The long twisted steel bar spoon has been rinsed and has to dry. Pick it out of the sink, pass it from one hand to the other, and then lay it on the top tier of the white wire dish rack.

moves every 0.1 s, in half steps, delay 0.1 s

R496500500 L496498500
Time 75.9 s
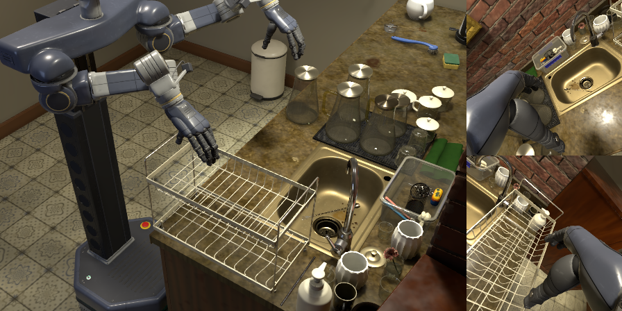C539 R477708510500600500583500444096t515488623i521606624m504606625r487607622l472604602e447699585 L539696619500600500417500556096t515512623i521394624m504394625r487393622l472396602e496692693

Lm500502500
R497498499 Li498500500m500519499r500511501l500502501
Li496500500m500544485r500542494l502524507
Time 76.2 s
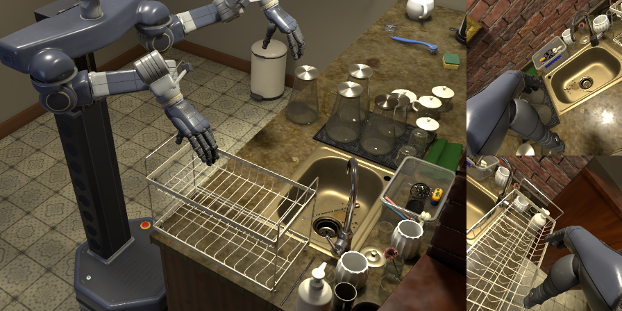C539 R477708510500600500583500444096t515488623i521606624m504606625r487607622l472604602e447699585 L539696620500600500417500556096t515512623i521394624m504394625r487393622l472396602e496692693

Li495500500m501555462r502563467l506554496
Lm502541456r503551448l507561468
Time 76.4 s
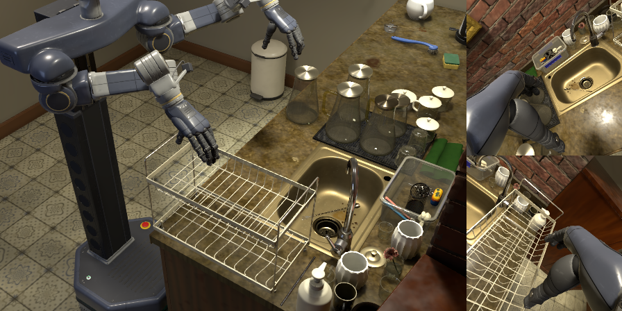C539 R478708510500600500583500444096t515488623i521606624m504606625r487607622l472604602e447699585 L539696620500600500417500556091t515512623i519394624m504416623r487410622l472402605e496692693

Li498500500m502518469l505539455
Lm501504487l501511465
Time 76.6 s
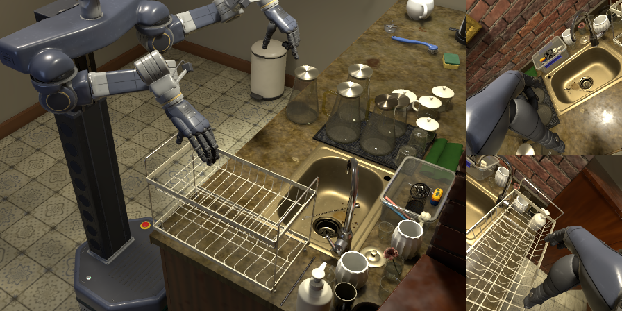C539 R478708510500600500583500444096t515488623i521606624m504606625r487607622l472604602e447699585 L539696620500600500417500556073t515512623i516395624m505452591r489457591l477450597e496692693

Lm500501494l500499484
Lm500500496r500499495l500499494
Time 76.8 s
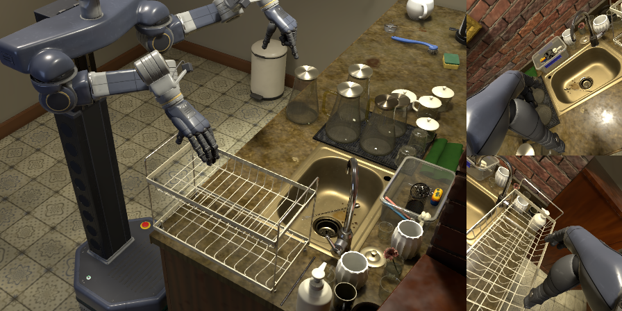C539 R478708510500600500583500444096t515488623i521606624m504606625r487607622l472604602e447699585 L539696620500600500417500556071t515512623i516395624m506457579r490461571l479462566e496692693

Rm500498500 Lm500500497
Ri498500500m500481499r500489501l500498501
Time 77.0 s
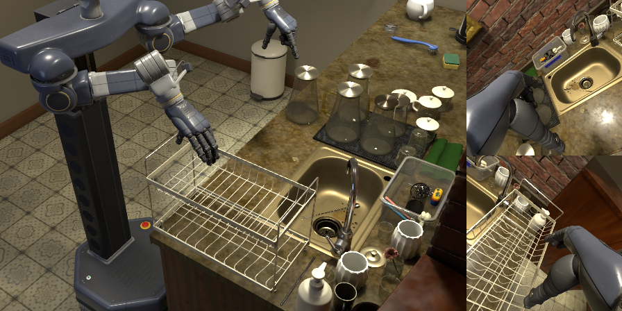C539 R478708510500600500583500444096t515488623i521606624m504606625r487607622l472604602e447699585 L539696620500600500417500556071t515512623i515395624m506457576r490461569l478461561e496692693

Ri496500500m500456485r500458494l502476507
Ri495500500m502445462r502437467l506446496
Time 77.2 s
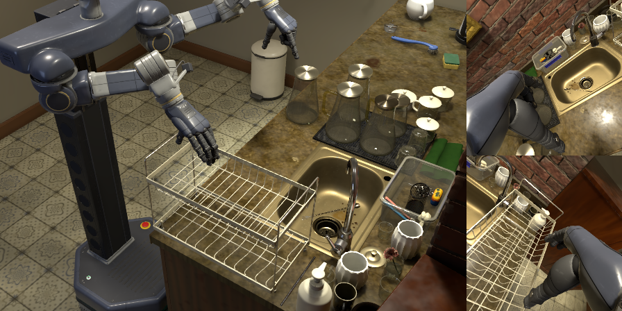C539 R478708510500600500583500444096t515488623i521606624m504601625r487604622l472604603e447699585 L539696620500600500417500556072t515512623i515394624m506456575r490460567l478461560e496692693

Rm502459456r503449447l507439468
Ri498500500m502482469r502477457l505461455
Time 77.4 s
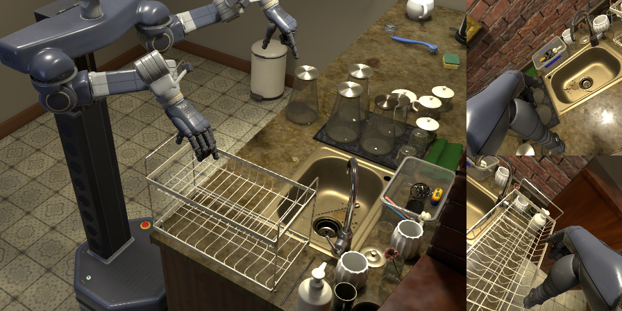C539 R478708510500600500583500444080t515488623i517606624m504561609r488562613l474577609e447699585 L539696620500600500417500556072t515512623i515394624m506456575r490460566l478461560e496692693

Rl501489465
Rm500499494r500500496l500500486
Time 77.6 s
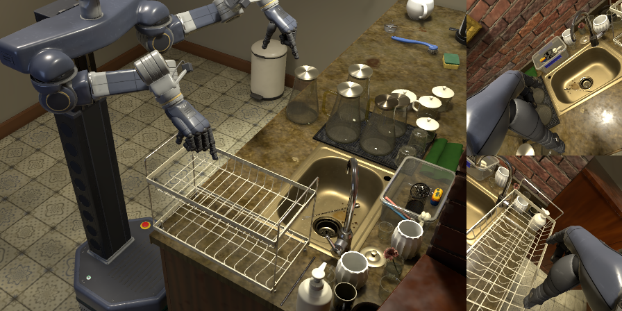C539 R478708510500600500583500444071t515488623i516604624m506544581r490539574l479538577e447699585 L539696620500600500417500556072t515512623i515394624m506456575r490460566l478461560e496692693

Rt500501500i500499500m500500495r500501495l500501493 Lt500499500i500501500
R499488503500502496500t500509501i500491501 L509508491502500499500t500491502i500509502
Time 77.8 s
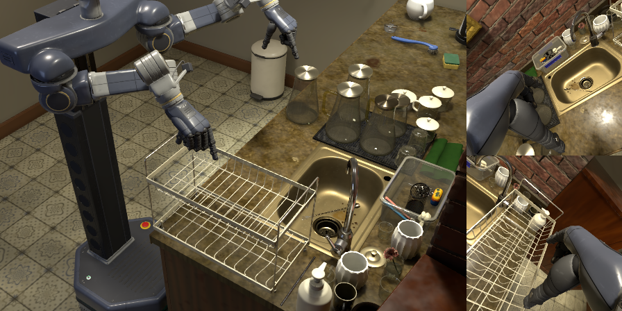C539 R478708510500600500583500444071t515488623i516605624m506543578r490539571l478538563e447699585 L539696620500600500417500556072t515512623i515394624m506456575r490460566l478461560e496692693

R504470507499506489500t500513501i500489501 L526526477503502496500t500488501i500512501
R510454511498510483500t500514499i499485495 L543542466504502495500t500486499i500515496
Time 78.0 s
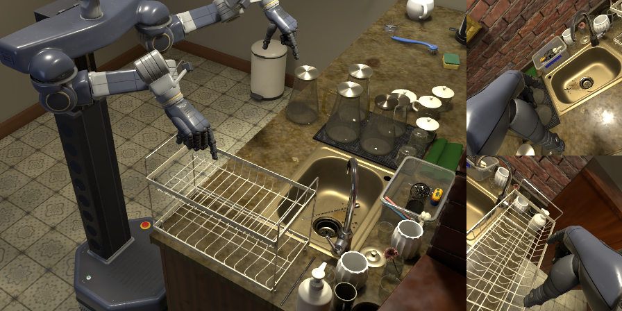C539 R478707510501600500582499443067t515491624i516602625m506543574r490540567l478539560e447698585 L540697619500600500417500556067t515510624i515398625m506456575r490460566l478461560e497692692

R514444513496512480500t500512493i500486489 L556550460504502495500t500489495i500512492
R515438515496514480500t500513486i501486483 L563554456506504495500t500489489i501514483e523516458
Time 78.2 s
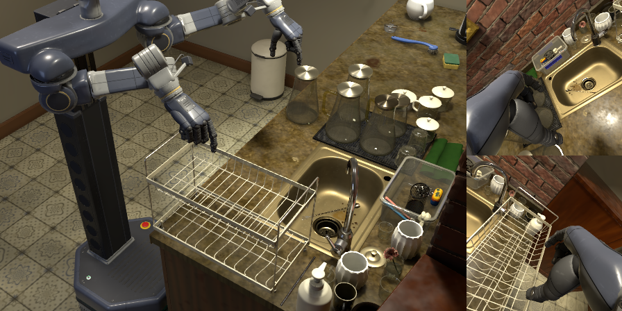C539 R479702511507600499580493440052t515501624i515592624m506543574r490540566l478539559e447697586 L545702615501600502418500557052t515500624i515408625m506456575r490460566l478461560e499694689

R516430517497516477500t500511485i501489488 L566560454506504495500t501488484i501511486e523516454
R516428521496516475500t501512489i501490494 L565562452505502493500t501489487i501510491e522520452
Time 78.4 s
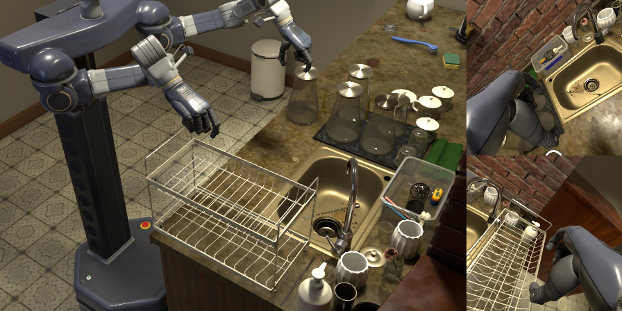C539 R482695513515599497576486436038t515509618i516581614m506543574r490540566l478539559e446695588 L553708611503600504419500558040t515492619i516418616m506456575r490460566l478461560e501696685

R517426520495516473500t501512495i501490499 L565564452507502492500t501488492i501510498e521518450
R517426520495516473500t501509498i501495500 L565564452507504492500t501490497i501511500
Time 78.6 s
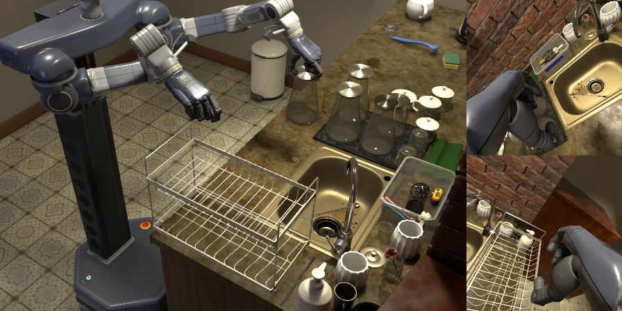C539 R484687515524597494570478432028t516516609i516575608m506543574r490540566l478539559e445694591 L561715605505600507419500559029t517485609i517425608m506456575r490460566l478461560e504698679

R516428518496516475500t501503499i501496500e491490518 L565566452507504492500t501489499i500505500
R516428518496516475500i500498500 L565568452507504492500t500495500i499500500
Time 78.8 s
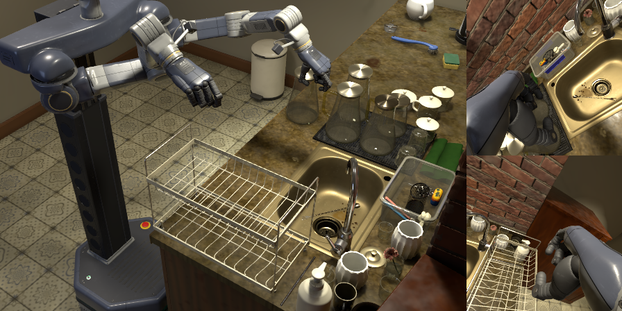C539 R487679517534594490563470428018t516523607i517569608m506543574r490540566l478539559e444693593 L568722600507599510420500560019t517478606i517432608m506457575r490460566l478461560e506700673

R516426518496516475500t500499500e503506496 L563570453505504493500t500500499i501504498m500500498r500500498l500499498
R516430518496516475500t500501500e507512487 L563570456503502494500t500503500i501503500m500500499r500500499l500500499
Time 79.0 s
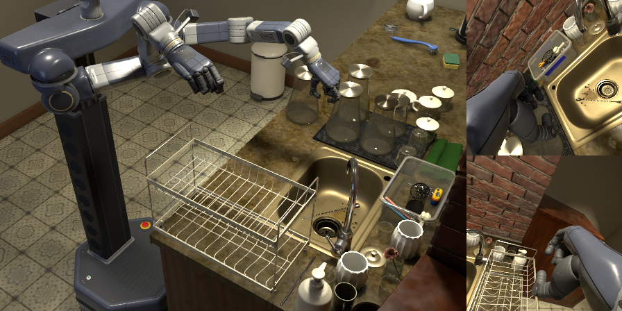C539 R490670519542590487555463425017t517524606i517568608m506543574r490540566l478539559e443691595 L576730595509599513421500561012t517472606i517433608m506457574r490460566l478461560e508702666

R517438516497514477500t500503499i501496498r500500499 L561572457t500499500i500502500m500500501
R515444515496512480500t500502500i500500499r501500500 L554570460502500495500t500497501m500500501r500500501
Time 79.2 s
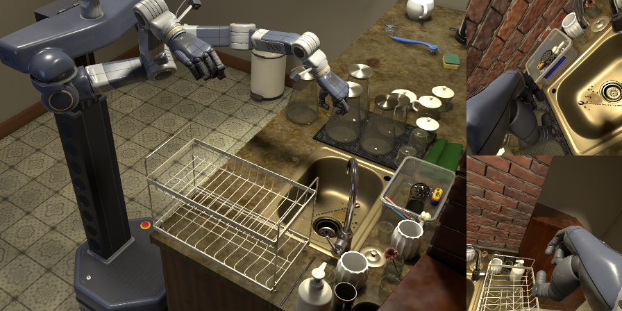C539 R492662521549585482546457422017t517524607i517568608m506543574r490540566l478539559e444692594 L584738590511598514422500562013t517474606i518436607m506457573r490460565l478461559e509704658

R510450515497510481500i500501500r501500500 L546568467t500497499i500503499
R507460512497508486500r500500501 L538558473501502497500t501492496i502510496m500500497r500500498l501499498
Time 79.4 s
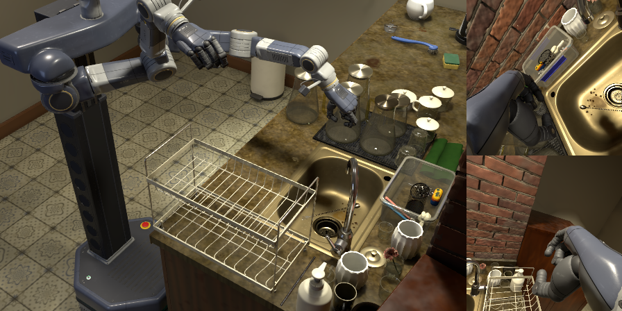C539 R495656523554581478539453421014t517526606i518566607m506543574r490540566l478539559e444692594 L590746586512598515422500562011t517473606i518435607m506457574r490460565l478461559e509706649

R505466509498508488500r499500500 L530546480501502497500t500497499i500503499m500500499r499500500l501500500
R502478504e505504488 L518530486t500501501i499497501m500500501r500500501
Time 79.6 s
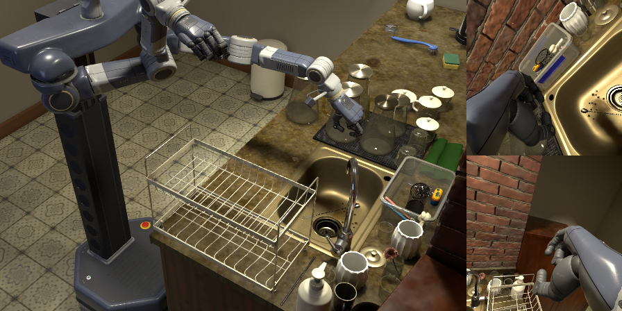C539 R496651524558578476534450420014t517526606i517568607m506543574r491540566l478539559e444692594 L595753583512598515422500563007t517470605i518439606m506457573r490460565l479461559e508708641

R498492501 Li499494503
R497500499499500498500 Ll500500501
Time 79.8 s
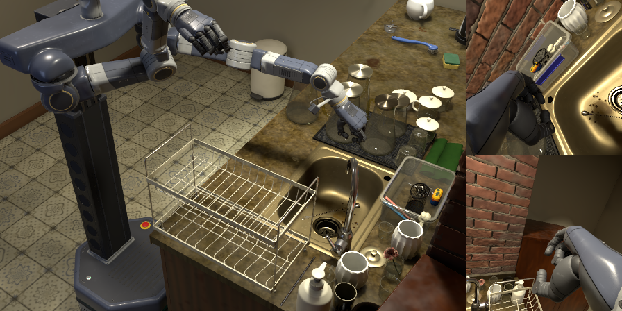C539 R497648525560576474530449420015t517526606i517568608m506543574r490540566l478539559e444692593 L598757581513598516422500563005t517468605i518439606m506457573r490460566l479461559e507708634

hold
hold
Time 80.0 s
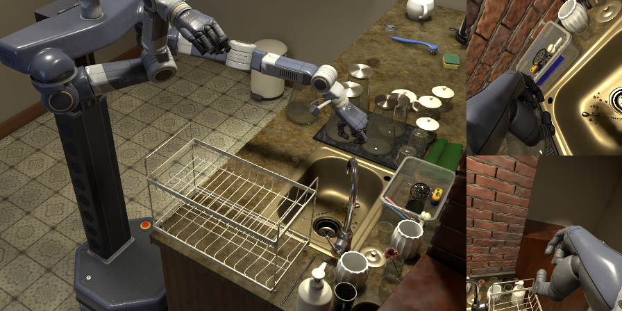C539 R497648525560575474530448420015t517526606i517568608m506543574r490540566l478539559e444692593 L598757581513598515422500563009t517470606i518436608m506457574r490460566l479461559e507708634

hold
R495498498 L493498499
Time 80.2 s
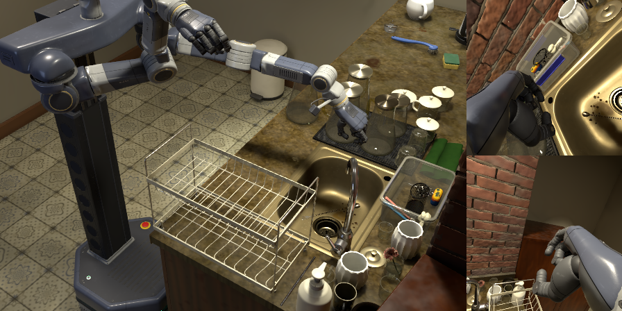C539 R497648525560575474530448420015t517526606i517568608m506543574r490540566l478539559e444692593 L598757581513598515422501563009t517471606i518436608m506457574r490460566l479461560e507708634

R492498497 L491496500
R492498497 L489496501
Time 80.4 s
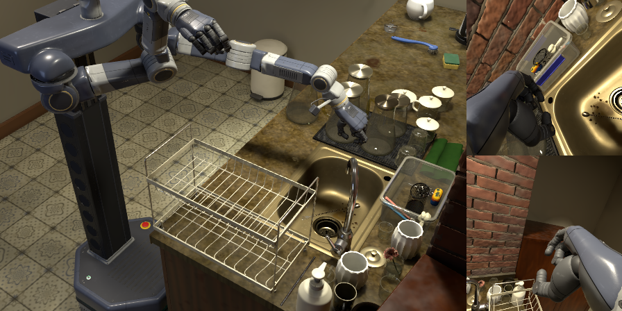C539 R497648525560575474530448420015t517526606i517568608m506543574r490540566l478539559e444692593 L598758581513598515422501563009t517471606i518436608m506457574r490460566l479461560e507708634

hold
hold
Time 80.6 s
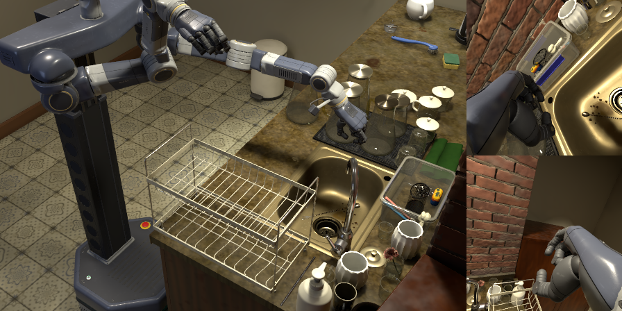C539 R497648525560575474530448420015t517526606i517568608m506543574r490540566l478539559e444692593 L597757581513598515422501563009t517471606i518436608m506457574r490460566l479461560e507708636

hold
hold
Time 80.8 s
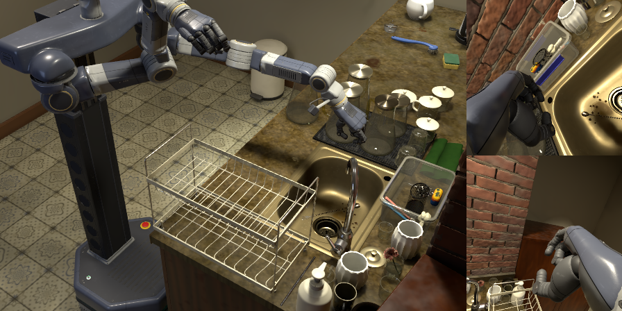C539 R497648525560575474530448420015t517526606i517568608m506543574r490540566l478539559e444692593 L597757581513598515422501563009t517471606i518436608m506457574r490460566l479461560e507708636

R495502498 L496498500
R495506498e503508496 L494504501e500504496
R496514500e502516495 L494514501e500514496
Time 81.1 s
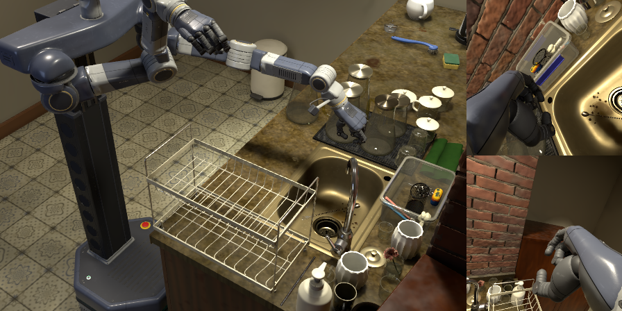C539 R497648525560575474530448420015t517526606i517568608m506543574r490540566l478539559e444692593 L597757581513598515422501563009t517471606i518436608m506457574r490460566l479461560e507708636

R497524499e501524497 L496522502e499524494
R497530499e501530497 L496528500e499532494
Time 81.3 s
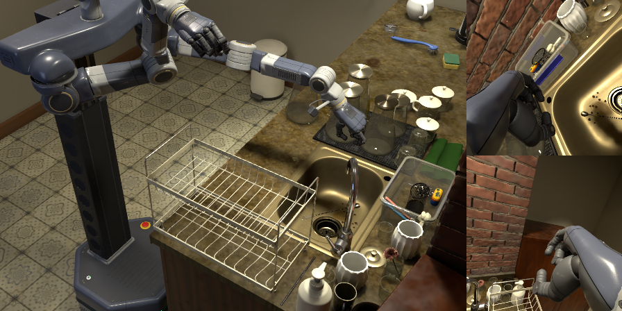C539 R496650525560575474530448420015t517526606i517568608m506543574r490540566l478539559e445694592 L597759581513598515422501563009t517471606i518436608m506457574r490460566l479461560e507710636

R496536500e501538497 L496536500e499538494
R495544498e501546497 L494544501e499544494
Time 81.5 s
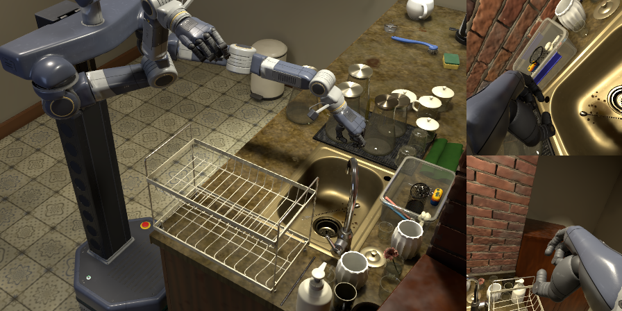C539 R497654525560575474530448420015t517526606i517568608m506543574r490540566l478539559e444698593 L597763581513598515422501563009t517471606i518436608m506457574r490460566l479461560e507713636

R496552500e502552499 L494550501e499548494
R496554500e502554499 L496552500e498548492
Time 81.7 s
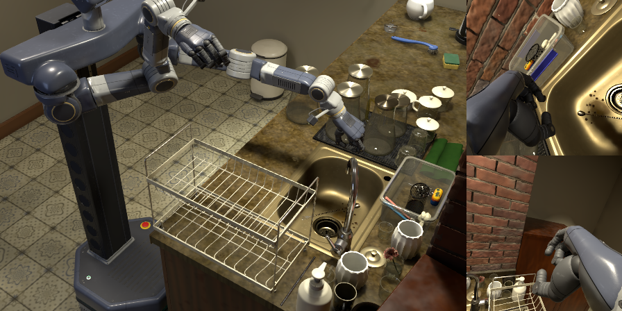C539 R496659525560575474530448420015t517526606i517568608m506543574r490540566l478539559e444703593 L597768581513598515422501563009t517471606i518436608m506457574r490460566l479461560e507718636

R497548499e501548497 L496546500e498546492
R497544499e501544497 L496542500e499546494
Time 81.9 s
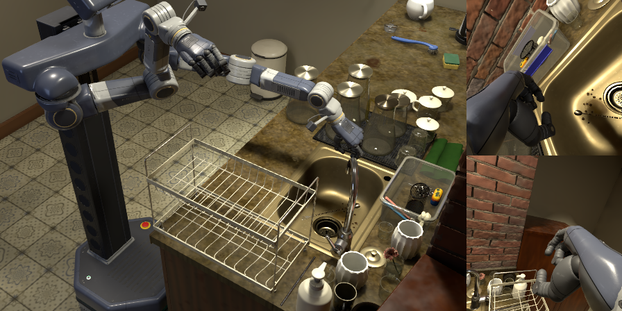C539 R496665525560575474530448420015t517526606i517568608m506543574r490540566l478539559e444709593 L597774581513598515422501563009t517471606i518436608m506457574r490460566l479461560e507724636

R495542498e501544497 L496540500e499544494
R495542498e501542497 L494540501e499542494
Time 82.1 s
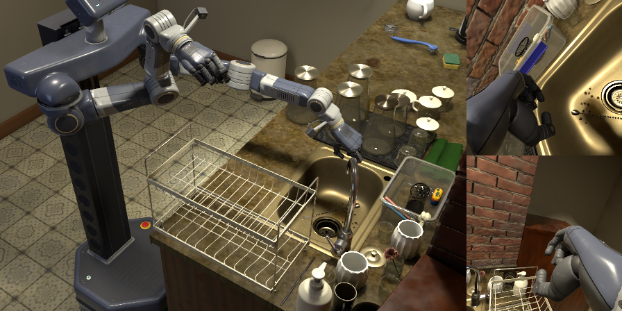C539 R497670525560575474530448420015t517526606i517568608m506543574r490540566l478539559e444714593 L597779581513598515422501563009t517471606i518436608m506457574r490460566l479461560e507729636

R496538500e503538496 L496536500e499538494
R496538500e501540497 L496538500e499540494
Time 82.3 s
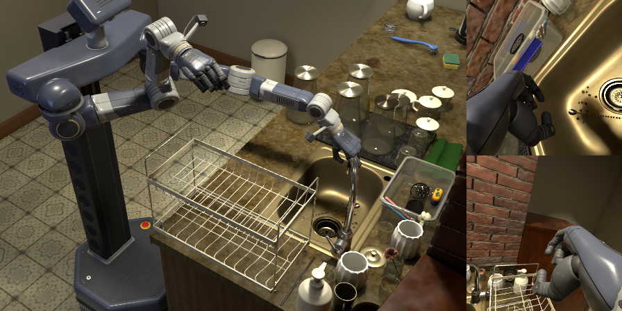C539 R496675525560575474530448420015t517526606i517568608m506543574r490540566l478539559e444719593 L597784581513598515422501563009t517471606i518436608m506457574r490460566l479461560e507734636

R497542499e501542497 L496540500e499544494
R497544499e501544497 L496540500e499544494
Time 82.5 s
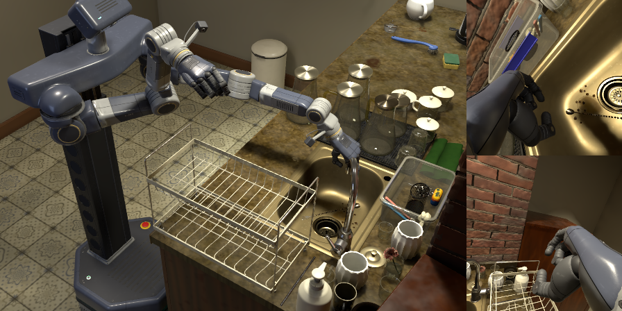C539 R496680525560575474530448420015t517526606i517568608m506543574r490540566l478539559e444724593 L597789581513598515422501563009t517471606i518436608m506457574r490460566l479461560e507738636

R496544500e503544496 L496542500e499544494
R496542500e503544496 L496542500e499544494
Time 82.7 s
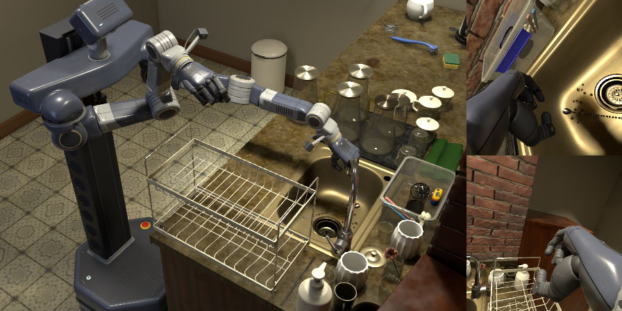C539 R497685525560575474530448420015t517526606i517568608m506543574r490540566l478539559e444729593 L597794581513598515422501563009t517471606i518436608m506457574r490460566l479461560e507743636

R497542499e501544497 L494542501e499544494
R497536499e501538497 L496534500e500538496
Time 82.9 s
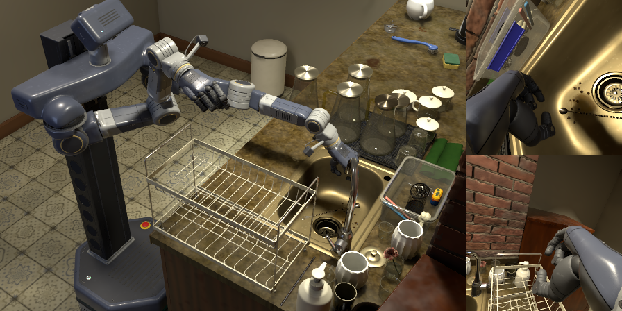C539 R496690525560575474530448420015t517526606i517568608m506543574r490540566l478539559e444734593 L597799581513598515422501563009t517471606i518436608m506457574r490460566l479461560e507748636

R496540500e501540497 L496538500e499538494
R495540498e501542497 L496538500e499542494
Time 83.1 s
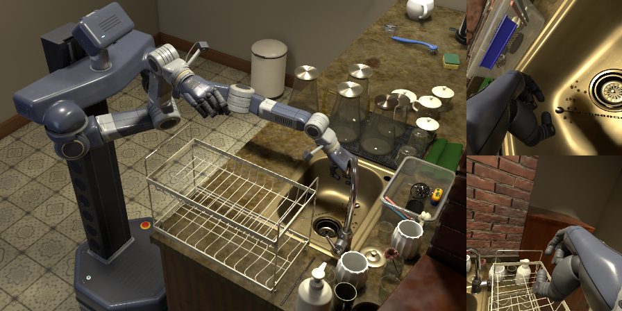C539 R497694525560575474530448420015t517526606i517568608m506543574r490540566l478539559e444738593 L597803581513598515422501563009t517471606i518436608m506457574r490460566l479461560e507753636

R497542499e501542497 L496540500e499544494
R497542499e501542497 L496538500e500542496
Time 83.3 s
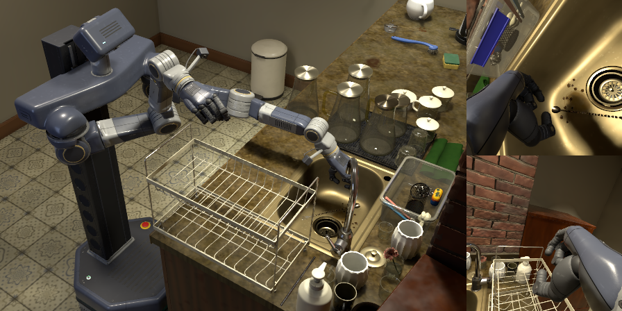C539 R496699525560575474530448420015t517526606i517568608m506543574r490540566l478539559e444743593 L597808581513598515422501563009t517471606i518436608m506457574r490460566l479461560e507758636

R496542500e501544497 L496540500e500544496
R496544500e501546497 L496542500e499546494
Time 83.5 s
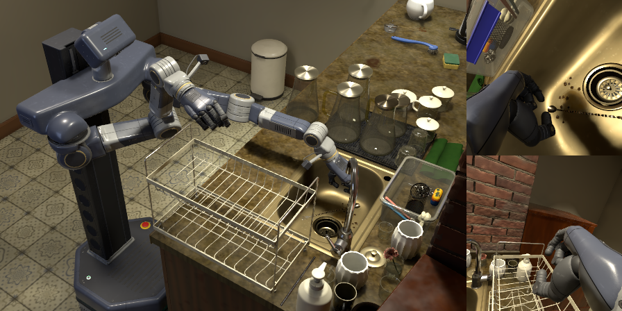C539 R497704525560575474530448420015t517526606i517568608m506543574r490540566l478539559e444748593 L597813581513598515422501563009t517471606i518436608m506457574r490460566l479461560e507763636

R496542500e501544497 L496542500e499544494
R497544499e501544497 L496542500e499544494
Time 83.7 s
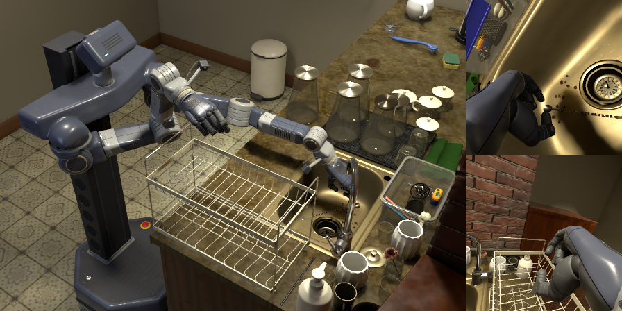C539 R496709525560575474530448420015t517526606i517568608m506543574r490540566l478539559e444753593 L597818581513598515422501563009t517471606i518436608m506457574r490460566l479461560e507768636

R497542499e501544497 L496542500e500544496
R497540499e501542497 L496540500e500544496
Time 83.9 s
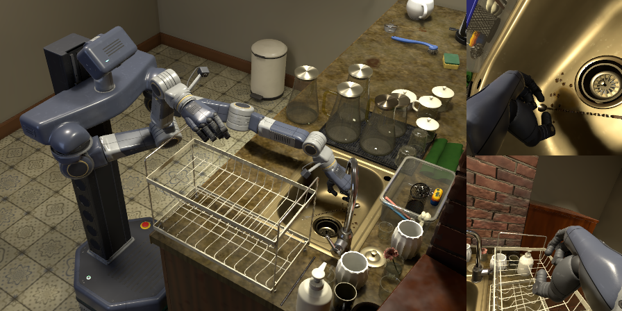C539 R496714525560575474530448420015t517526606i517568608m506543574r490540566l478539559e444758593 L597823581513598515422501563009t517471606i518436608m506457574r490460566l479461560e507773635

R495536498e502538495 L496534502e500540496
R495530498e502530495 L496526502e500536496
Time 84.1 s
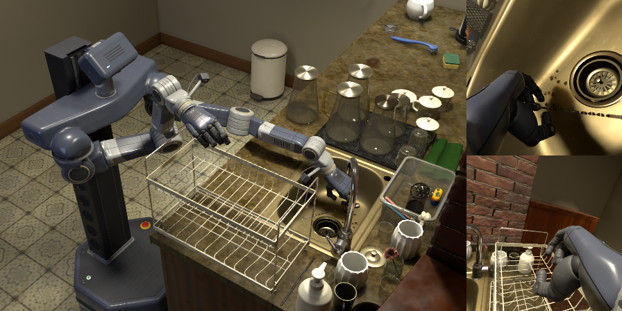C539 R497718525560575474530448420015t517526606i517568608m506543574r490540566l478539559e444762593 L597828581513598515422501563009t517471606i518436608m506457574r490460566l479461560e507778636

R497520499e501522497 L496520500e499526494
R497512499e501514497 L496512500e497514495
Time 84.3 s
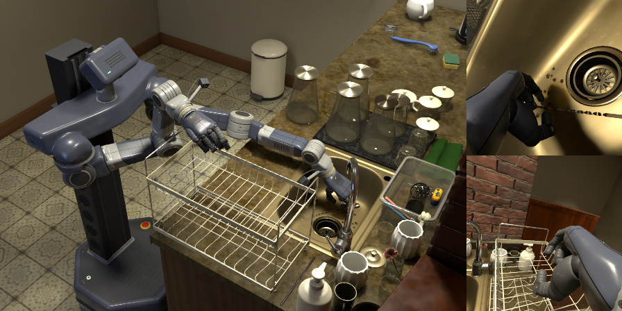C539 R496722525560575474530448420015t517526606i517568608m506543574r490540566l478539559e445766592 L597831581513598515422501563009t517471606i518436608m506457574r490460566l479461560e507782636

R496506500
hold
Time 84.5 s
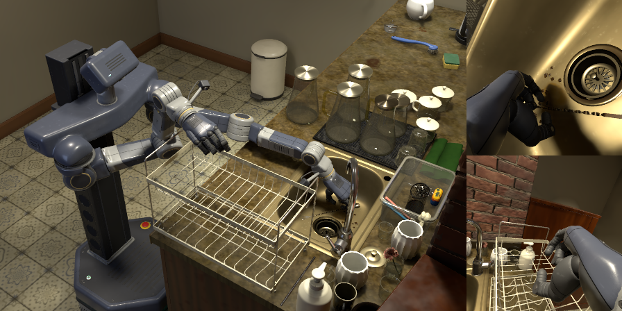C539 R497723525560575474530448420015t517526606i517568608m506543574r490540566l478539559e445767592 L597832581513598515422501563009t517471606i518436608m506457574r490460566l479461560e507783636

hold
L496500500
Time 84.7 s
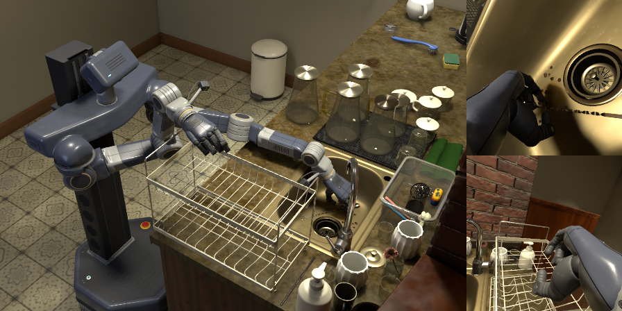C539 R496724525560575474530448420015t517526606i517568608m506543574r490540566l478539559e445768592 L597833581513598515422501563009t517471606i518436608m506457574r490460566l479461560e507783636

hold
L496500500
L494510501504500498500
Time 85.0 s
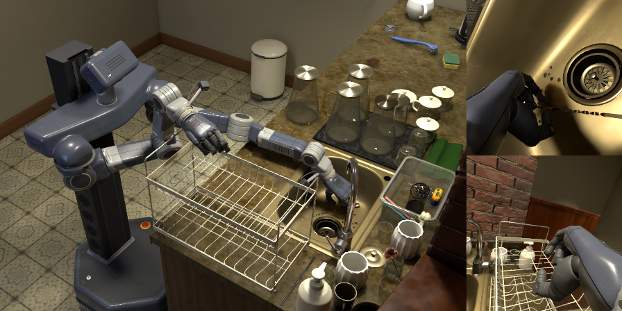C539 R496724525560575474530448420015t517526606i517568608m506543574r490540566l478539559e445768592 L597833581513598515422501563009t517471606i518436608m506457574r490460566l479461560e507783636

L494522501
L494526501504498500500
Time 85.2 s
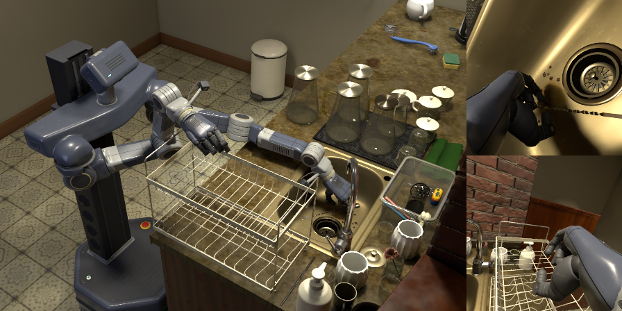C539 R496724525560575474530448420015t517526606i517568608m506543574r490540566l478539559e445768592 L597834581514598516422500563009t517471606i518436608m506457574r490460566l479461560e507784636

L494524501506498499500
L494520501
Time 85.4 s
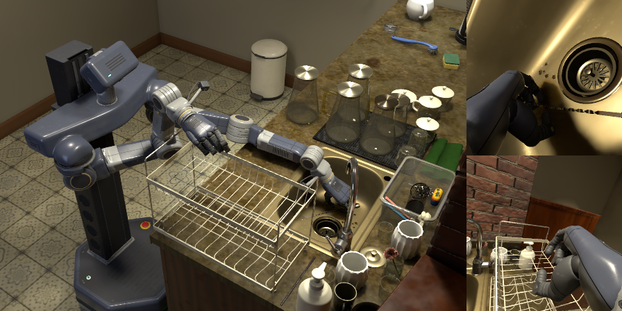C539 R496724525560575474530448420015t517526606i517568608m506543574r490540566l478539559e445768592 L597837581513597518422499562009t517471606i518436608m506457574r490460566l479461560e507785635

L496514500502500499500
L494514501503500501500
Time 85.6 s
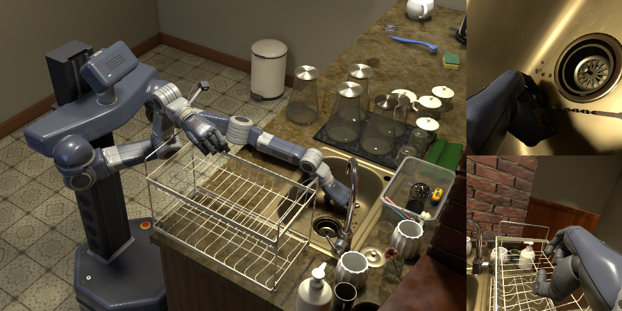C539 R496724525560575474530448420015t517526606i517568608m506543574r490540566l478539559e445768592 L597839581514597519422499562009t517471606i518436607m506457574r490460566l479461560e507786634

hold
Li499499502
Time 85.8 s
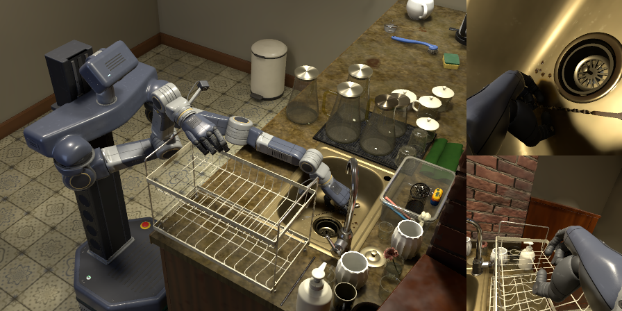C539 R496724525561575474530448420015t517526606i517568608m506543574r490540566l478539559e445768592 L597839581515597520422499562009t517471606i518436606m506457574r490460566l479461560e506786634

Lt500500501
Lt500497501i500501502
L494510501t500495501i500503502
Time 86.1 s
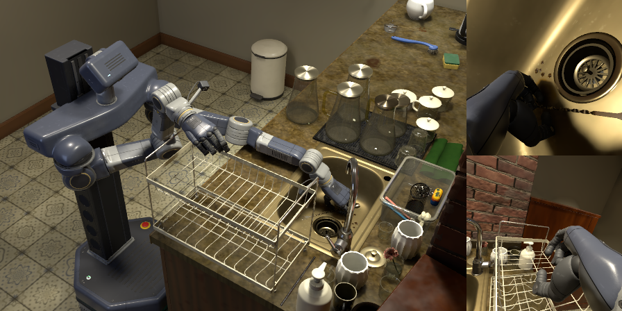C539 R496724525560575474530448420015t517526606i517568608m506543574r490540566l478539559e445768592 L597839581515597520422499562009t517471606i518436606m506457574r490460566l479461560e506786634

L495506503
Li500504501
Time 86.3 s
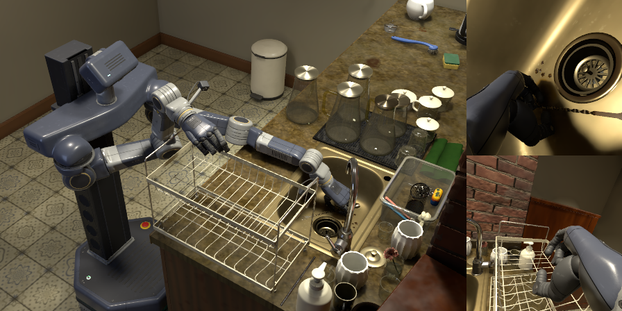C539 R496724525560575474530448420015t517526606i517568608m506543574r490540566l478539559e445768592 L597839581515597520422499562006t517468606i518437607m506457574r490460566l479461560e506786633

Lt500498500i500504501
L493508504i500504501
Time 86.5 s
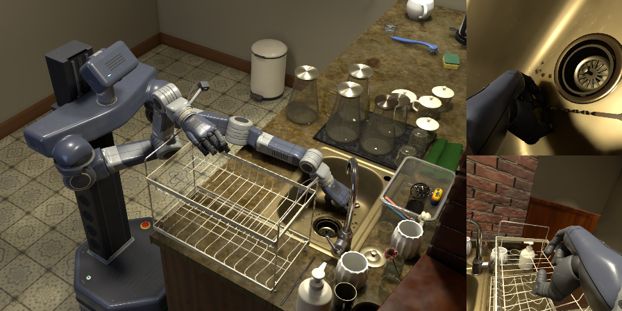C539 R496724525560575474530448420015t517526606i517568608m506543574r490540566l478539559e445768592 L597839581515597520422499562003t517466607i518439607m506457574r490460566l479461560e506786633

Lt500503500i500504501
Li500504501
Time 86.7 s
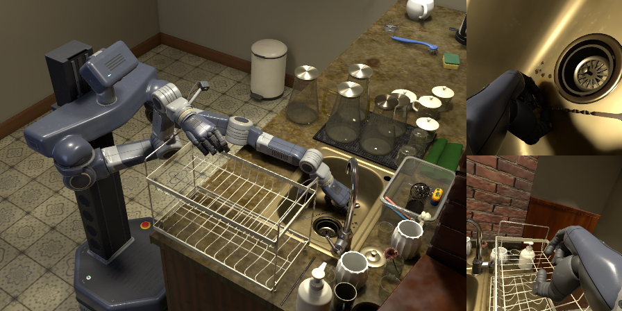C539 R496724525560575474530448420015t517526606i517568608m506543574r490540566l478539559e445768592 L597839581515597520422499562001t517465607i518441607m506457574r490460566l479461560e506786634

Li500504501
Li500504501
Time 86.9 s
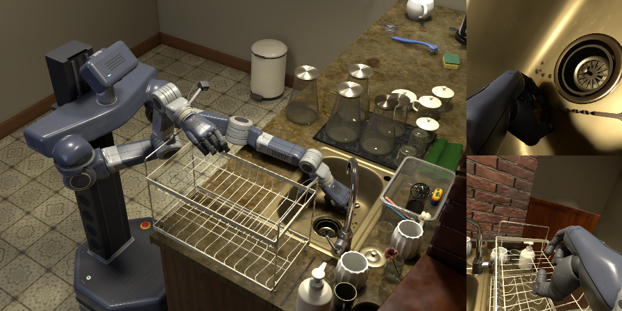C539 R496724525560575474530448420015t517526606i517568608m506543574r490540566l478539559e445768592 L597839581515597520422499562002t517467607i519443607m506457574r490460566l479461560e506786634

Li500504501
Lt500499499i500500501
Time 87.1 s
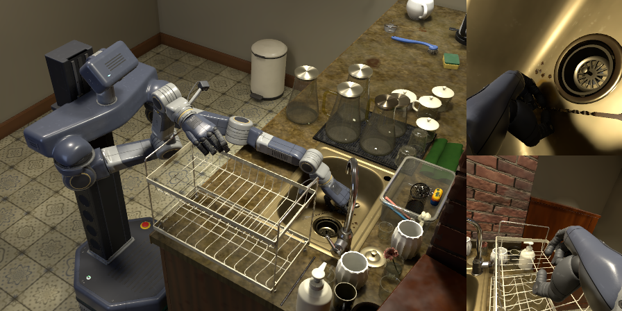C539 R496724525560575474530448420015t517526606i517568608m506543574r490540566l478539559e445768592 L597839581515597520422499562002t517468607i519445608m506457574r490460566l479461560e506786634

Lt501492497i501505497m500500499r500500498l500500499
L496502505t502485493i502511493m500500497r500500497l500500497
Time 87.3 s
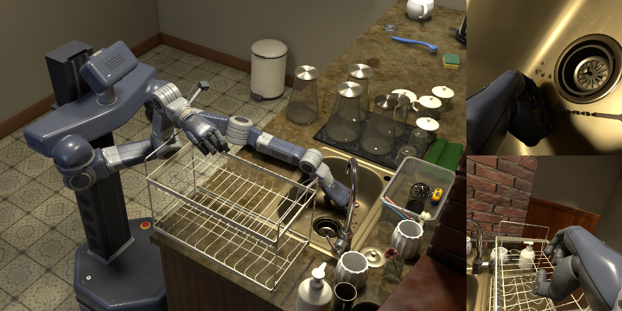C539 R496724525560575474530448420015t517526606i517568608m506543574r490540566l478539559e445768592 L597839581515597520422499562001t517468606i519446608m506457574r490460566l479461560e506786634

L495492503t502482490i503515489l501500497
L494480501t502486492i503513491m500500497r500500497
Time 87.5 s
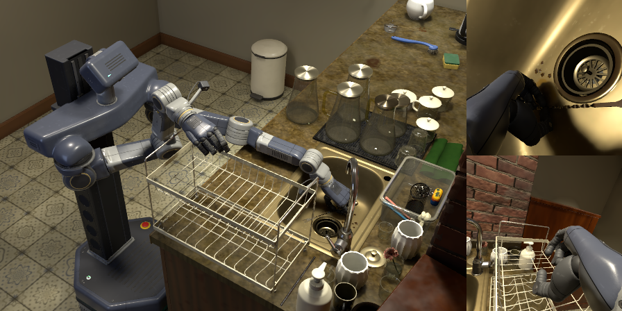C539 R496724525560575474530448420015t517526606i517568608m506543574r490540566l478539559e445768592 L597839581514597520422499562000t518463604i520448606m506457573r490460565l479461559e506786634

L496468502t502490496i502512493m500500497r500500497l501499497
L496466502t502494498i501508496m500500497
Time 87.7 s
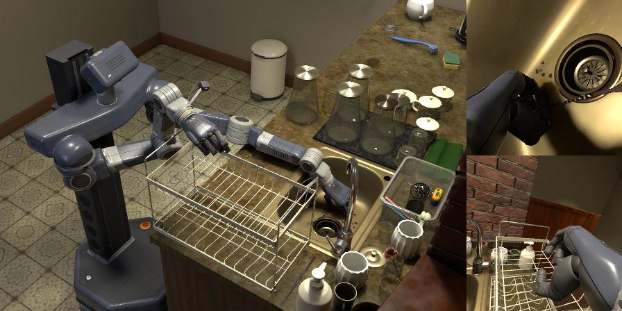C539 R497724525560575474530448420015t517526606i517568608m506543574r490540566l478539559e445768592 L596837581514597520422498562000t517461604i520448606m506457571r490460563l479461557e507785634

L496470500t502497499i501506497m500500497r500500497l500500498
L496482500t501500500i500503498m500500497r500500497l500500498
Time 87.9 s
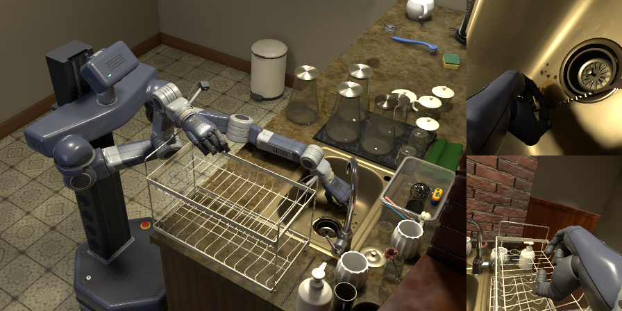C539 R496724525560575474530448420015t517526606i517568608m506543574r490540566l478539559e445768592 L596834581514597520422498562000t517462605i519449607m506457569r490460561l479460555e507784635

Li500502498r499499498l500499499
hold
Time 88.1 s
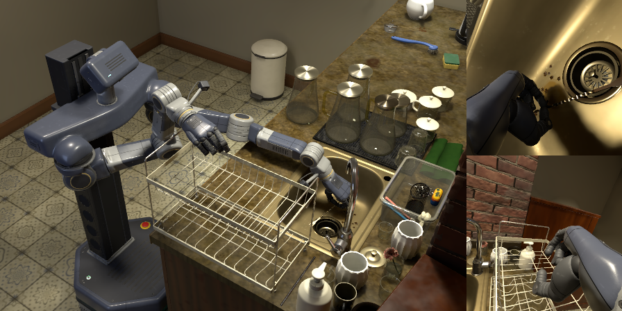C539 R496724525560575474530448420015t517526606i517568608m506543574r490540566l478539559e445768592 L596832581514597521422498562000t517462605i519449607m506457567r491460560l479460554e507783635

Lt501497500i501504498m500499501r500499501l500500501
Lr500499501
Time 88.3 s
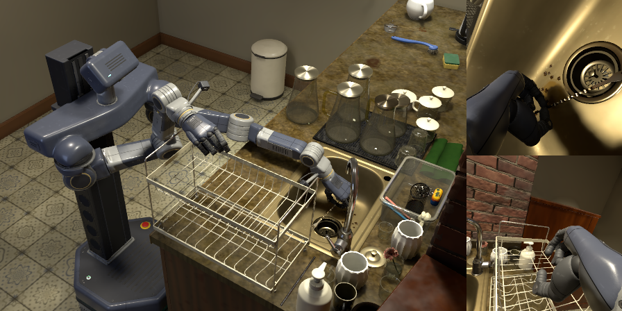C539 R496724525560575474530448420015t517526606i517568608m506543574r490540566l478539559e445768592 L596832581514597521422498562000t517463605i519449607m506457566r490459559l479459553e507783635

R497496499 L496494500t501496499i501505498
R497490499e501490497 L496488500t501495498i501506496m500500499r500499499e501488493
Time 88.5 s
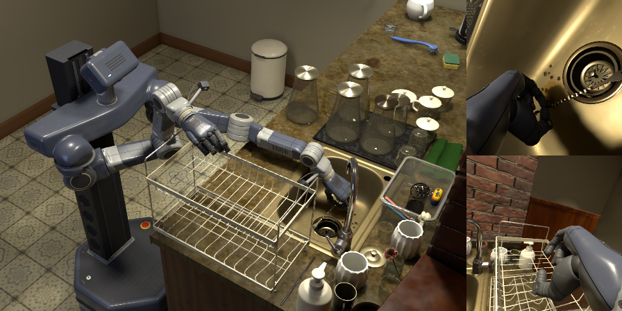C539 R496724525560575474530448420015t517526606i517568608m506543574r490540566l478539559e445768592 L596832581514597521422498562000t518463606i520449608m506456567r490459560l479460554e507783635

R496482500e501484497 L497480499t501494498i501507496l500499499e498478492
R496476500e502478499 L496474500e501474493
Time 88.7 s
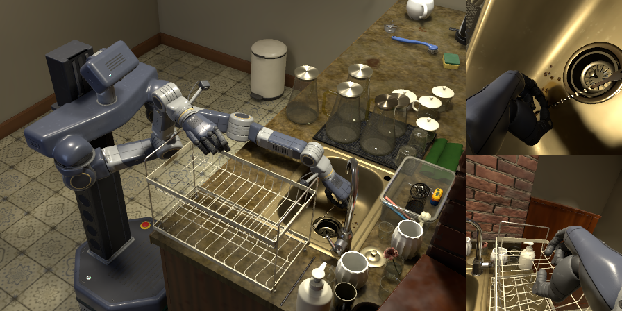C539 R497723525560575474530448420015t517526606i517568608m506543574r490540566l478539559e445767592 L596831581514597521422498562000t518463606i520449608m506456567r490458560l478460554e507782635

R496472500e501472497 L496468500e499470494
R497466499e501466497 L496462502t501494497i501507495m500500499r500500499l500500499e499464494
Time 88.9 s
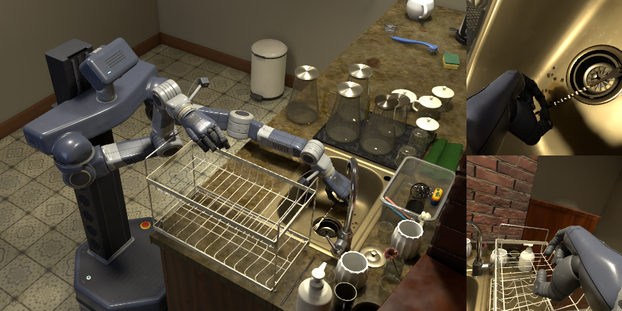C539 R496720525560575474530448420015t517526606i517568608m506543574r490540566l478539559e445764592 L596828581514597521422498562000t518462606i520449608m506456566r490458559l478459553e507779635

R497458499e501458497 L496458500e499460494
R496452500e501452497 L496452500e499454494
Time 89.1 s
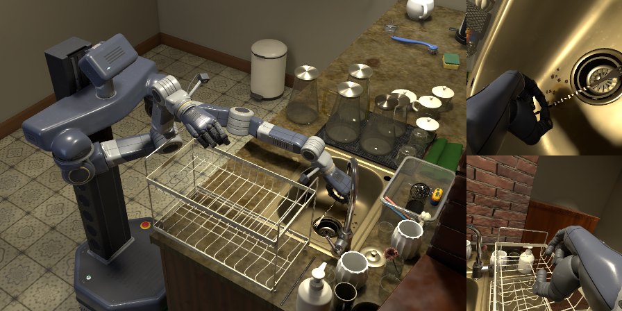C539 R497716525560575474530448420015t517526606i517568608m506543574r490540566l478539559e445761592 L596824581514597521422498562000t518462606i520449608m506456566r490458559l478459553e507775635

R496448500e501450497 L496446500e499452494
R497444499e502448495 L496442500t501492496i499508494m500499499r499499499l501499499e499450494
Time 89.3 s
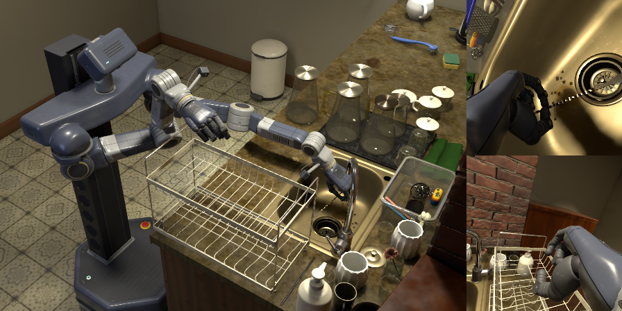C539 R496711525560575474530448420015t517526606i517568608m506543574r490540566l478539559e445755592 L596819581514597521422498562000t518463606i522450608m506456565r490458558l478459553e507770635

R497448499e502450495 L496448500e499452494
R496454500e501454497 L496452502e499456494
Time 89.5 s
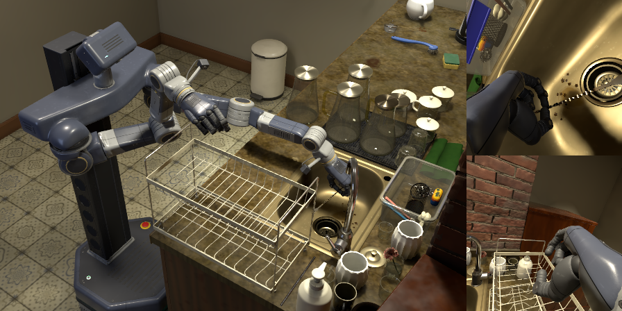C539 R496705525560575474530448420015t517526606i517568608m506543574r490540566l478539559e445749592 L596813581514597521422498562000t518462606i522450608m506456565r490458558l478459552e507764635

R496458500e502458499 L496454502m500500498r500500499l500500499e499456494
R497454499e501456497 L496454500e499454494
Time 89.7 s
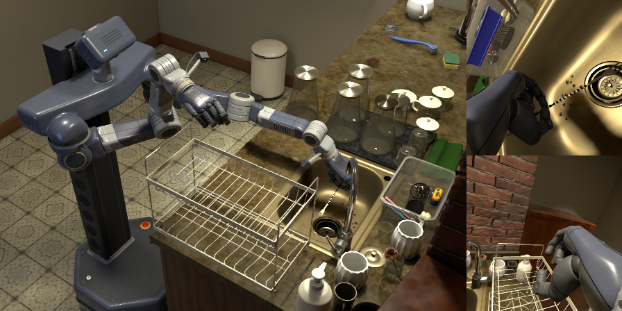C539 R496700525560575474530448420015t517526606i517568608m506543574r490540566l478539559e445744592 L596807581514597521422498562000t518462606i520449608m506455564r490457557l479458552e507759635

R497454499e501456497 L496452500e498456492
R495456498e501456497 L496452500e498456492
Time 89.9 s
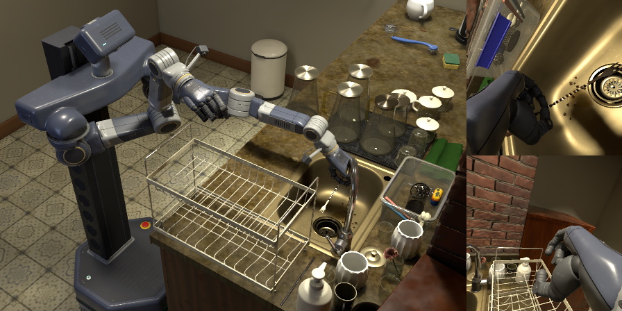C539 R497695525560575474530448420015t517526606i517568608m506543574r490540566l478539559e445739592 L596803581514597521422498562000t518462606i520449608m506455563r490457557l478458551e507754635

R496456500e501456497 L496454500e499456494
R497462499e501462497 L496460500e499460494
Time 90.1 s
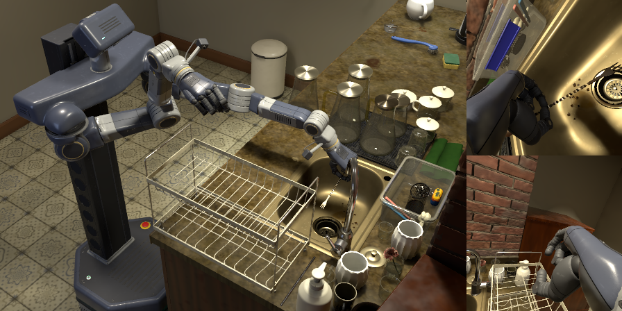C539 R496690525560575474530448420015t517526606i517568608m506543574r490540566l478539559e445734592 L596797581514597521422498562000t518462606i520449608m506455563r490458556l478458551e507749635

R497460499e501462497 L496460500e499462494
R496462500e501464497 L496462500e499464494
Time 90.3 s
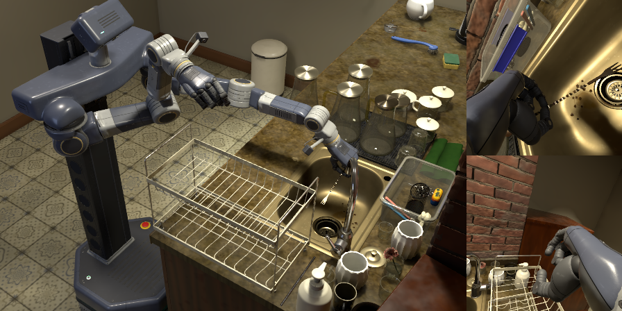C539 R496685525560575474530448420015t517526606i517568608m506543574r490540566l478539559e445729592 L597793581514597520422498562000t518462606i520449608m506455563r490458556l478458551e507744635

R496466500e501468497 L494464501e498468492
R496462500e501464497 L494460501e498462492
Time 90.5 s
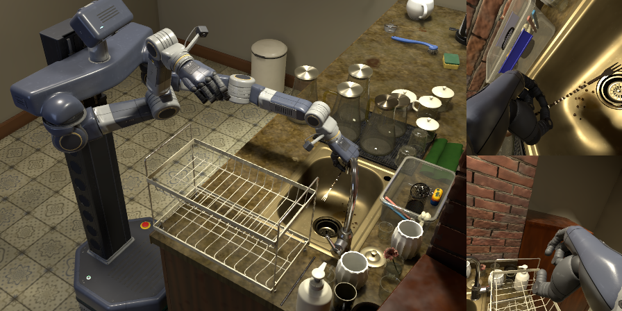C539 R497681525560575474530448420015t517526606i517568608m506543574r490540566l478539559e444725592 L597789581514597521422498562000t518462606i520449608m506455563r490458556l478458551e507740635

R496456500e501456497 L496454500e499456494
R496460500e501462497 L496458500e498460492
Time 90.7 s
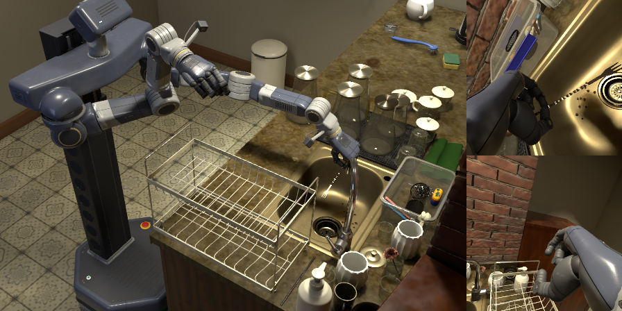C539 R497677525560575474530448420015t517526606i517568608m506543574r490540566l478539559e445721592 L596785581514597521422498562000t518462606i520449608m506455563r490458556l478458551e507736635

R497460499e501460497 L494458501e498460492
R496456497e501456497 L496456500e498456492
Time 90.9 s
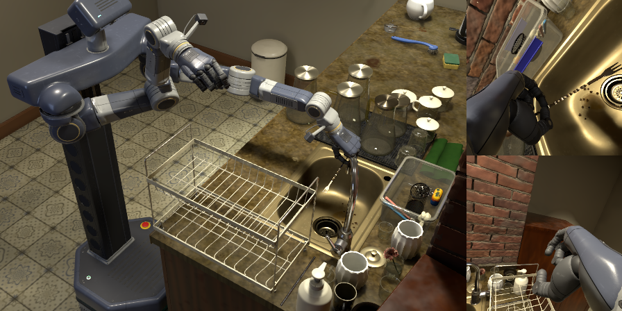C539 R496672525560575474530448420015t517526606i517568608m506543574r490540566l478539559e445717592 L597780581514597521422498562000t518462606i520449608m506455563r490458556l478458551e507732635

R496454500e501456497 L496454502e498454492
R496456500e501456497 L494454501e499456494
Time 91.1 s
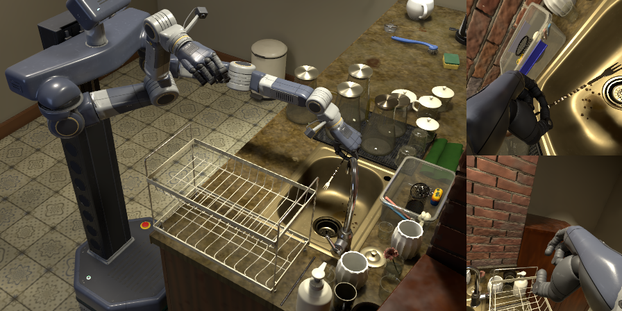C539 R497668525560575474530448420015t517526606i517568608m506543574r490540566l478539559e445712592 L597775581514597521422498562000t518462606i520449608m506455563r490458556l478458551e507727635

R496456500e501458497 L494454501e499456494
R496454500e501456497 L496452500e498454492
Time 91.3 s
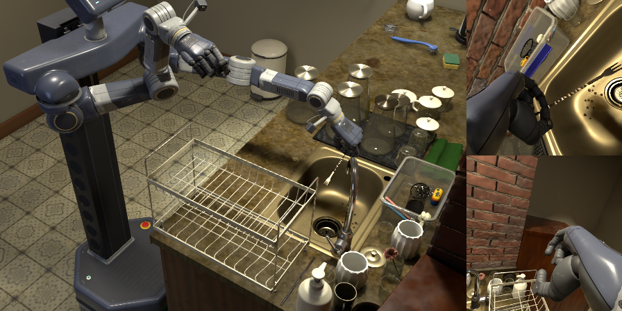C539 R497663525560575474530448420015t517526606i517568608m506543574r490540566l478539559e445707592 L597770581514597521422498562000t518462606i520449608m506455563r490458556l478458551e507722635

R496456497e501456497 L496452500e498456492
R496456497e501456497 L495452498e498456492
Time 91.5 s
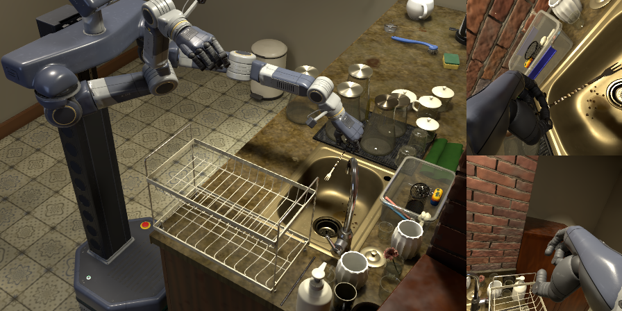C539 R497657525560575474530448420015t517526606i517568608m506543574r490540566l478539559e445702592 L597765581514597521422498562000t518462606i520449608m506455563r490458556l478458551e507717635

R496458500e501460497 L494458501e498458492
R496458500e501460497 L494458501e498458492
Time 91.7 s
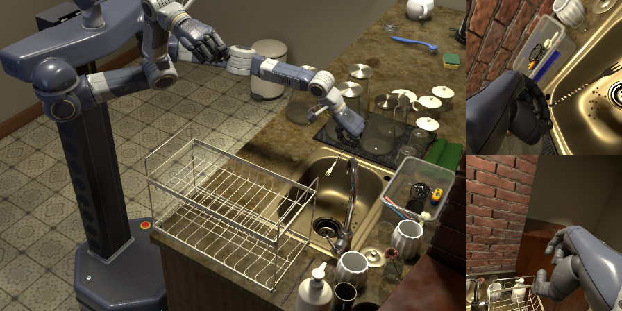C539 R497653525560575474530448420015t517526606i517568608m506543574r490540566l478539559e445697592 L597760581514597521422498562000t518462606i520449608m506455563r490458556l478458551e507712635

R496456500e501458497 L494454501e498456492
R496454500e501454497 L496450500e498454492
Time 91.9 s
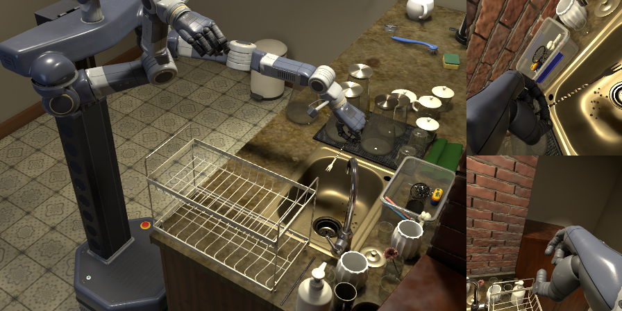C539 R497648525560575474530448420015t517526606i517568608m506543574r490540566l478539559e445692592 L596756581514597521422498562000t518462606i520449608m506455563r490458556l478458551e507708635

R496456500e501456497 L496454500e498456492
R495458498e502458495 L494456501e498458492
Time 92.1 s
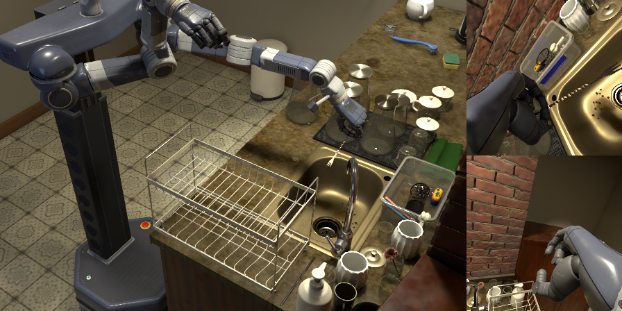C539 R497643525560575474530448420015t517526606i517568608m506543574r490540566l478539559e445687592 L597751581514597520422498562000t518462606i520449608m506455563r490458556l478458551e507702635

R496460497e503460496 L494458501e498458492
R496464500e502464499 L494464501e498458492
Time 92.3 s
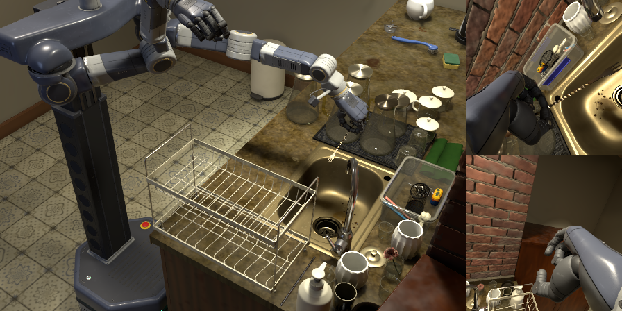C539 R497638525560575474530448420015t517526606i517568608m506543574r490540566l478539559e445683592 L597746581514597521422498562000t518462606i520449608m506455563r490458556l478458551e507698635

R496472500e500472500 L494472501e500466491
R496478500e502478499 L496476500e497476490
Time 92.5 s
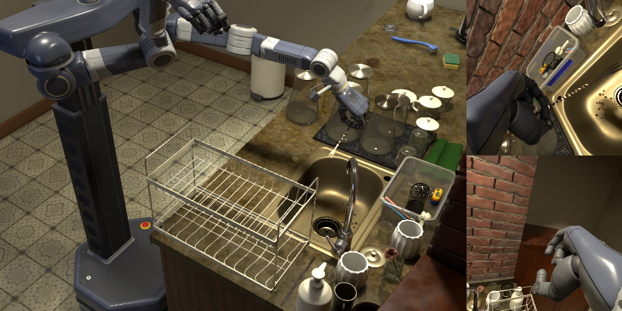C539 R497634525560575474530448420015t517526606i517568608m506543574r490540566l478539559e445679592 L597742581514597521422498562000t518462606i520449608m506455563r490458556l478458551e507693635

R496484500 L496484500e499484489
L494490501
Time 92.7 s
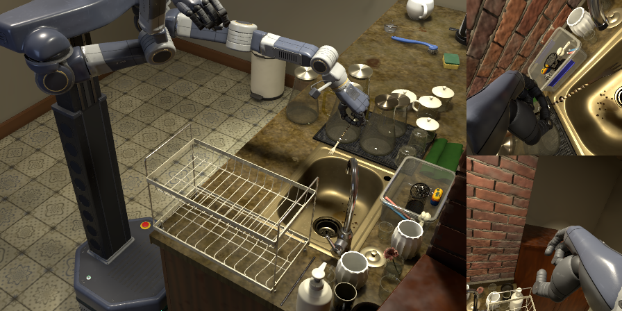C539 R497632525560575474530448420015t517526606i517568608m506543574r490540566l478539559e445676593 L597740581514597520422498562000t518462606i520449608m506455563r490458556l478458551e507690635

R496496497
hold
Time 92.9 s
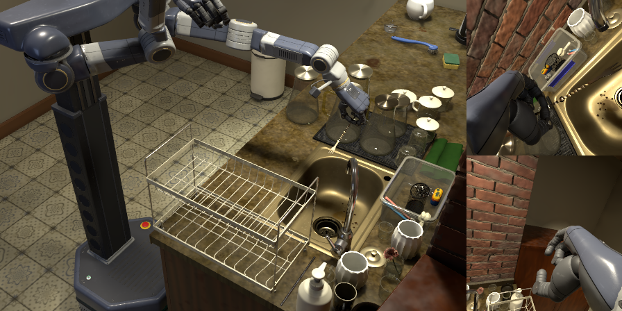C539 R497631525560575474530448420015t517526606i517568608m506543574r490540566l478539559e445676593 L597739581514597520422498562000t518462606i520449608m506455563r490458556l478458551e507690635

hold
R496500500t500501500i500499500 L493492499
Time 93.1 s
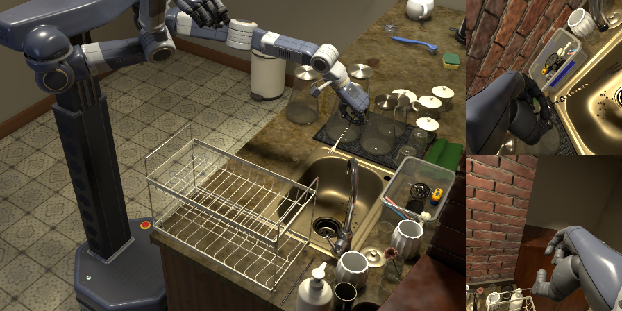C539 R497631525560575474530448420015t517526606i517568608m506543574r490540566l478539559e445675592 L597739581514597521422498562000t518462606i520449608m506455563r490458556l478458551e507690635

R499510503506504503500t500502499i500498499 L492470497
R505522504512508505500t501505499i501496499m500500498r500500498l501501499 L486446496
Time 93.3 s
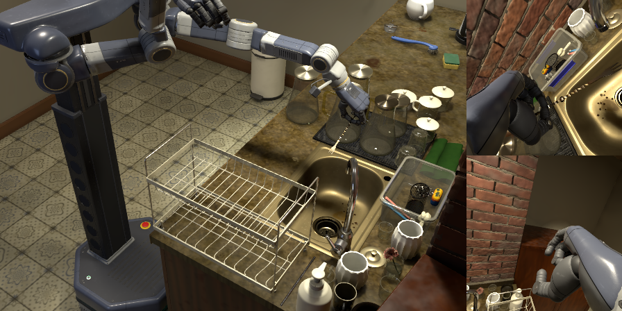C539 R497631525560575474530448420014t517526607i517568608m506543574r490540566l478539559e445676592 L596739581514597521422498562000t518462606i520449608m506455563r490458556l478458551e507690635

R507532505514510506500t500501500i500499500m500501500r501500500l501500500 L472434485498502501500
R510538506516510510500m500500501 L458438477497508504500
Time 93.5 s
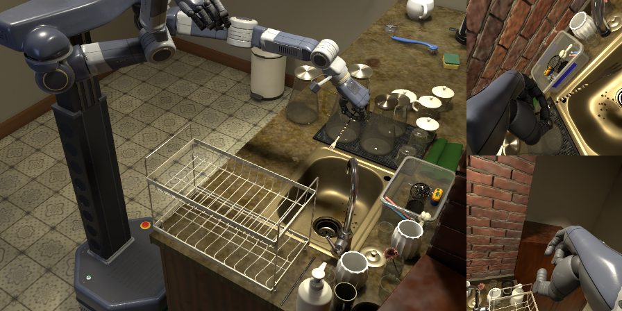C539 R498634525558578476528452417012t517528606i518566607m506543573r490540566l478539559e445676592 L596733581514597521422498562000t518462606i520449608m506455563r490458556l478458551e508687636

R511542508519512510500r500500501l500500501 L455450474496518505500
R514546509522514511500 L452464473490528507500t502490495i502510492r500499499
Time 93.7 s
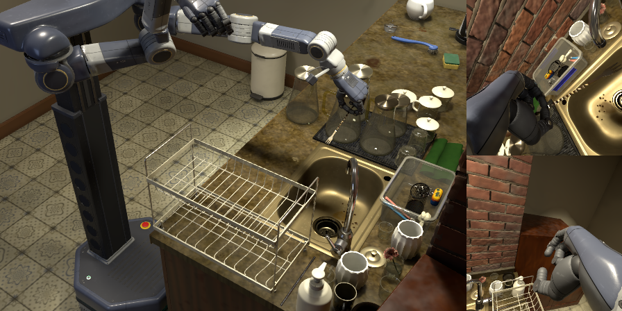C539 R499639526554581478527459413011t517528606i518566607m506544573r491540566l479539559e445676592 L592726578514597519424498565000t518462606i520449608m506455563r490458556l478458551e508685639

R516550510522514511500 L441466465489532508500t502489494i502512491
R516550510520514512500 L430462458489534508500t502487493i503513490
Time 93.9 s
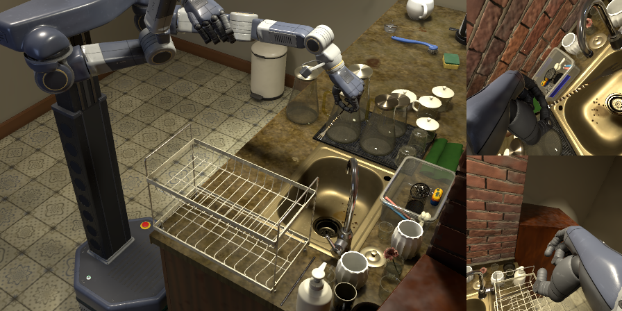C539 R501644527550585482523467408012t517528606i517566607m506543574r490540566l479539559e445677592 L587722575513598514431499572000t518462606i520449608m506455563r490457556l478458551e509685641

R514550509522514511500e502492495 L423458452489534510500t502485492i503515489e498496505
R513548507522514511500 L423458452489534510500t503483490i504516487e500490500
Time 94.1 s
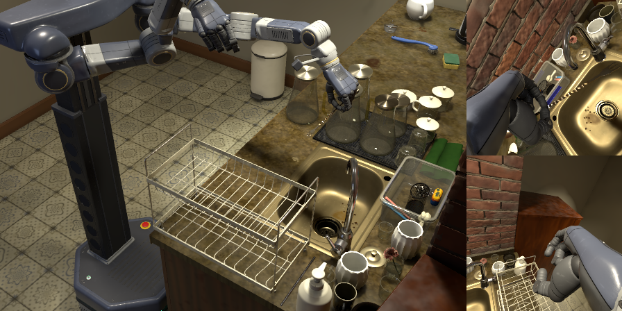C539 R503650529545588486519476405012t517528606i517566607m506543574r490540566l479539560e445677592 L579718570512599508441500581000t518462606i519449608m506455563r490457556l478458551e509686644

R514548509522512511500 L422456451489534508500i504517486
R514550509522514511500 L425456451487532509500
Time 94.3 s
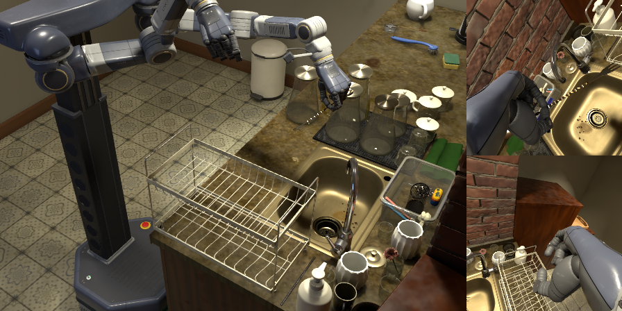C539 R505656530540591492515485402012t517528606i517566607m506543574r490540566l479539560e445677591 L571714564509600503452502588000t518462606i519449608m506455563r490457556l478458551e509685645

R515550508522514511500 L425458451488532511500t503484491i504515487
R515550508522514511500 L425460451489534510500t502484490i504516486
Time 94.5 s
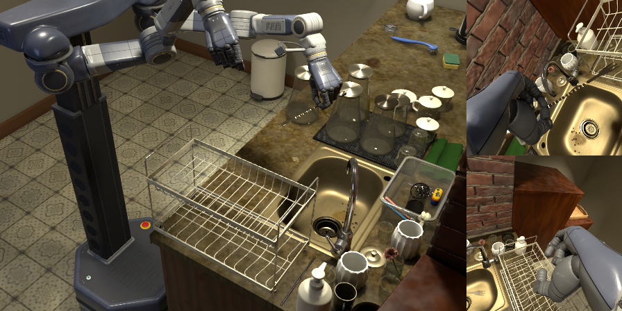C539 R507662531536593498510493401012t517528606i517566607m506543574r490540566l479539560e446676590 L563709559506600497463505593000t518462606i519449608m506455563r490457556l478458551e509685644

R513548507522514511500 L425458451489534508500t502488493i503513490
R510546506519512510500 L424458450489532508500t502490495i503511492
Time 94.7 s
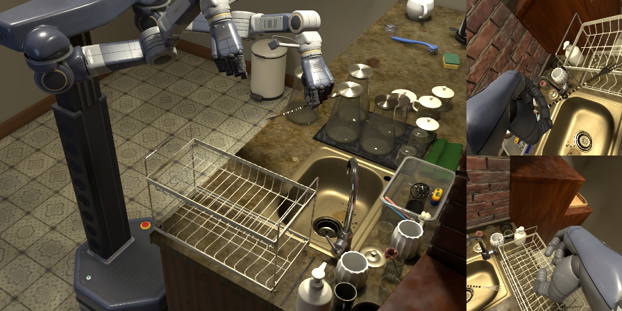C539 R509668533532595504505502400012t517528606i517566607m506543574r490540566l479539560e446676588 L555705553502600493476508597000t518462606i519449608m506455563r490457556l478458551e509685641

R510540506518510509500 L426460453489532510500t501493496i502509493e493486465
R508536507515510508500 L429462456491532509500
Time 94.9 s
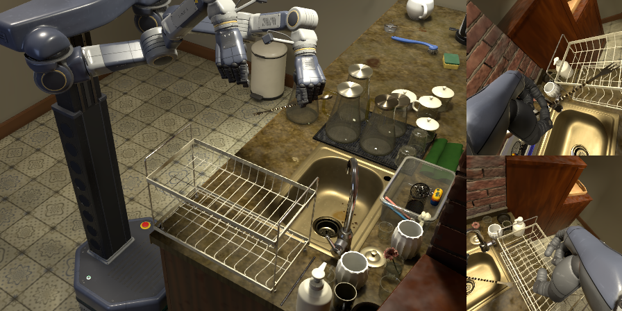C539 R510673534528596509500510400012t517528606i517566607m506543574r490540566l479539560e447675586 L547700547498599488488511599000t518462606i519449608m506455563r490457556l478458551e508685638

R507530505513508507500 L438466460490528507500
R506526503513506507500 L446470465492522506500
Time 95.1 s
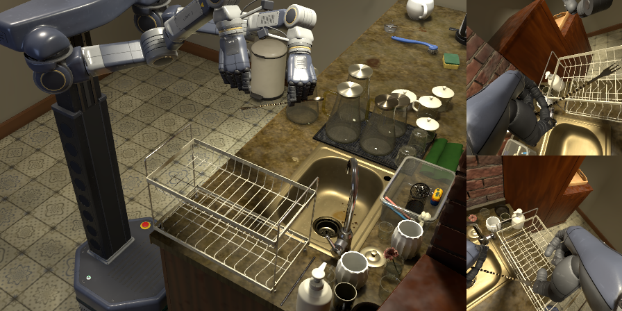C539 R512677535525596514495516401012t517528606i517566607m506543574r490540566l479539560e447675585 L539696542493599485500515599000t518462606i519449608m506455563r490457556l478458551e507683634

R504518503509506504500 L457476473494518505500
R499512503505504502500 L466482479495514503500
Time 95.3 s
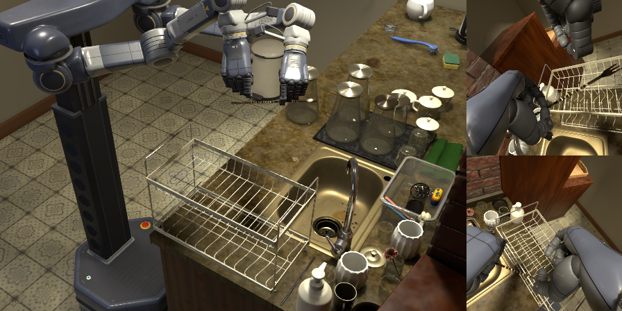C539 R513680535523596518492520402012t517528606i517566607m506543574r490540566l479539560e448674583 L533693538489598483508518598000t518463606i520449608m506455563r490457556l478458551e506682630

R496506502 L479490491496508502500
R496502502503500501500
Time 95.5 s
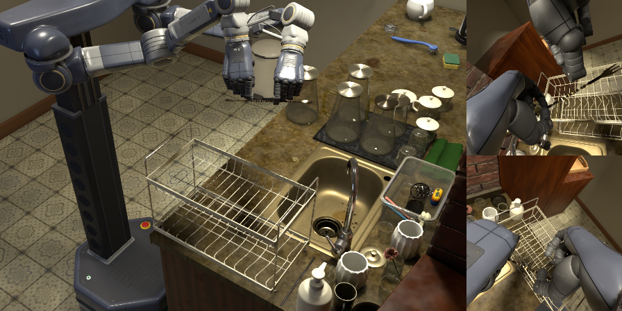C539 R513682535523595520490522403012t517528606i517566607m506543574r490540566l479539560e448674582 L530691536487597482513520597000t518463606i520449608m506455563r490457556l478458551e506682628

hold
R497498499500500500500
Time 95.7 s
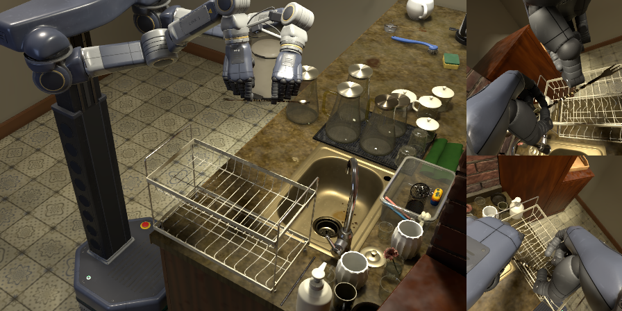C539 R513682536522595521490523403012t517528606i517566607m506543574r490540566l479539560e448674582 L529691535486597481515521597000t518463606i520449608m506455563r490457556l478458551e506682627

hold
hold
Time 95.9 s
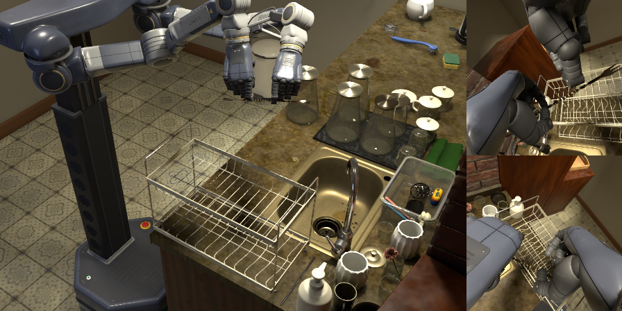C539 R513682536522595521490523403012t517528606i517566607m506543574r490540566l479539560e448673582 L529691536486597481515521597000t518463606i520449608m506455563r490457556l478458551e506682627

hold
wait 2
L496500500
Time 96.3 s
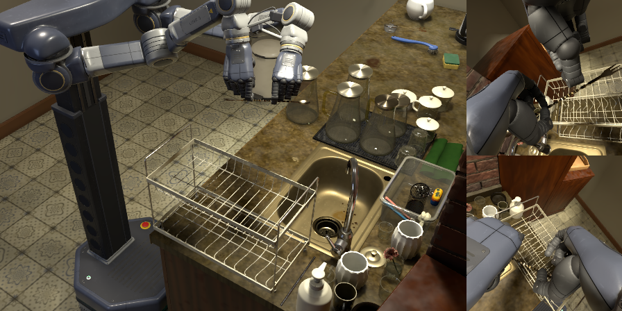C539 R513682536522595521490523403012t517528606i517566607m506543574r490540566l479539560e448673582 L529691535486597481515521597000t518463606i520449608m506455563r490457556l478458551e506682627

hold
hold
hold
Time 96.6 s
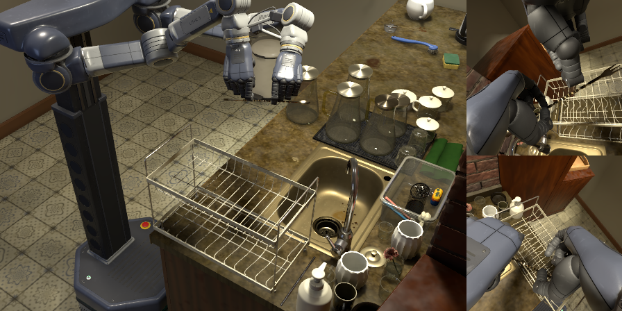C539 R513682536522595521490523403012t517528606i517566607m506543574r490540566l479539560e448673582 L529691535486597481514521597000t518463606i520449608m506455563r490457556l478458551e506682627

R499514503t500502500i500499500
R501528506t501507498i501494498m500500498r500500498l500500498e497518511
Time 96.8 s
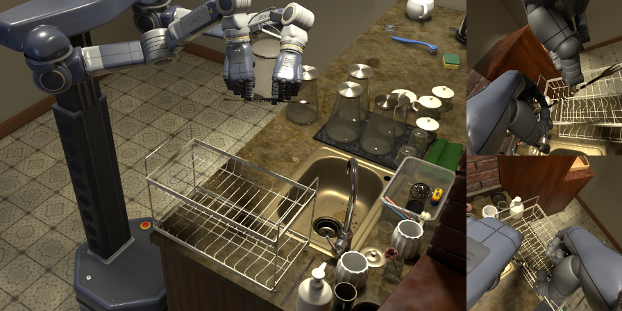C539 R513683536522595521490523403012t517528606i517566607m506543574r490540566l479539560e448673582 L529691535486597481514521597000t518463606i520449608m506455563r490457556l478458551e506682627

R502534508499500498500t500502499i500498499m500501500r500500499l501500500
R504532507t501507497i501493497m500500498r500500498l500500499
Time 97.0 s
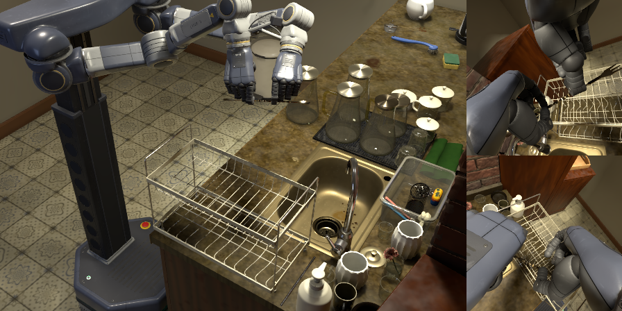C539 R514687537522595521490523403007t517531605i518563607m506543573r490540565l479539559e448675583 L529691535486597481515521597000t518463606i520449608m506455563r490457556l478458551e506682627

R503526505t500499500i500499500m500500501r500500501l500500501
R499518503t501503499i501495499m500500499r500500499l500500499
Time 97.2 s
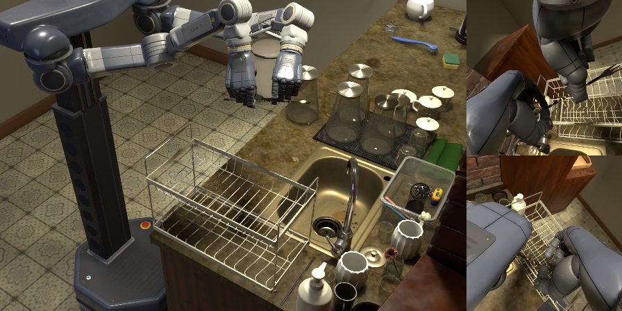C539 R515690537523595520490523403003t518534604i518561606m506543573r490540565l479539559e447678584 L529691535486597481515521597000t518463606i520449608m506455563r490457556l478458551e506682627

Rt500496502i499503502m500500502r500500501l500500501
Rr500500501
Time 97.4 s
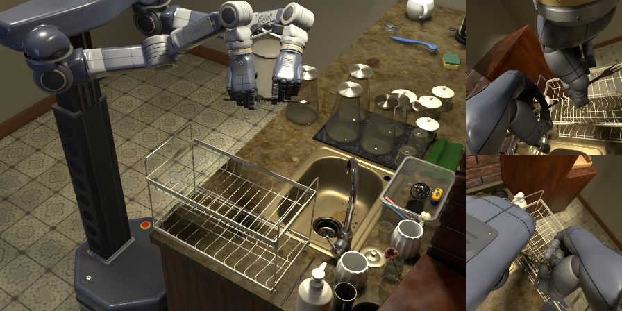C539 R515692538523595520490523403003t518534604i519560606m506543573r490540565l479539559e447680585 L529691535486597481515521597000t518463606i520449608m506455563r490457556l478458551e506682627

hold
hold
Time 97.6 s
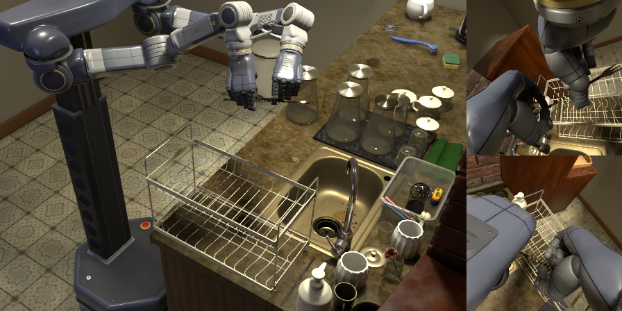C539 R515692538523595520490523403007t518531606i518563607m506543574r490540566l478539559e447680585 L529691535486597481515521597000t518463606i520449608m506455563r490457556l478458551e506682627

R497500499
hold
Rt500505500i501496500
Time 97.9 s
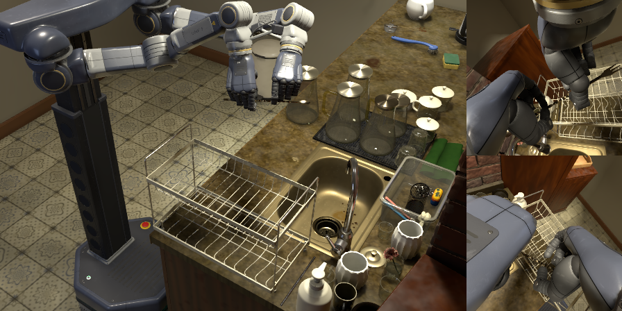C539 R515692538523595520490523403008t518530606i518563607m506543574r490540566l478539560e447680585 L529691535486597481515521597000t518463606i520449608m506455563r490457556l478458551e506682627

hold
Ri501495500
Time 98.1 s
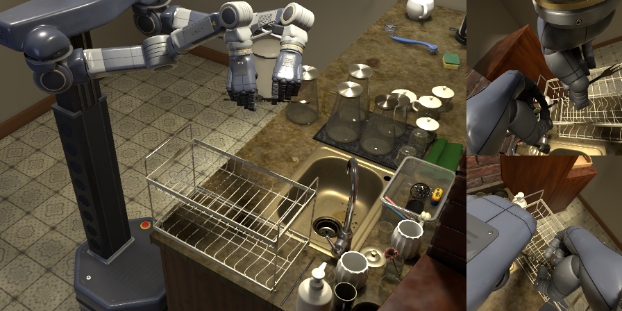C539 R516692538523595520490523403005t518532606i518562608m506543574r490540566l478539560e447680585 L529691535486597481515521597000t518463606i520449608m506455563r490457556l478458551e506682627

Ri500495500
Rt500501500i500496500
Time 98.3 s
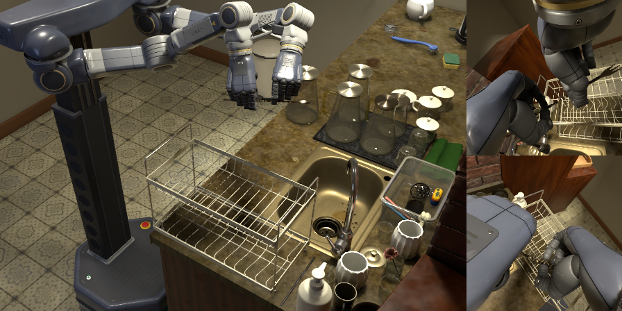C539 R516692538523595520490523403001t518535606i519559608m506543574r490540566l478539560e447680585 L529691535486597481514521597000t518463606i520449608m506455563r490457556l478458551e506682627

Rt500502500i500495500
Rt500502500i501495500
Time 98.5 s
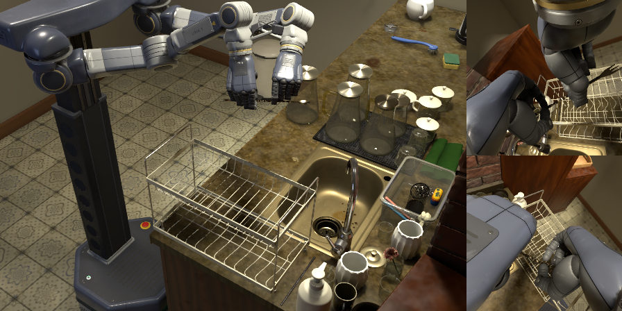C539 R515692538523595520490523403000t518535606i519556608m506543574r490540566l478539560e447680585 L529691535486597481514521597000t518463606i520449608m506455563r490457556l478458551e506682627

Rt500503500i501495500
Rt500502498i500498498m500500499r500500499
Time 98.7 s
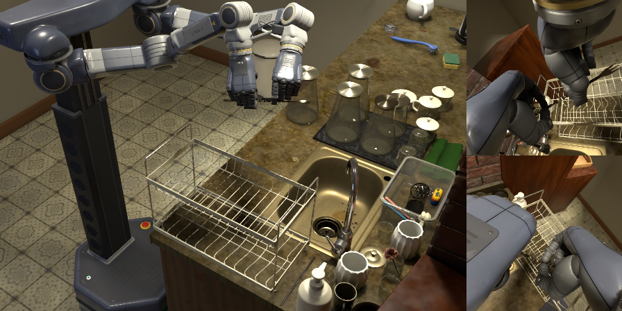C539 R516692538523595520490523403000t518536606i519553608m506543574r490540566l478539560e447680585 L529691535486597481514521597000t518463606i520449608m506455563r490457556l478458551e506682627

Rt501509494i501493494m500500497r500500497l501500498
Rt501508495 Lt501493497
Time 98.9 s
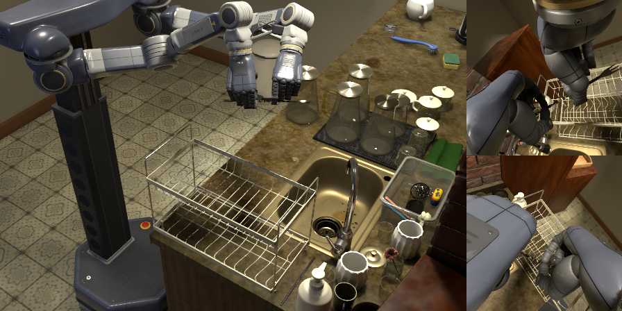C539 R515692538523595520490523403000t518537606i519552607m506543574r490540566l478539559e447680585 L529691535486597481514521597000t518463606i520449608m506455563r490457556l478458551e506682627

Rt501508496i502492496m500500497r500500497l501500497
Rt501509496m500500497r500500497
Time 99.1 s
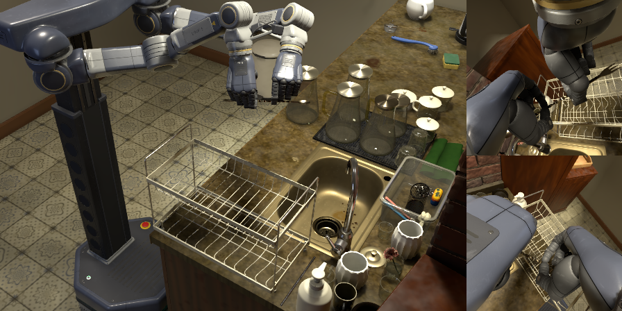C539 R515692538523595520490523403000t518538605i519552607m506543572r490540563l479539558e447680585 L529691535486597481514521597000t518463606i520449608m506455563r490457556l478458551e506682627

Ri502491495m500500497l500500498
Rt501511495i502490494m500500497r500501498l500501498
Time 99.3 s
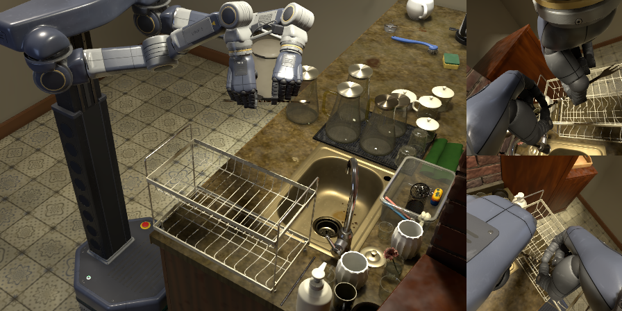C539 R515692538523595520490523403000t518538606i519552607m506543570r490540562l479539556e447680585 L529691535486597481514521597000t518463606i520449608m506455563r490457556l478458551e506682627

hold
Rt501512494i502489493m500501498r500501498l500501498
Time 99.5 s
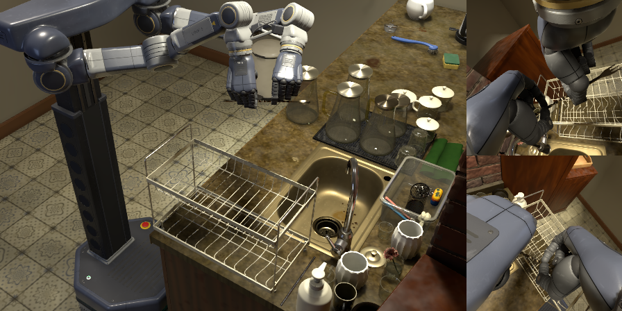C539 R515692538523595520490523403000t518538606i519552608m506543568r490541561l479540555e447680585 L529691535486597481514521597000t518463606i520449608m506455563r490457556l478458551e506682627

Rt501513493i502488492m500501498 Lt500496499i501505497
Lt500500499i500501500
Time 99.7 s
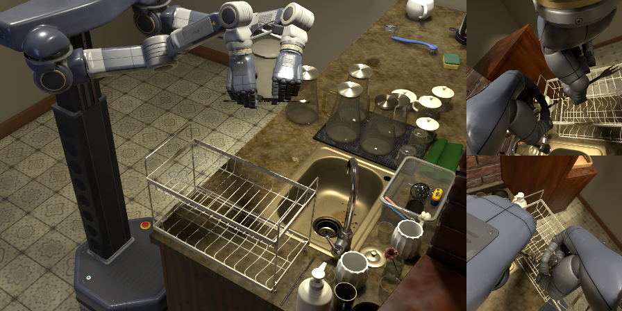C539 R515692538523595520490523403000t518538606i520552608m506544567r490541560l479540554e447680585 L529691535486597481514521597000t518463606i520449608m506455563r490457556l478458551e506682627

Rt501514492i502487491r499501498l500501499 Lt500502500i500499500
Lt500503500i499497500
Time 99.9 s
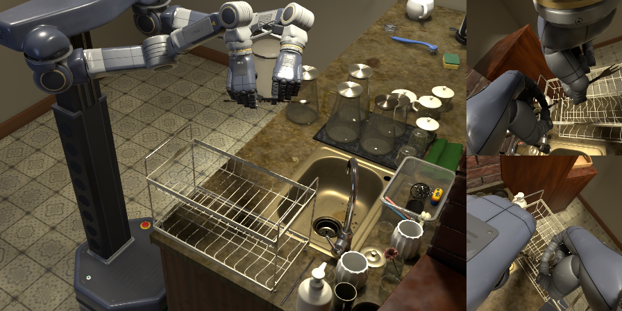C539 R515692538523595520490523403000t518538606i520552608m506544566r490541559l478541553e447680585 L529691535486597481514521597000t518463606i520449608m506455563r490457556l478458551e506682627

Rt502515491i503486490m500500499 Lt500504501i499495500
Lt500508501i499489500m500501503r500501502l500501501
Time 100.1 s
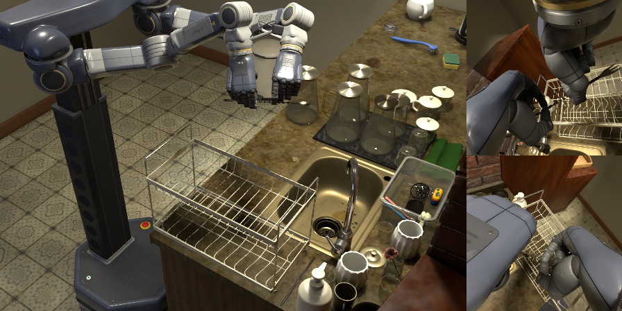C539 R515692538523595520490523403000t518539606i519552608m506544566r490542558l478541553e447680585 L529691535486597481515521597000t518465606i519447608m506455563r490457556l478458551e506682627

Rt502516490i503485489m500500498r500501499l500500499 Lt499511501i498486500m500501507r500504503l501503503
Lt500506500m500501508r500501505l501502505
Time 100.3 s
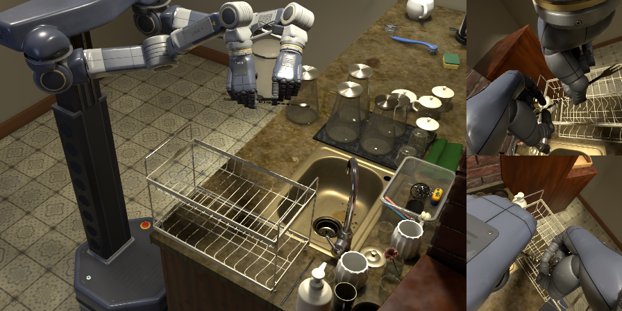C539 R515692538523595520490523403000t518539606i519552608m506544565r490542558l478541553e447680585 L529691535486597481515521597006t518470607i518441608m506456564r490458557l478459551e506682627

Rt502517489i504484488 Lt499502499m500500506r500501503
Lm500500505r500499505l500500502
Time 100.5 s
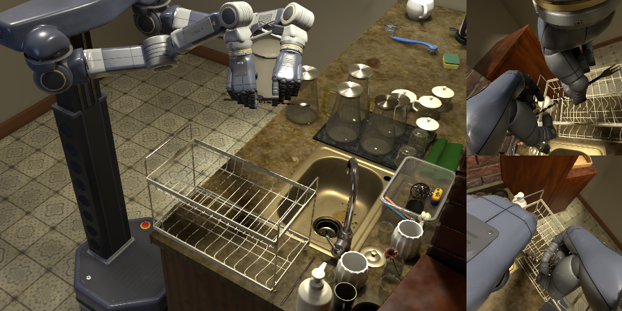C539 R515692538523595520490523403000t518539606i519552608m506544564r490543557l478541552e447680585 L529691535486597481515521597014t518474607i517433608m506457570r490459560l479461555e506682627

L498486501l500500502
L503462505
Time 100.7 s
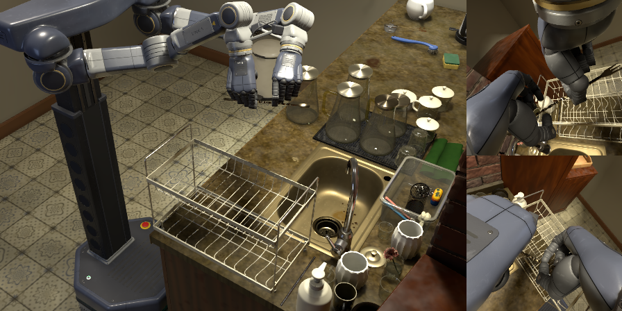C539 R515692538523595520490523403000t518539606i519552608m506544564r490543557l478541552e447680585 L529691535486597481514521597014t517474606i517433608m506457573r490459562l478461556e506682627

R493498495500502500500 L510448511r500500502
R486496487500508500500 L518448513l501500502
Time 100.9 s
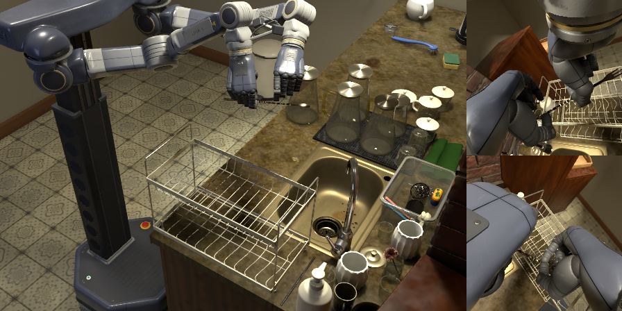C539 R516692538523595520490523403000t518539606i519552608m506544564r490543557l478541552e447680585 L530686536486597481515521597014t517474606i517432608m506457574r490459564l478461557e505679626

R483496477498514501500 L525458514
R482496471498518501500 L530478509r500501501
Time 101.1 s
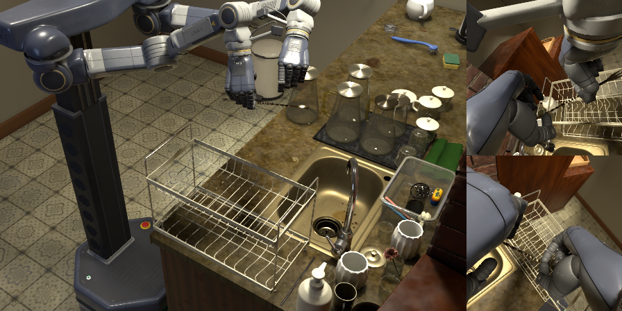C539 R514692536523595519486523404000t518539606i519552608m506544564r490543557l478541552e448680584 L533680538486597481515521597014t517474606i517432608m506457574r490459565l479461558e504674625

R480502466498522501500 L523494506i500500499l500500501
R476508458496528502500 L508498503
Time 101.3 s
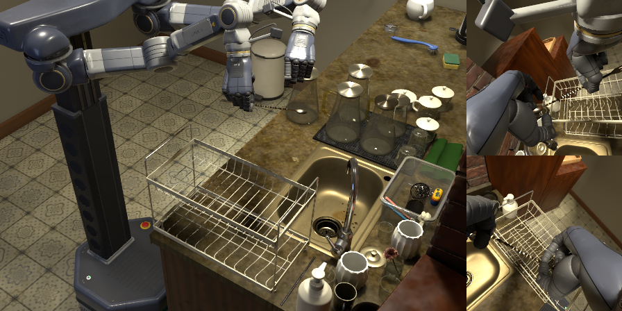C539 R513692532524596517479522405000t518539606i519552608m506544564r490543557l478541552e448680583 L537679539486597481515521597014t517474606i517432608m506457574r490459565l479461559e502669622

R474520455496530502500
R475534457496532502500
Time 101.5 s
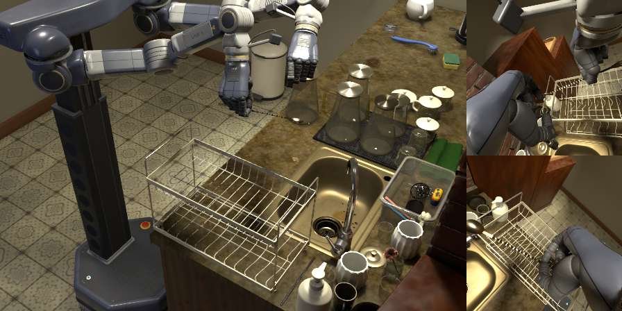C539 R511693527525596512468520408000t518539606i519552608m506544564r490543557l478541552e449681581 L538679539486597481515521597014t517474606i517433607m506457574r490460566l479461559e501667621

R479550455497534504500e503520476
R482566457497532504500
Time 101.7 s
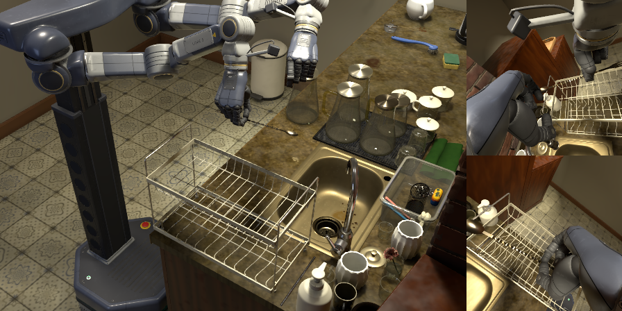C539 R508698522526596508456519412000t518539606i519552608m506544564r490543557l478541552e449683578 L538678539486597481515521597014t517474606i517433607m506457574r490460566l479461559e501667621

R488578464496530502500
R490588469496526502500 L494500501
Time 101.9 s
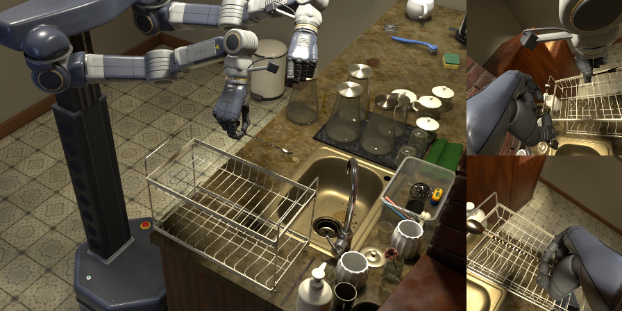C539 R507706517525597504446517418000t518539606i519552608m506544564r490543557l478541552e449686576 L538678539486597481515521597014t517474606i517432607m506457574r490460566l479461559e502667621

R492588472496524502500
R494586476498522501500
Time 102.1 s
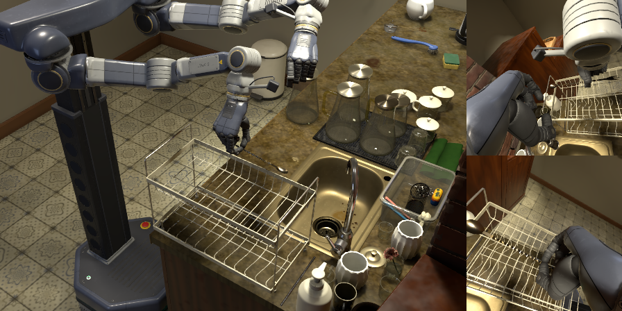C539 R506716514524597500437516424000t518539606i519552608m506544564r490543557l478541552e449691574 L538679539486597481515521597014t517474606i517432607m506457574r490460566l479461559e502667621

R496578480498520501500
R495566482498516501500
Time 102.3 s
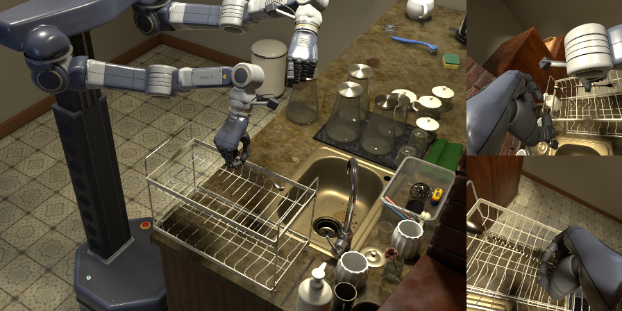C539 R506726511524597498431515429000t518539606i519552608m506544564r490543557l478541552e449696572 L538679539486597481515521597014t517474606i517432607m506457574r490460566l479461559e502667621

R494554485498512501500
R494544489500510500500e501504484
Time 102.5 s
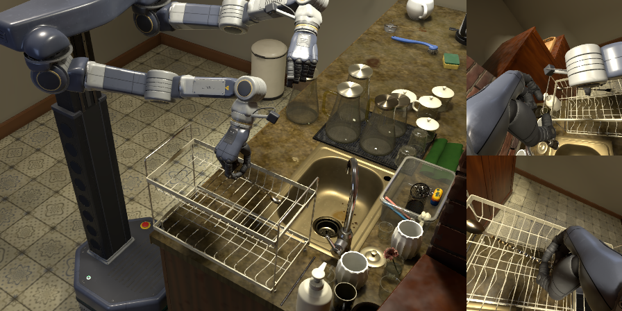C539 R506733509523597495427514433000t518539606i519552608m506544564r490543557l478541552e448698569 L538679539486597481515521597014t517474606i517432607m506457574r490460566l479461559e502667621

R496528493500508500500
R496508497
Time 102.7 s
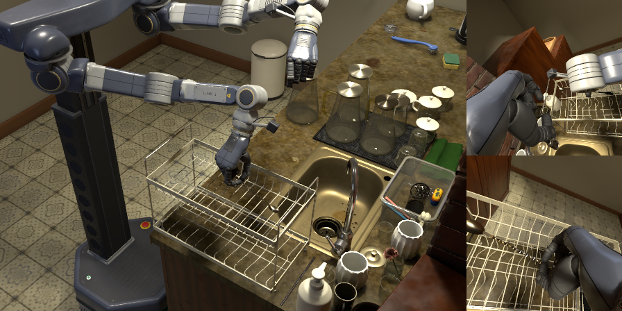C539 R506738508523597495425514436000t518539606i519552608m506544564r490543557l478541552e448700568 L538679539486597481514521597014t517474606i517432607m506457574r490460566l479461559e502667621

hold
hold
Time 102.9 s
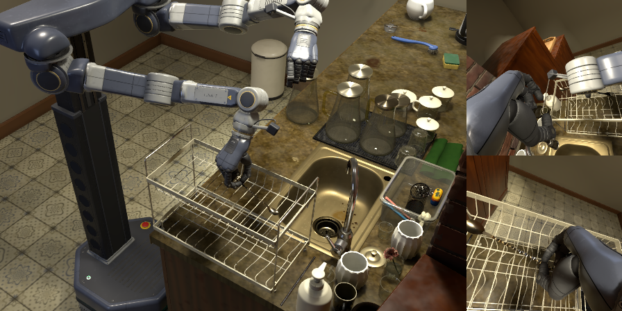C539 R506738507522597494424514436000t518539606i519552608m506544564r490543557l478541552e448699567 L538679539486597481515521597014t517474606i517432607m506457574r490460566l479461559e502667621

Ri504483487m500501499r500501499l501500499
hold
R496498502 L495500503
L493500504
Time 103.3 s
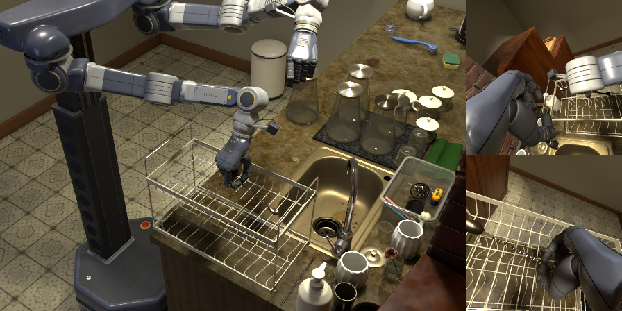C539 R506738508522597494424514436000t518539606i519552608m506545563r490543556l478541551e448699568 L538678539486597481515521597014t517474606i517432607m506457574r490460566l479461559e502667621

R496498502
R496498502
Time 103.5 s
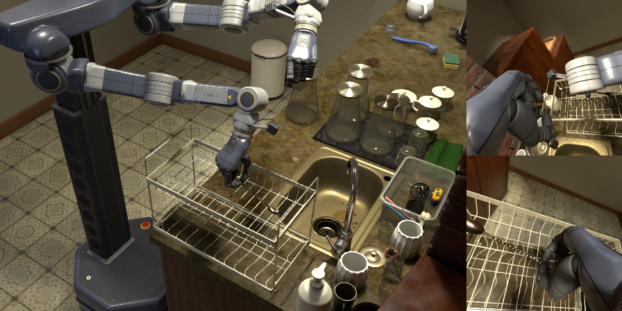C539 R506738508522597494424514436000t518539606i519552608m506545563r490543556l478541551e448699568 L538679539486597481515521597014t517474606i517432607m506457574r490460566l479461559e502668621

hold
hold
R496516500
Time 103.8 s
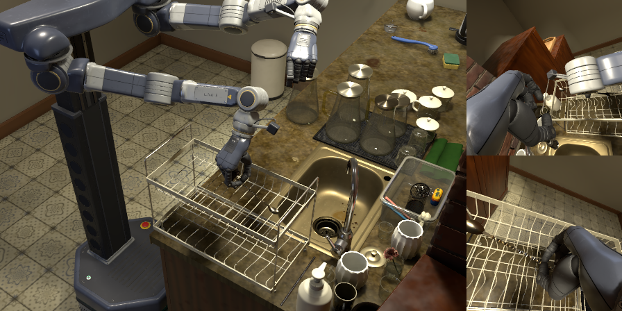C539 R506738508522597494424514436000t518539606i519552608m506545563r490543556l478541551e448699568 L538679539486597481514521597014t517474606i517432607m506457574r490460566l479461559e502668622

R496534500
R496544500
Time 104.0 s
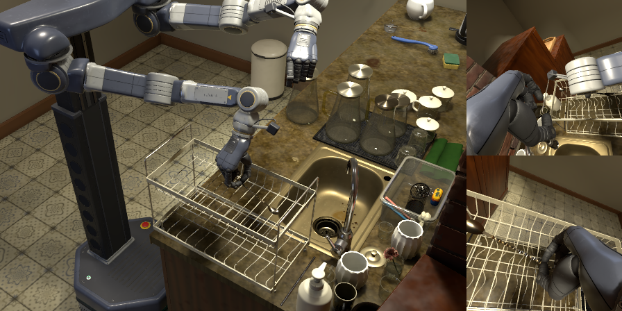C539 R506739508522597494424514436000t518539606i519552608m506545563r490543556l478541551e448700568 L538679539486597481515521597014t517474606i517432607m506457574r490460566l479461559e502668622

R496546500
R496542500
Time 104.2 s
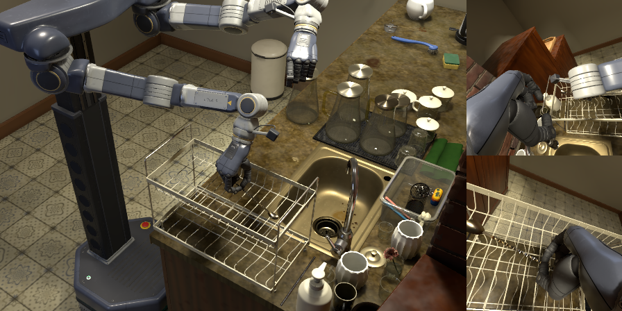C539 R506744508522597494424514436000t518539606i519552608m506545563r490543556l478541551e447702568 L538679539486597481515521597014t517474606i517432607m506457574r490460566l479461559e502668622

R496534500
R496524500
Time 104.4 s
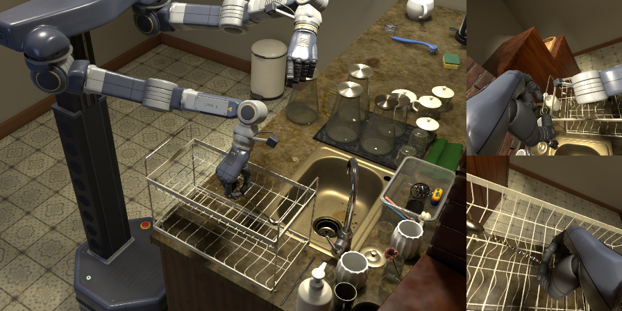C539 R506750508522597494424514436000t518539606i519552608m506545563r490543556l478541551e447705567 L538679539486597481515521597014t517474606i517432607m506457574r490460566l479461559e502668622

R496516500
R496508500
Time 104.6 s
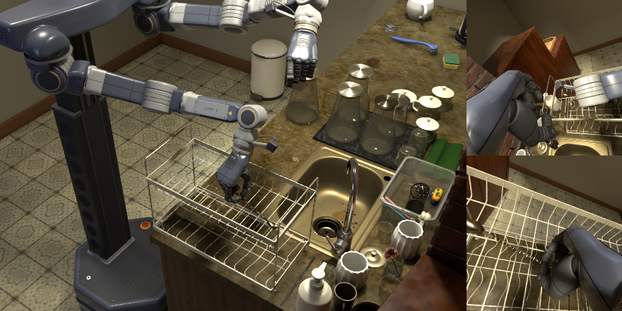C539 R506753508522597494424514436000t518539606i519552608m506545563r490543556l478541551e446706567 L538679539486597481515521597014t517474606i517432607m506457574r490460566l479461559e502668622

hold
hold
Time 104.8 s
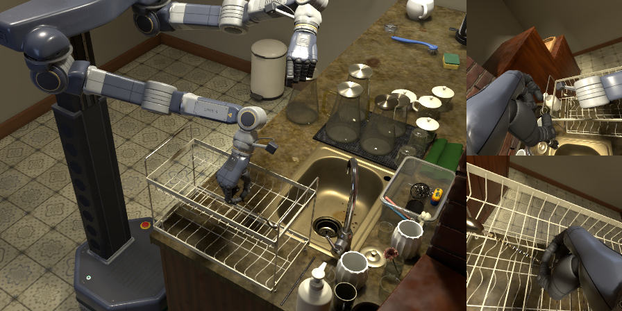C539 R506753508523597494424514436000t518539606i519552608m506545563r490543556l478541551e446706567 L538678539486597481515521597014t517474606i517432607m506457574r490460566l479461559e502668622

hold
Rt501509495i502491494
Rt500501500i500499500
Rt500498500i500501500
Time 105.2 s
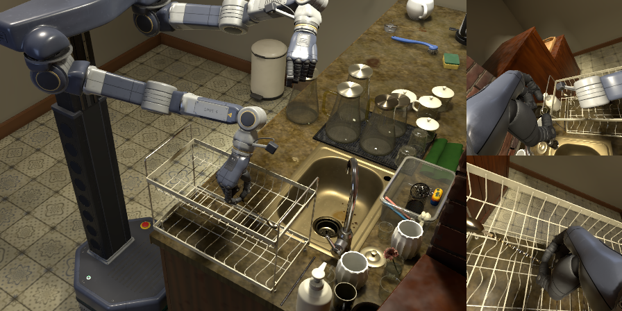C539 R506754508522597494424514436000t518538606i519552608m506545563r490543556l478541551e446706567 L538679539486597481515521597014t517474606i517432607m506457574r490460566l479461559e502668622

Rt500497500i500503500
Rt500496500i500505500
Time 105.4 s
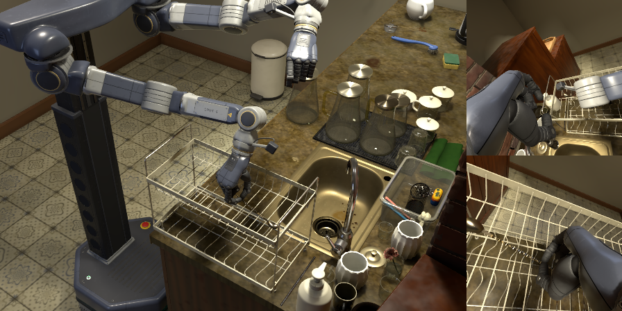C539 R506753508522597494424514436000t518538607i519552608m506545563r490543556l478541551e446706567 L538679539486597481515521597014t517474606i517432607m506457574r490460566l479461559e502668622

Rt500492500i499511500m500500502r500499502l500499501
Rt499490499i497520500m500499506r500498506l501497503
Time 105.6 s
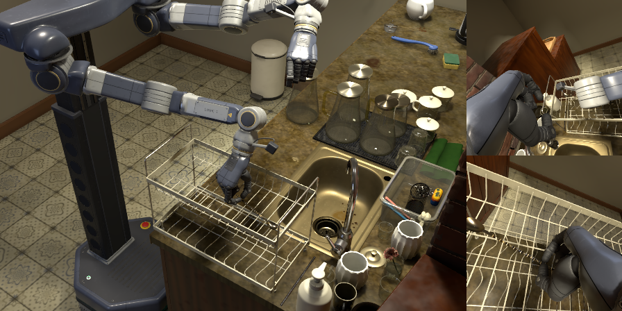C539 R506754508522597494424514436000t518536606i519553607m506545563r490543556l478541551e446706567 L538679539486597481515521597014t517474606i517432607m506457574r490460566l479461559e502668622

Rt499491500i497520500r500499504l500498505
Ri497516499m500500506r500497504
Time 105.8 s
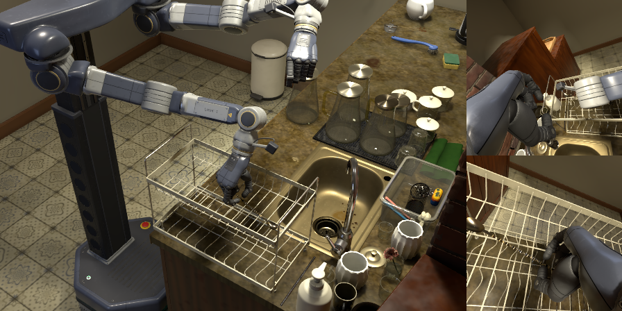C539 R506754508522597494424514436008t517530606i518562607m506545565r490542558l478540552e446706567 L538679539486597481515521597014t517474606i517432607m506457574r490460566l479461559e502668622

Ri498510500m500500505r500498504l500500502
R496494500m500499505r500499505l500501503
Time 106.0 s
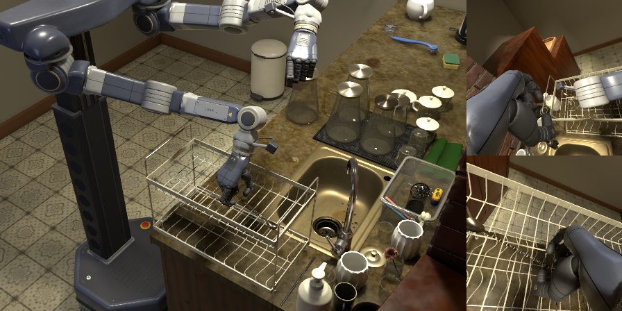C539 R506753508522597494424514436019t517525606i517573606m506544569r490541561l478539555e446706567 L538679539486597481515521597014t517474606i517432607m506457574r490460566l479461559e502668622

R496480500i499502502
R496464500i500497502l501500502
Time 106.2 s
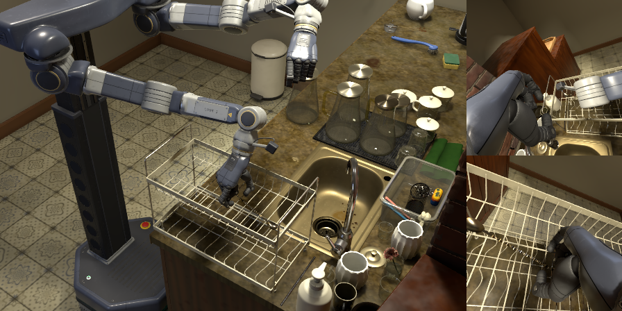C539 R506753508522597494424514436021t517525606i516578606m506544572r490540564l478539557e446706567 L538679539486597481515521597014t517474606i517432607m506457574r490460566l479461559e502668622

R496450500i501492501l501500501
R496438500
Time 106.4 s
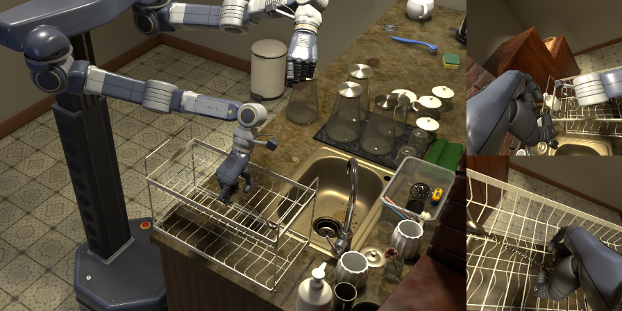C539 R506750508522597494424514436021t517524606i516577607m506543574r490540566l478540558e447705567 L538679539486597481515521597014t517474606i517432607m506457574r490460566l479461559e502668622

R496426502i501495500l500500501e511460499
R498420501
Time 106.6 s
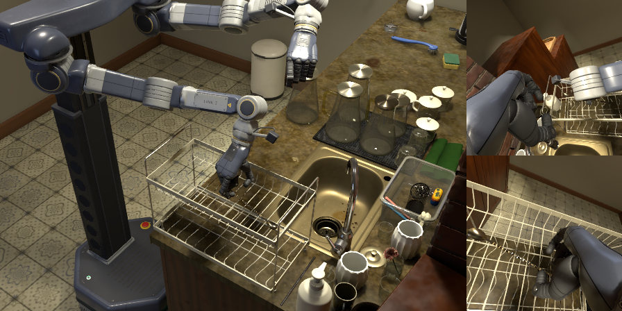C539 R506743508523597494424514436018t517524606i517572608m506543574r490540566l479540559e447703567 L538679539486597481515521597014t517474606i517432607m506457574r490460566l479461559e502668622

R497422499i500499500
R495432498
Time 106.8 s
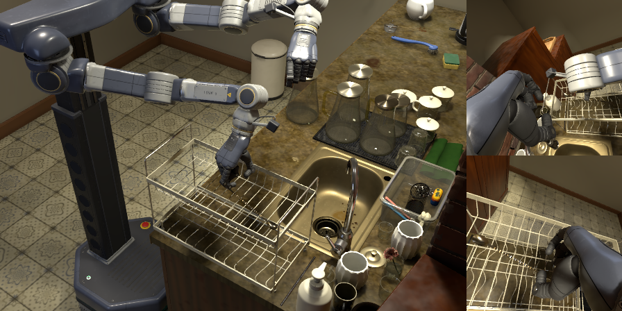C539 R506734508523597494424514436017t517525606i517570608m506543574r490540566l478539559e449698568 L538679539486597481515521597014t517474606i517432607m506457574r490460566l479461559e502668621

R496442500
R496460500
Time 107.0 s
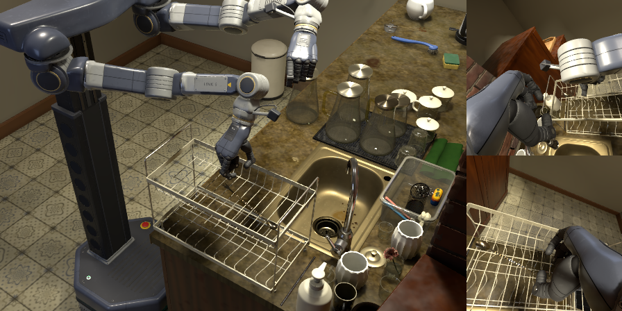C539 R506726508523597494424514436017t517525606i517570608m506543574r490540566l478539559e449694567 L538679539486597481515521597014t517474606i517432607m506457574r490460566l479461559e502668621

R496482500
hold
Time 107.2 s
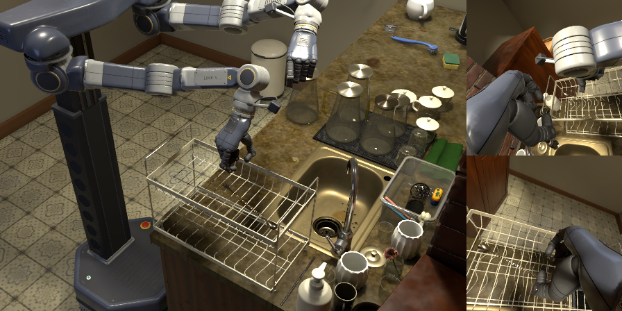C539 R506722508522597494424514436017t517525606i517570608m506543574r490540566l478539559e450691566 L538679539486597481515521597014t517474606i517432607m506457574r490460566l479461559e502668621

hold
hold
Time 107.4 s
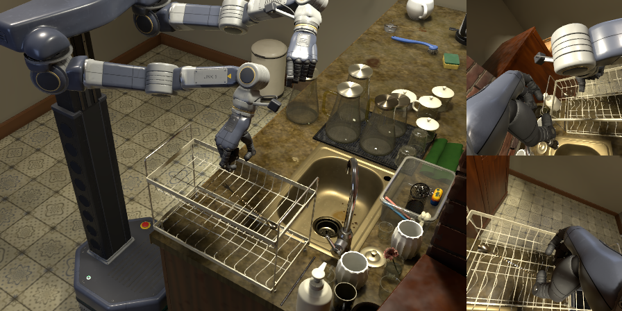C539 R506721508522597494424514436017t517525606i517570608m506543574r490540566l478539559e450691566 L538679539486597481515521597014t517474606i517432607m506457574r490460566l479461559e502668621

hold
R496500500
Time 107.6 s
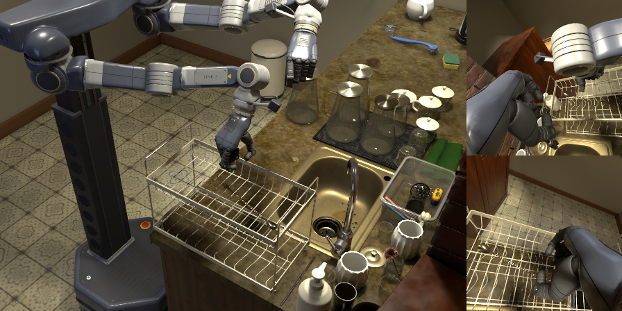C539 R506721508522597494424514436017t517525606i517570608m506543574r490540566l478539559e450691566 L538679539486597481515521597014t517474606i517432607m506457574r490460566l479461559e502668621

hold
R496500500
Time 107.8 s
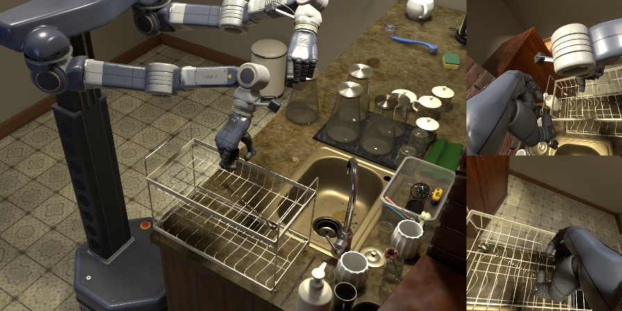C539 R506721508522597494424514436017t517525606i517570608m506543574r490540566l478539559e450691566 L538679539486597481515521597014t517474606i517432607m506457574r490460566l479461559e502668621

hold
R496500500
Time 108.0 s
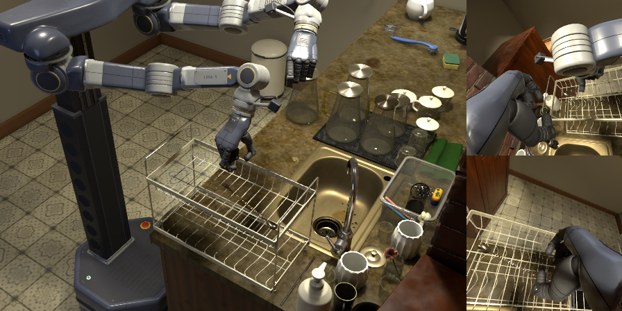C539 R506721508522597494424514436017t517525606i517570608m506543574r490540566l478539559e450691566 L538679539486597481515521597014t517474606i517432607m506457574r490460566l479461559e502668621

hold
hold
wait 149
done
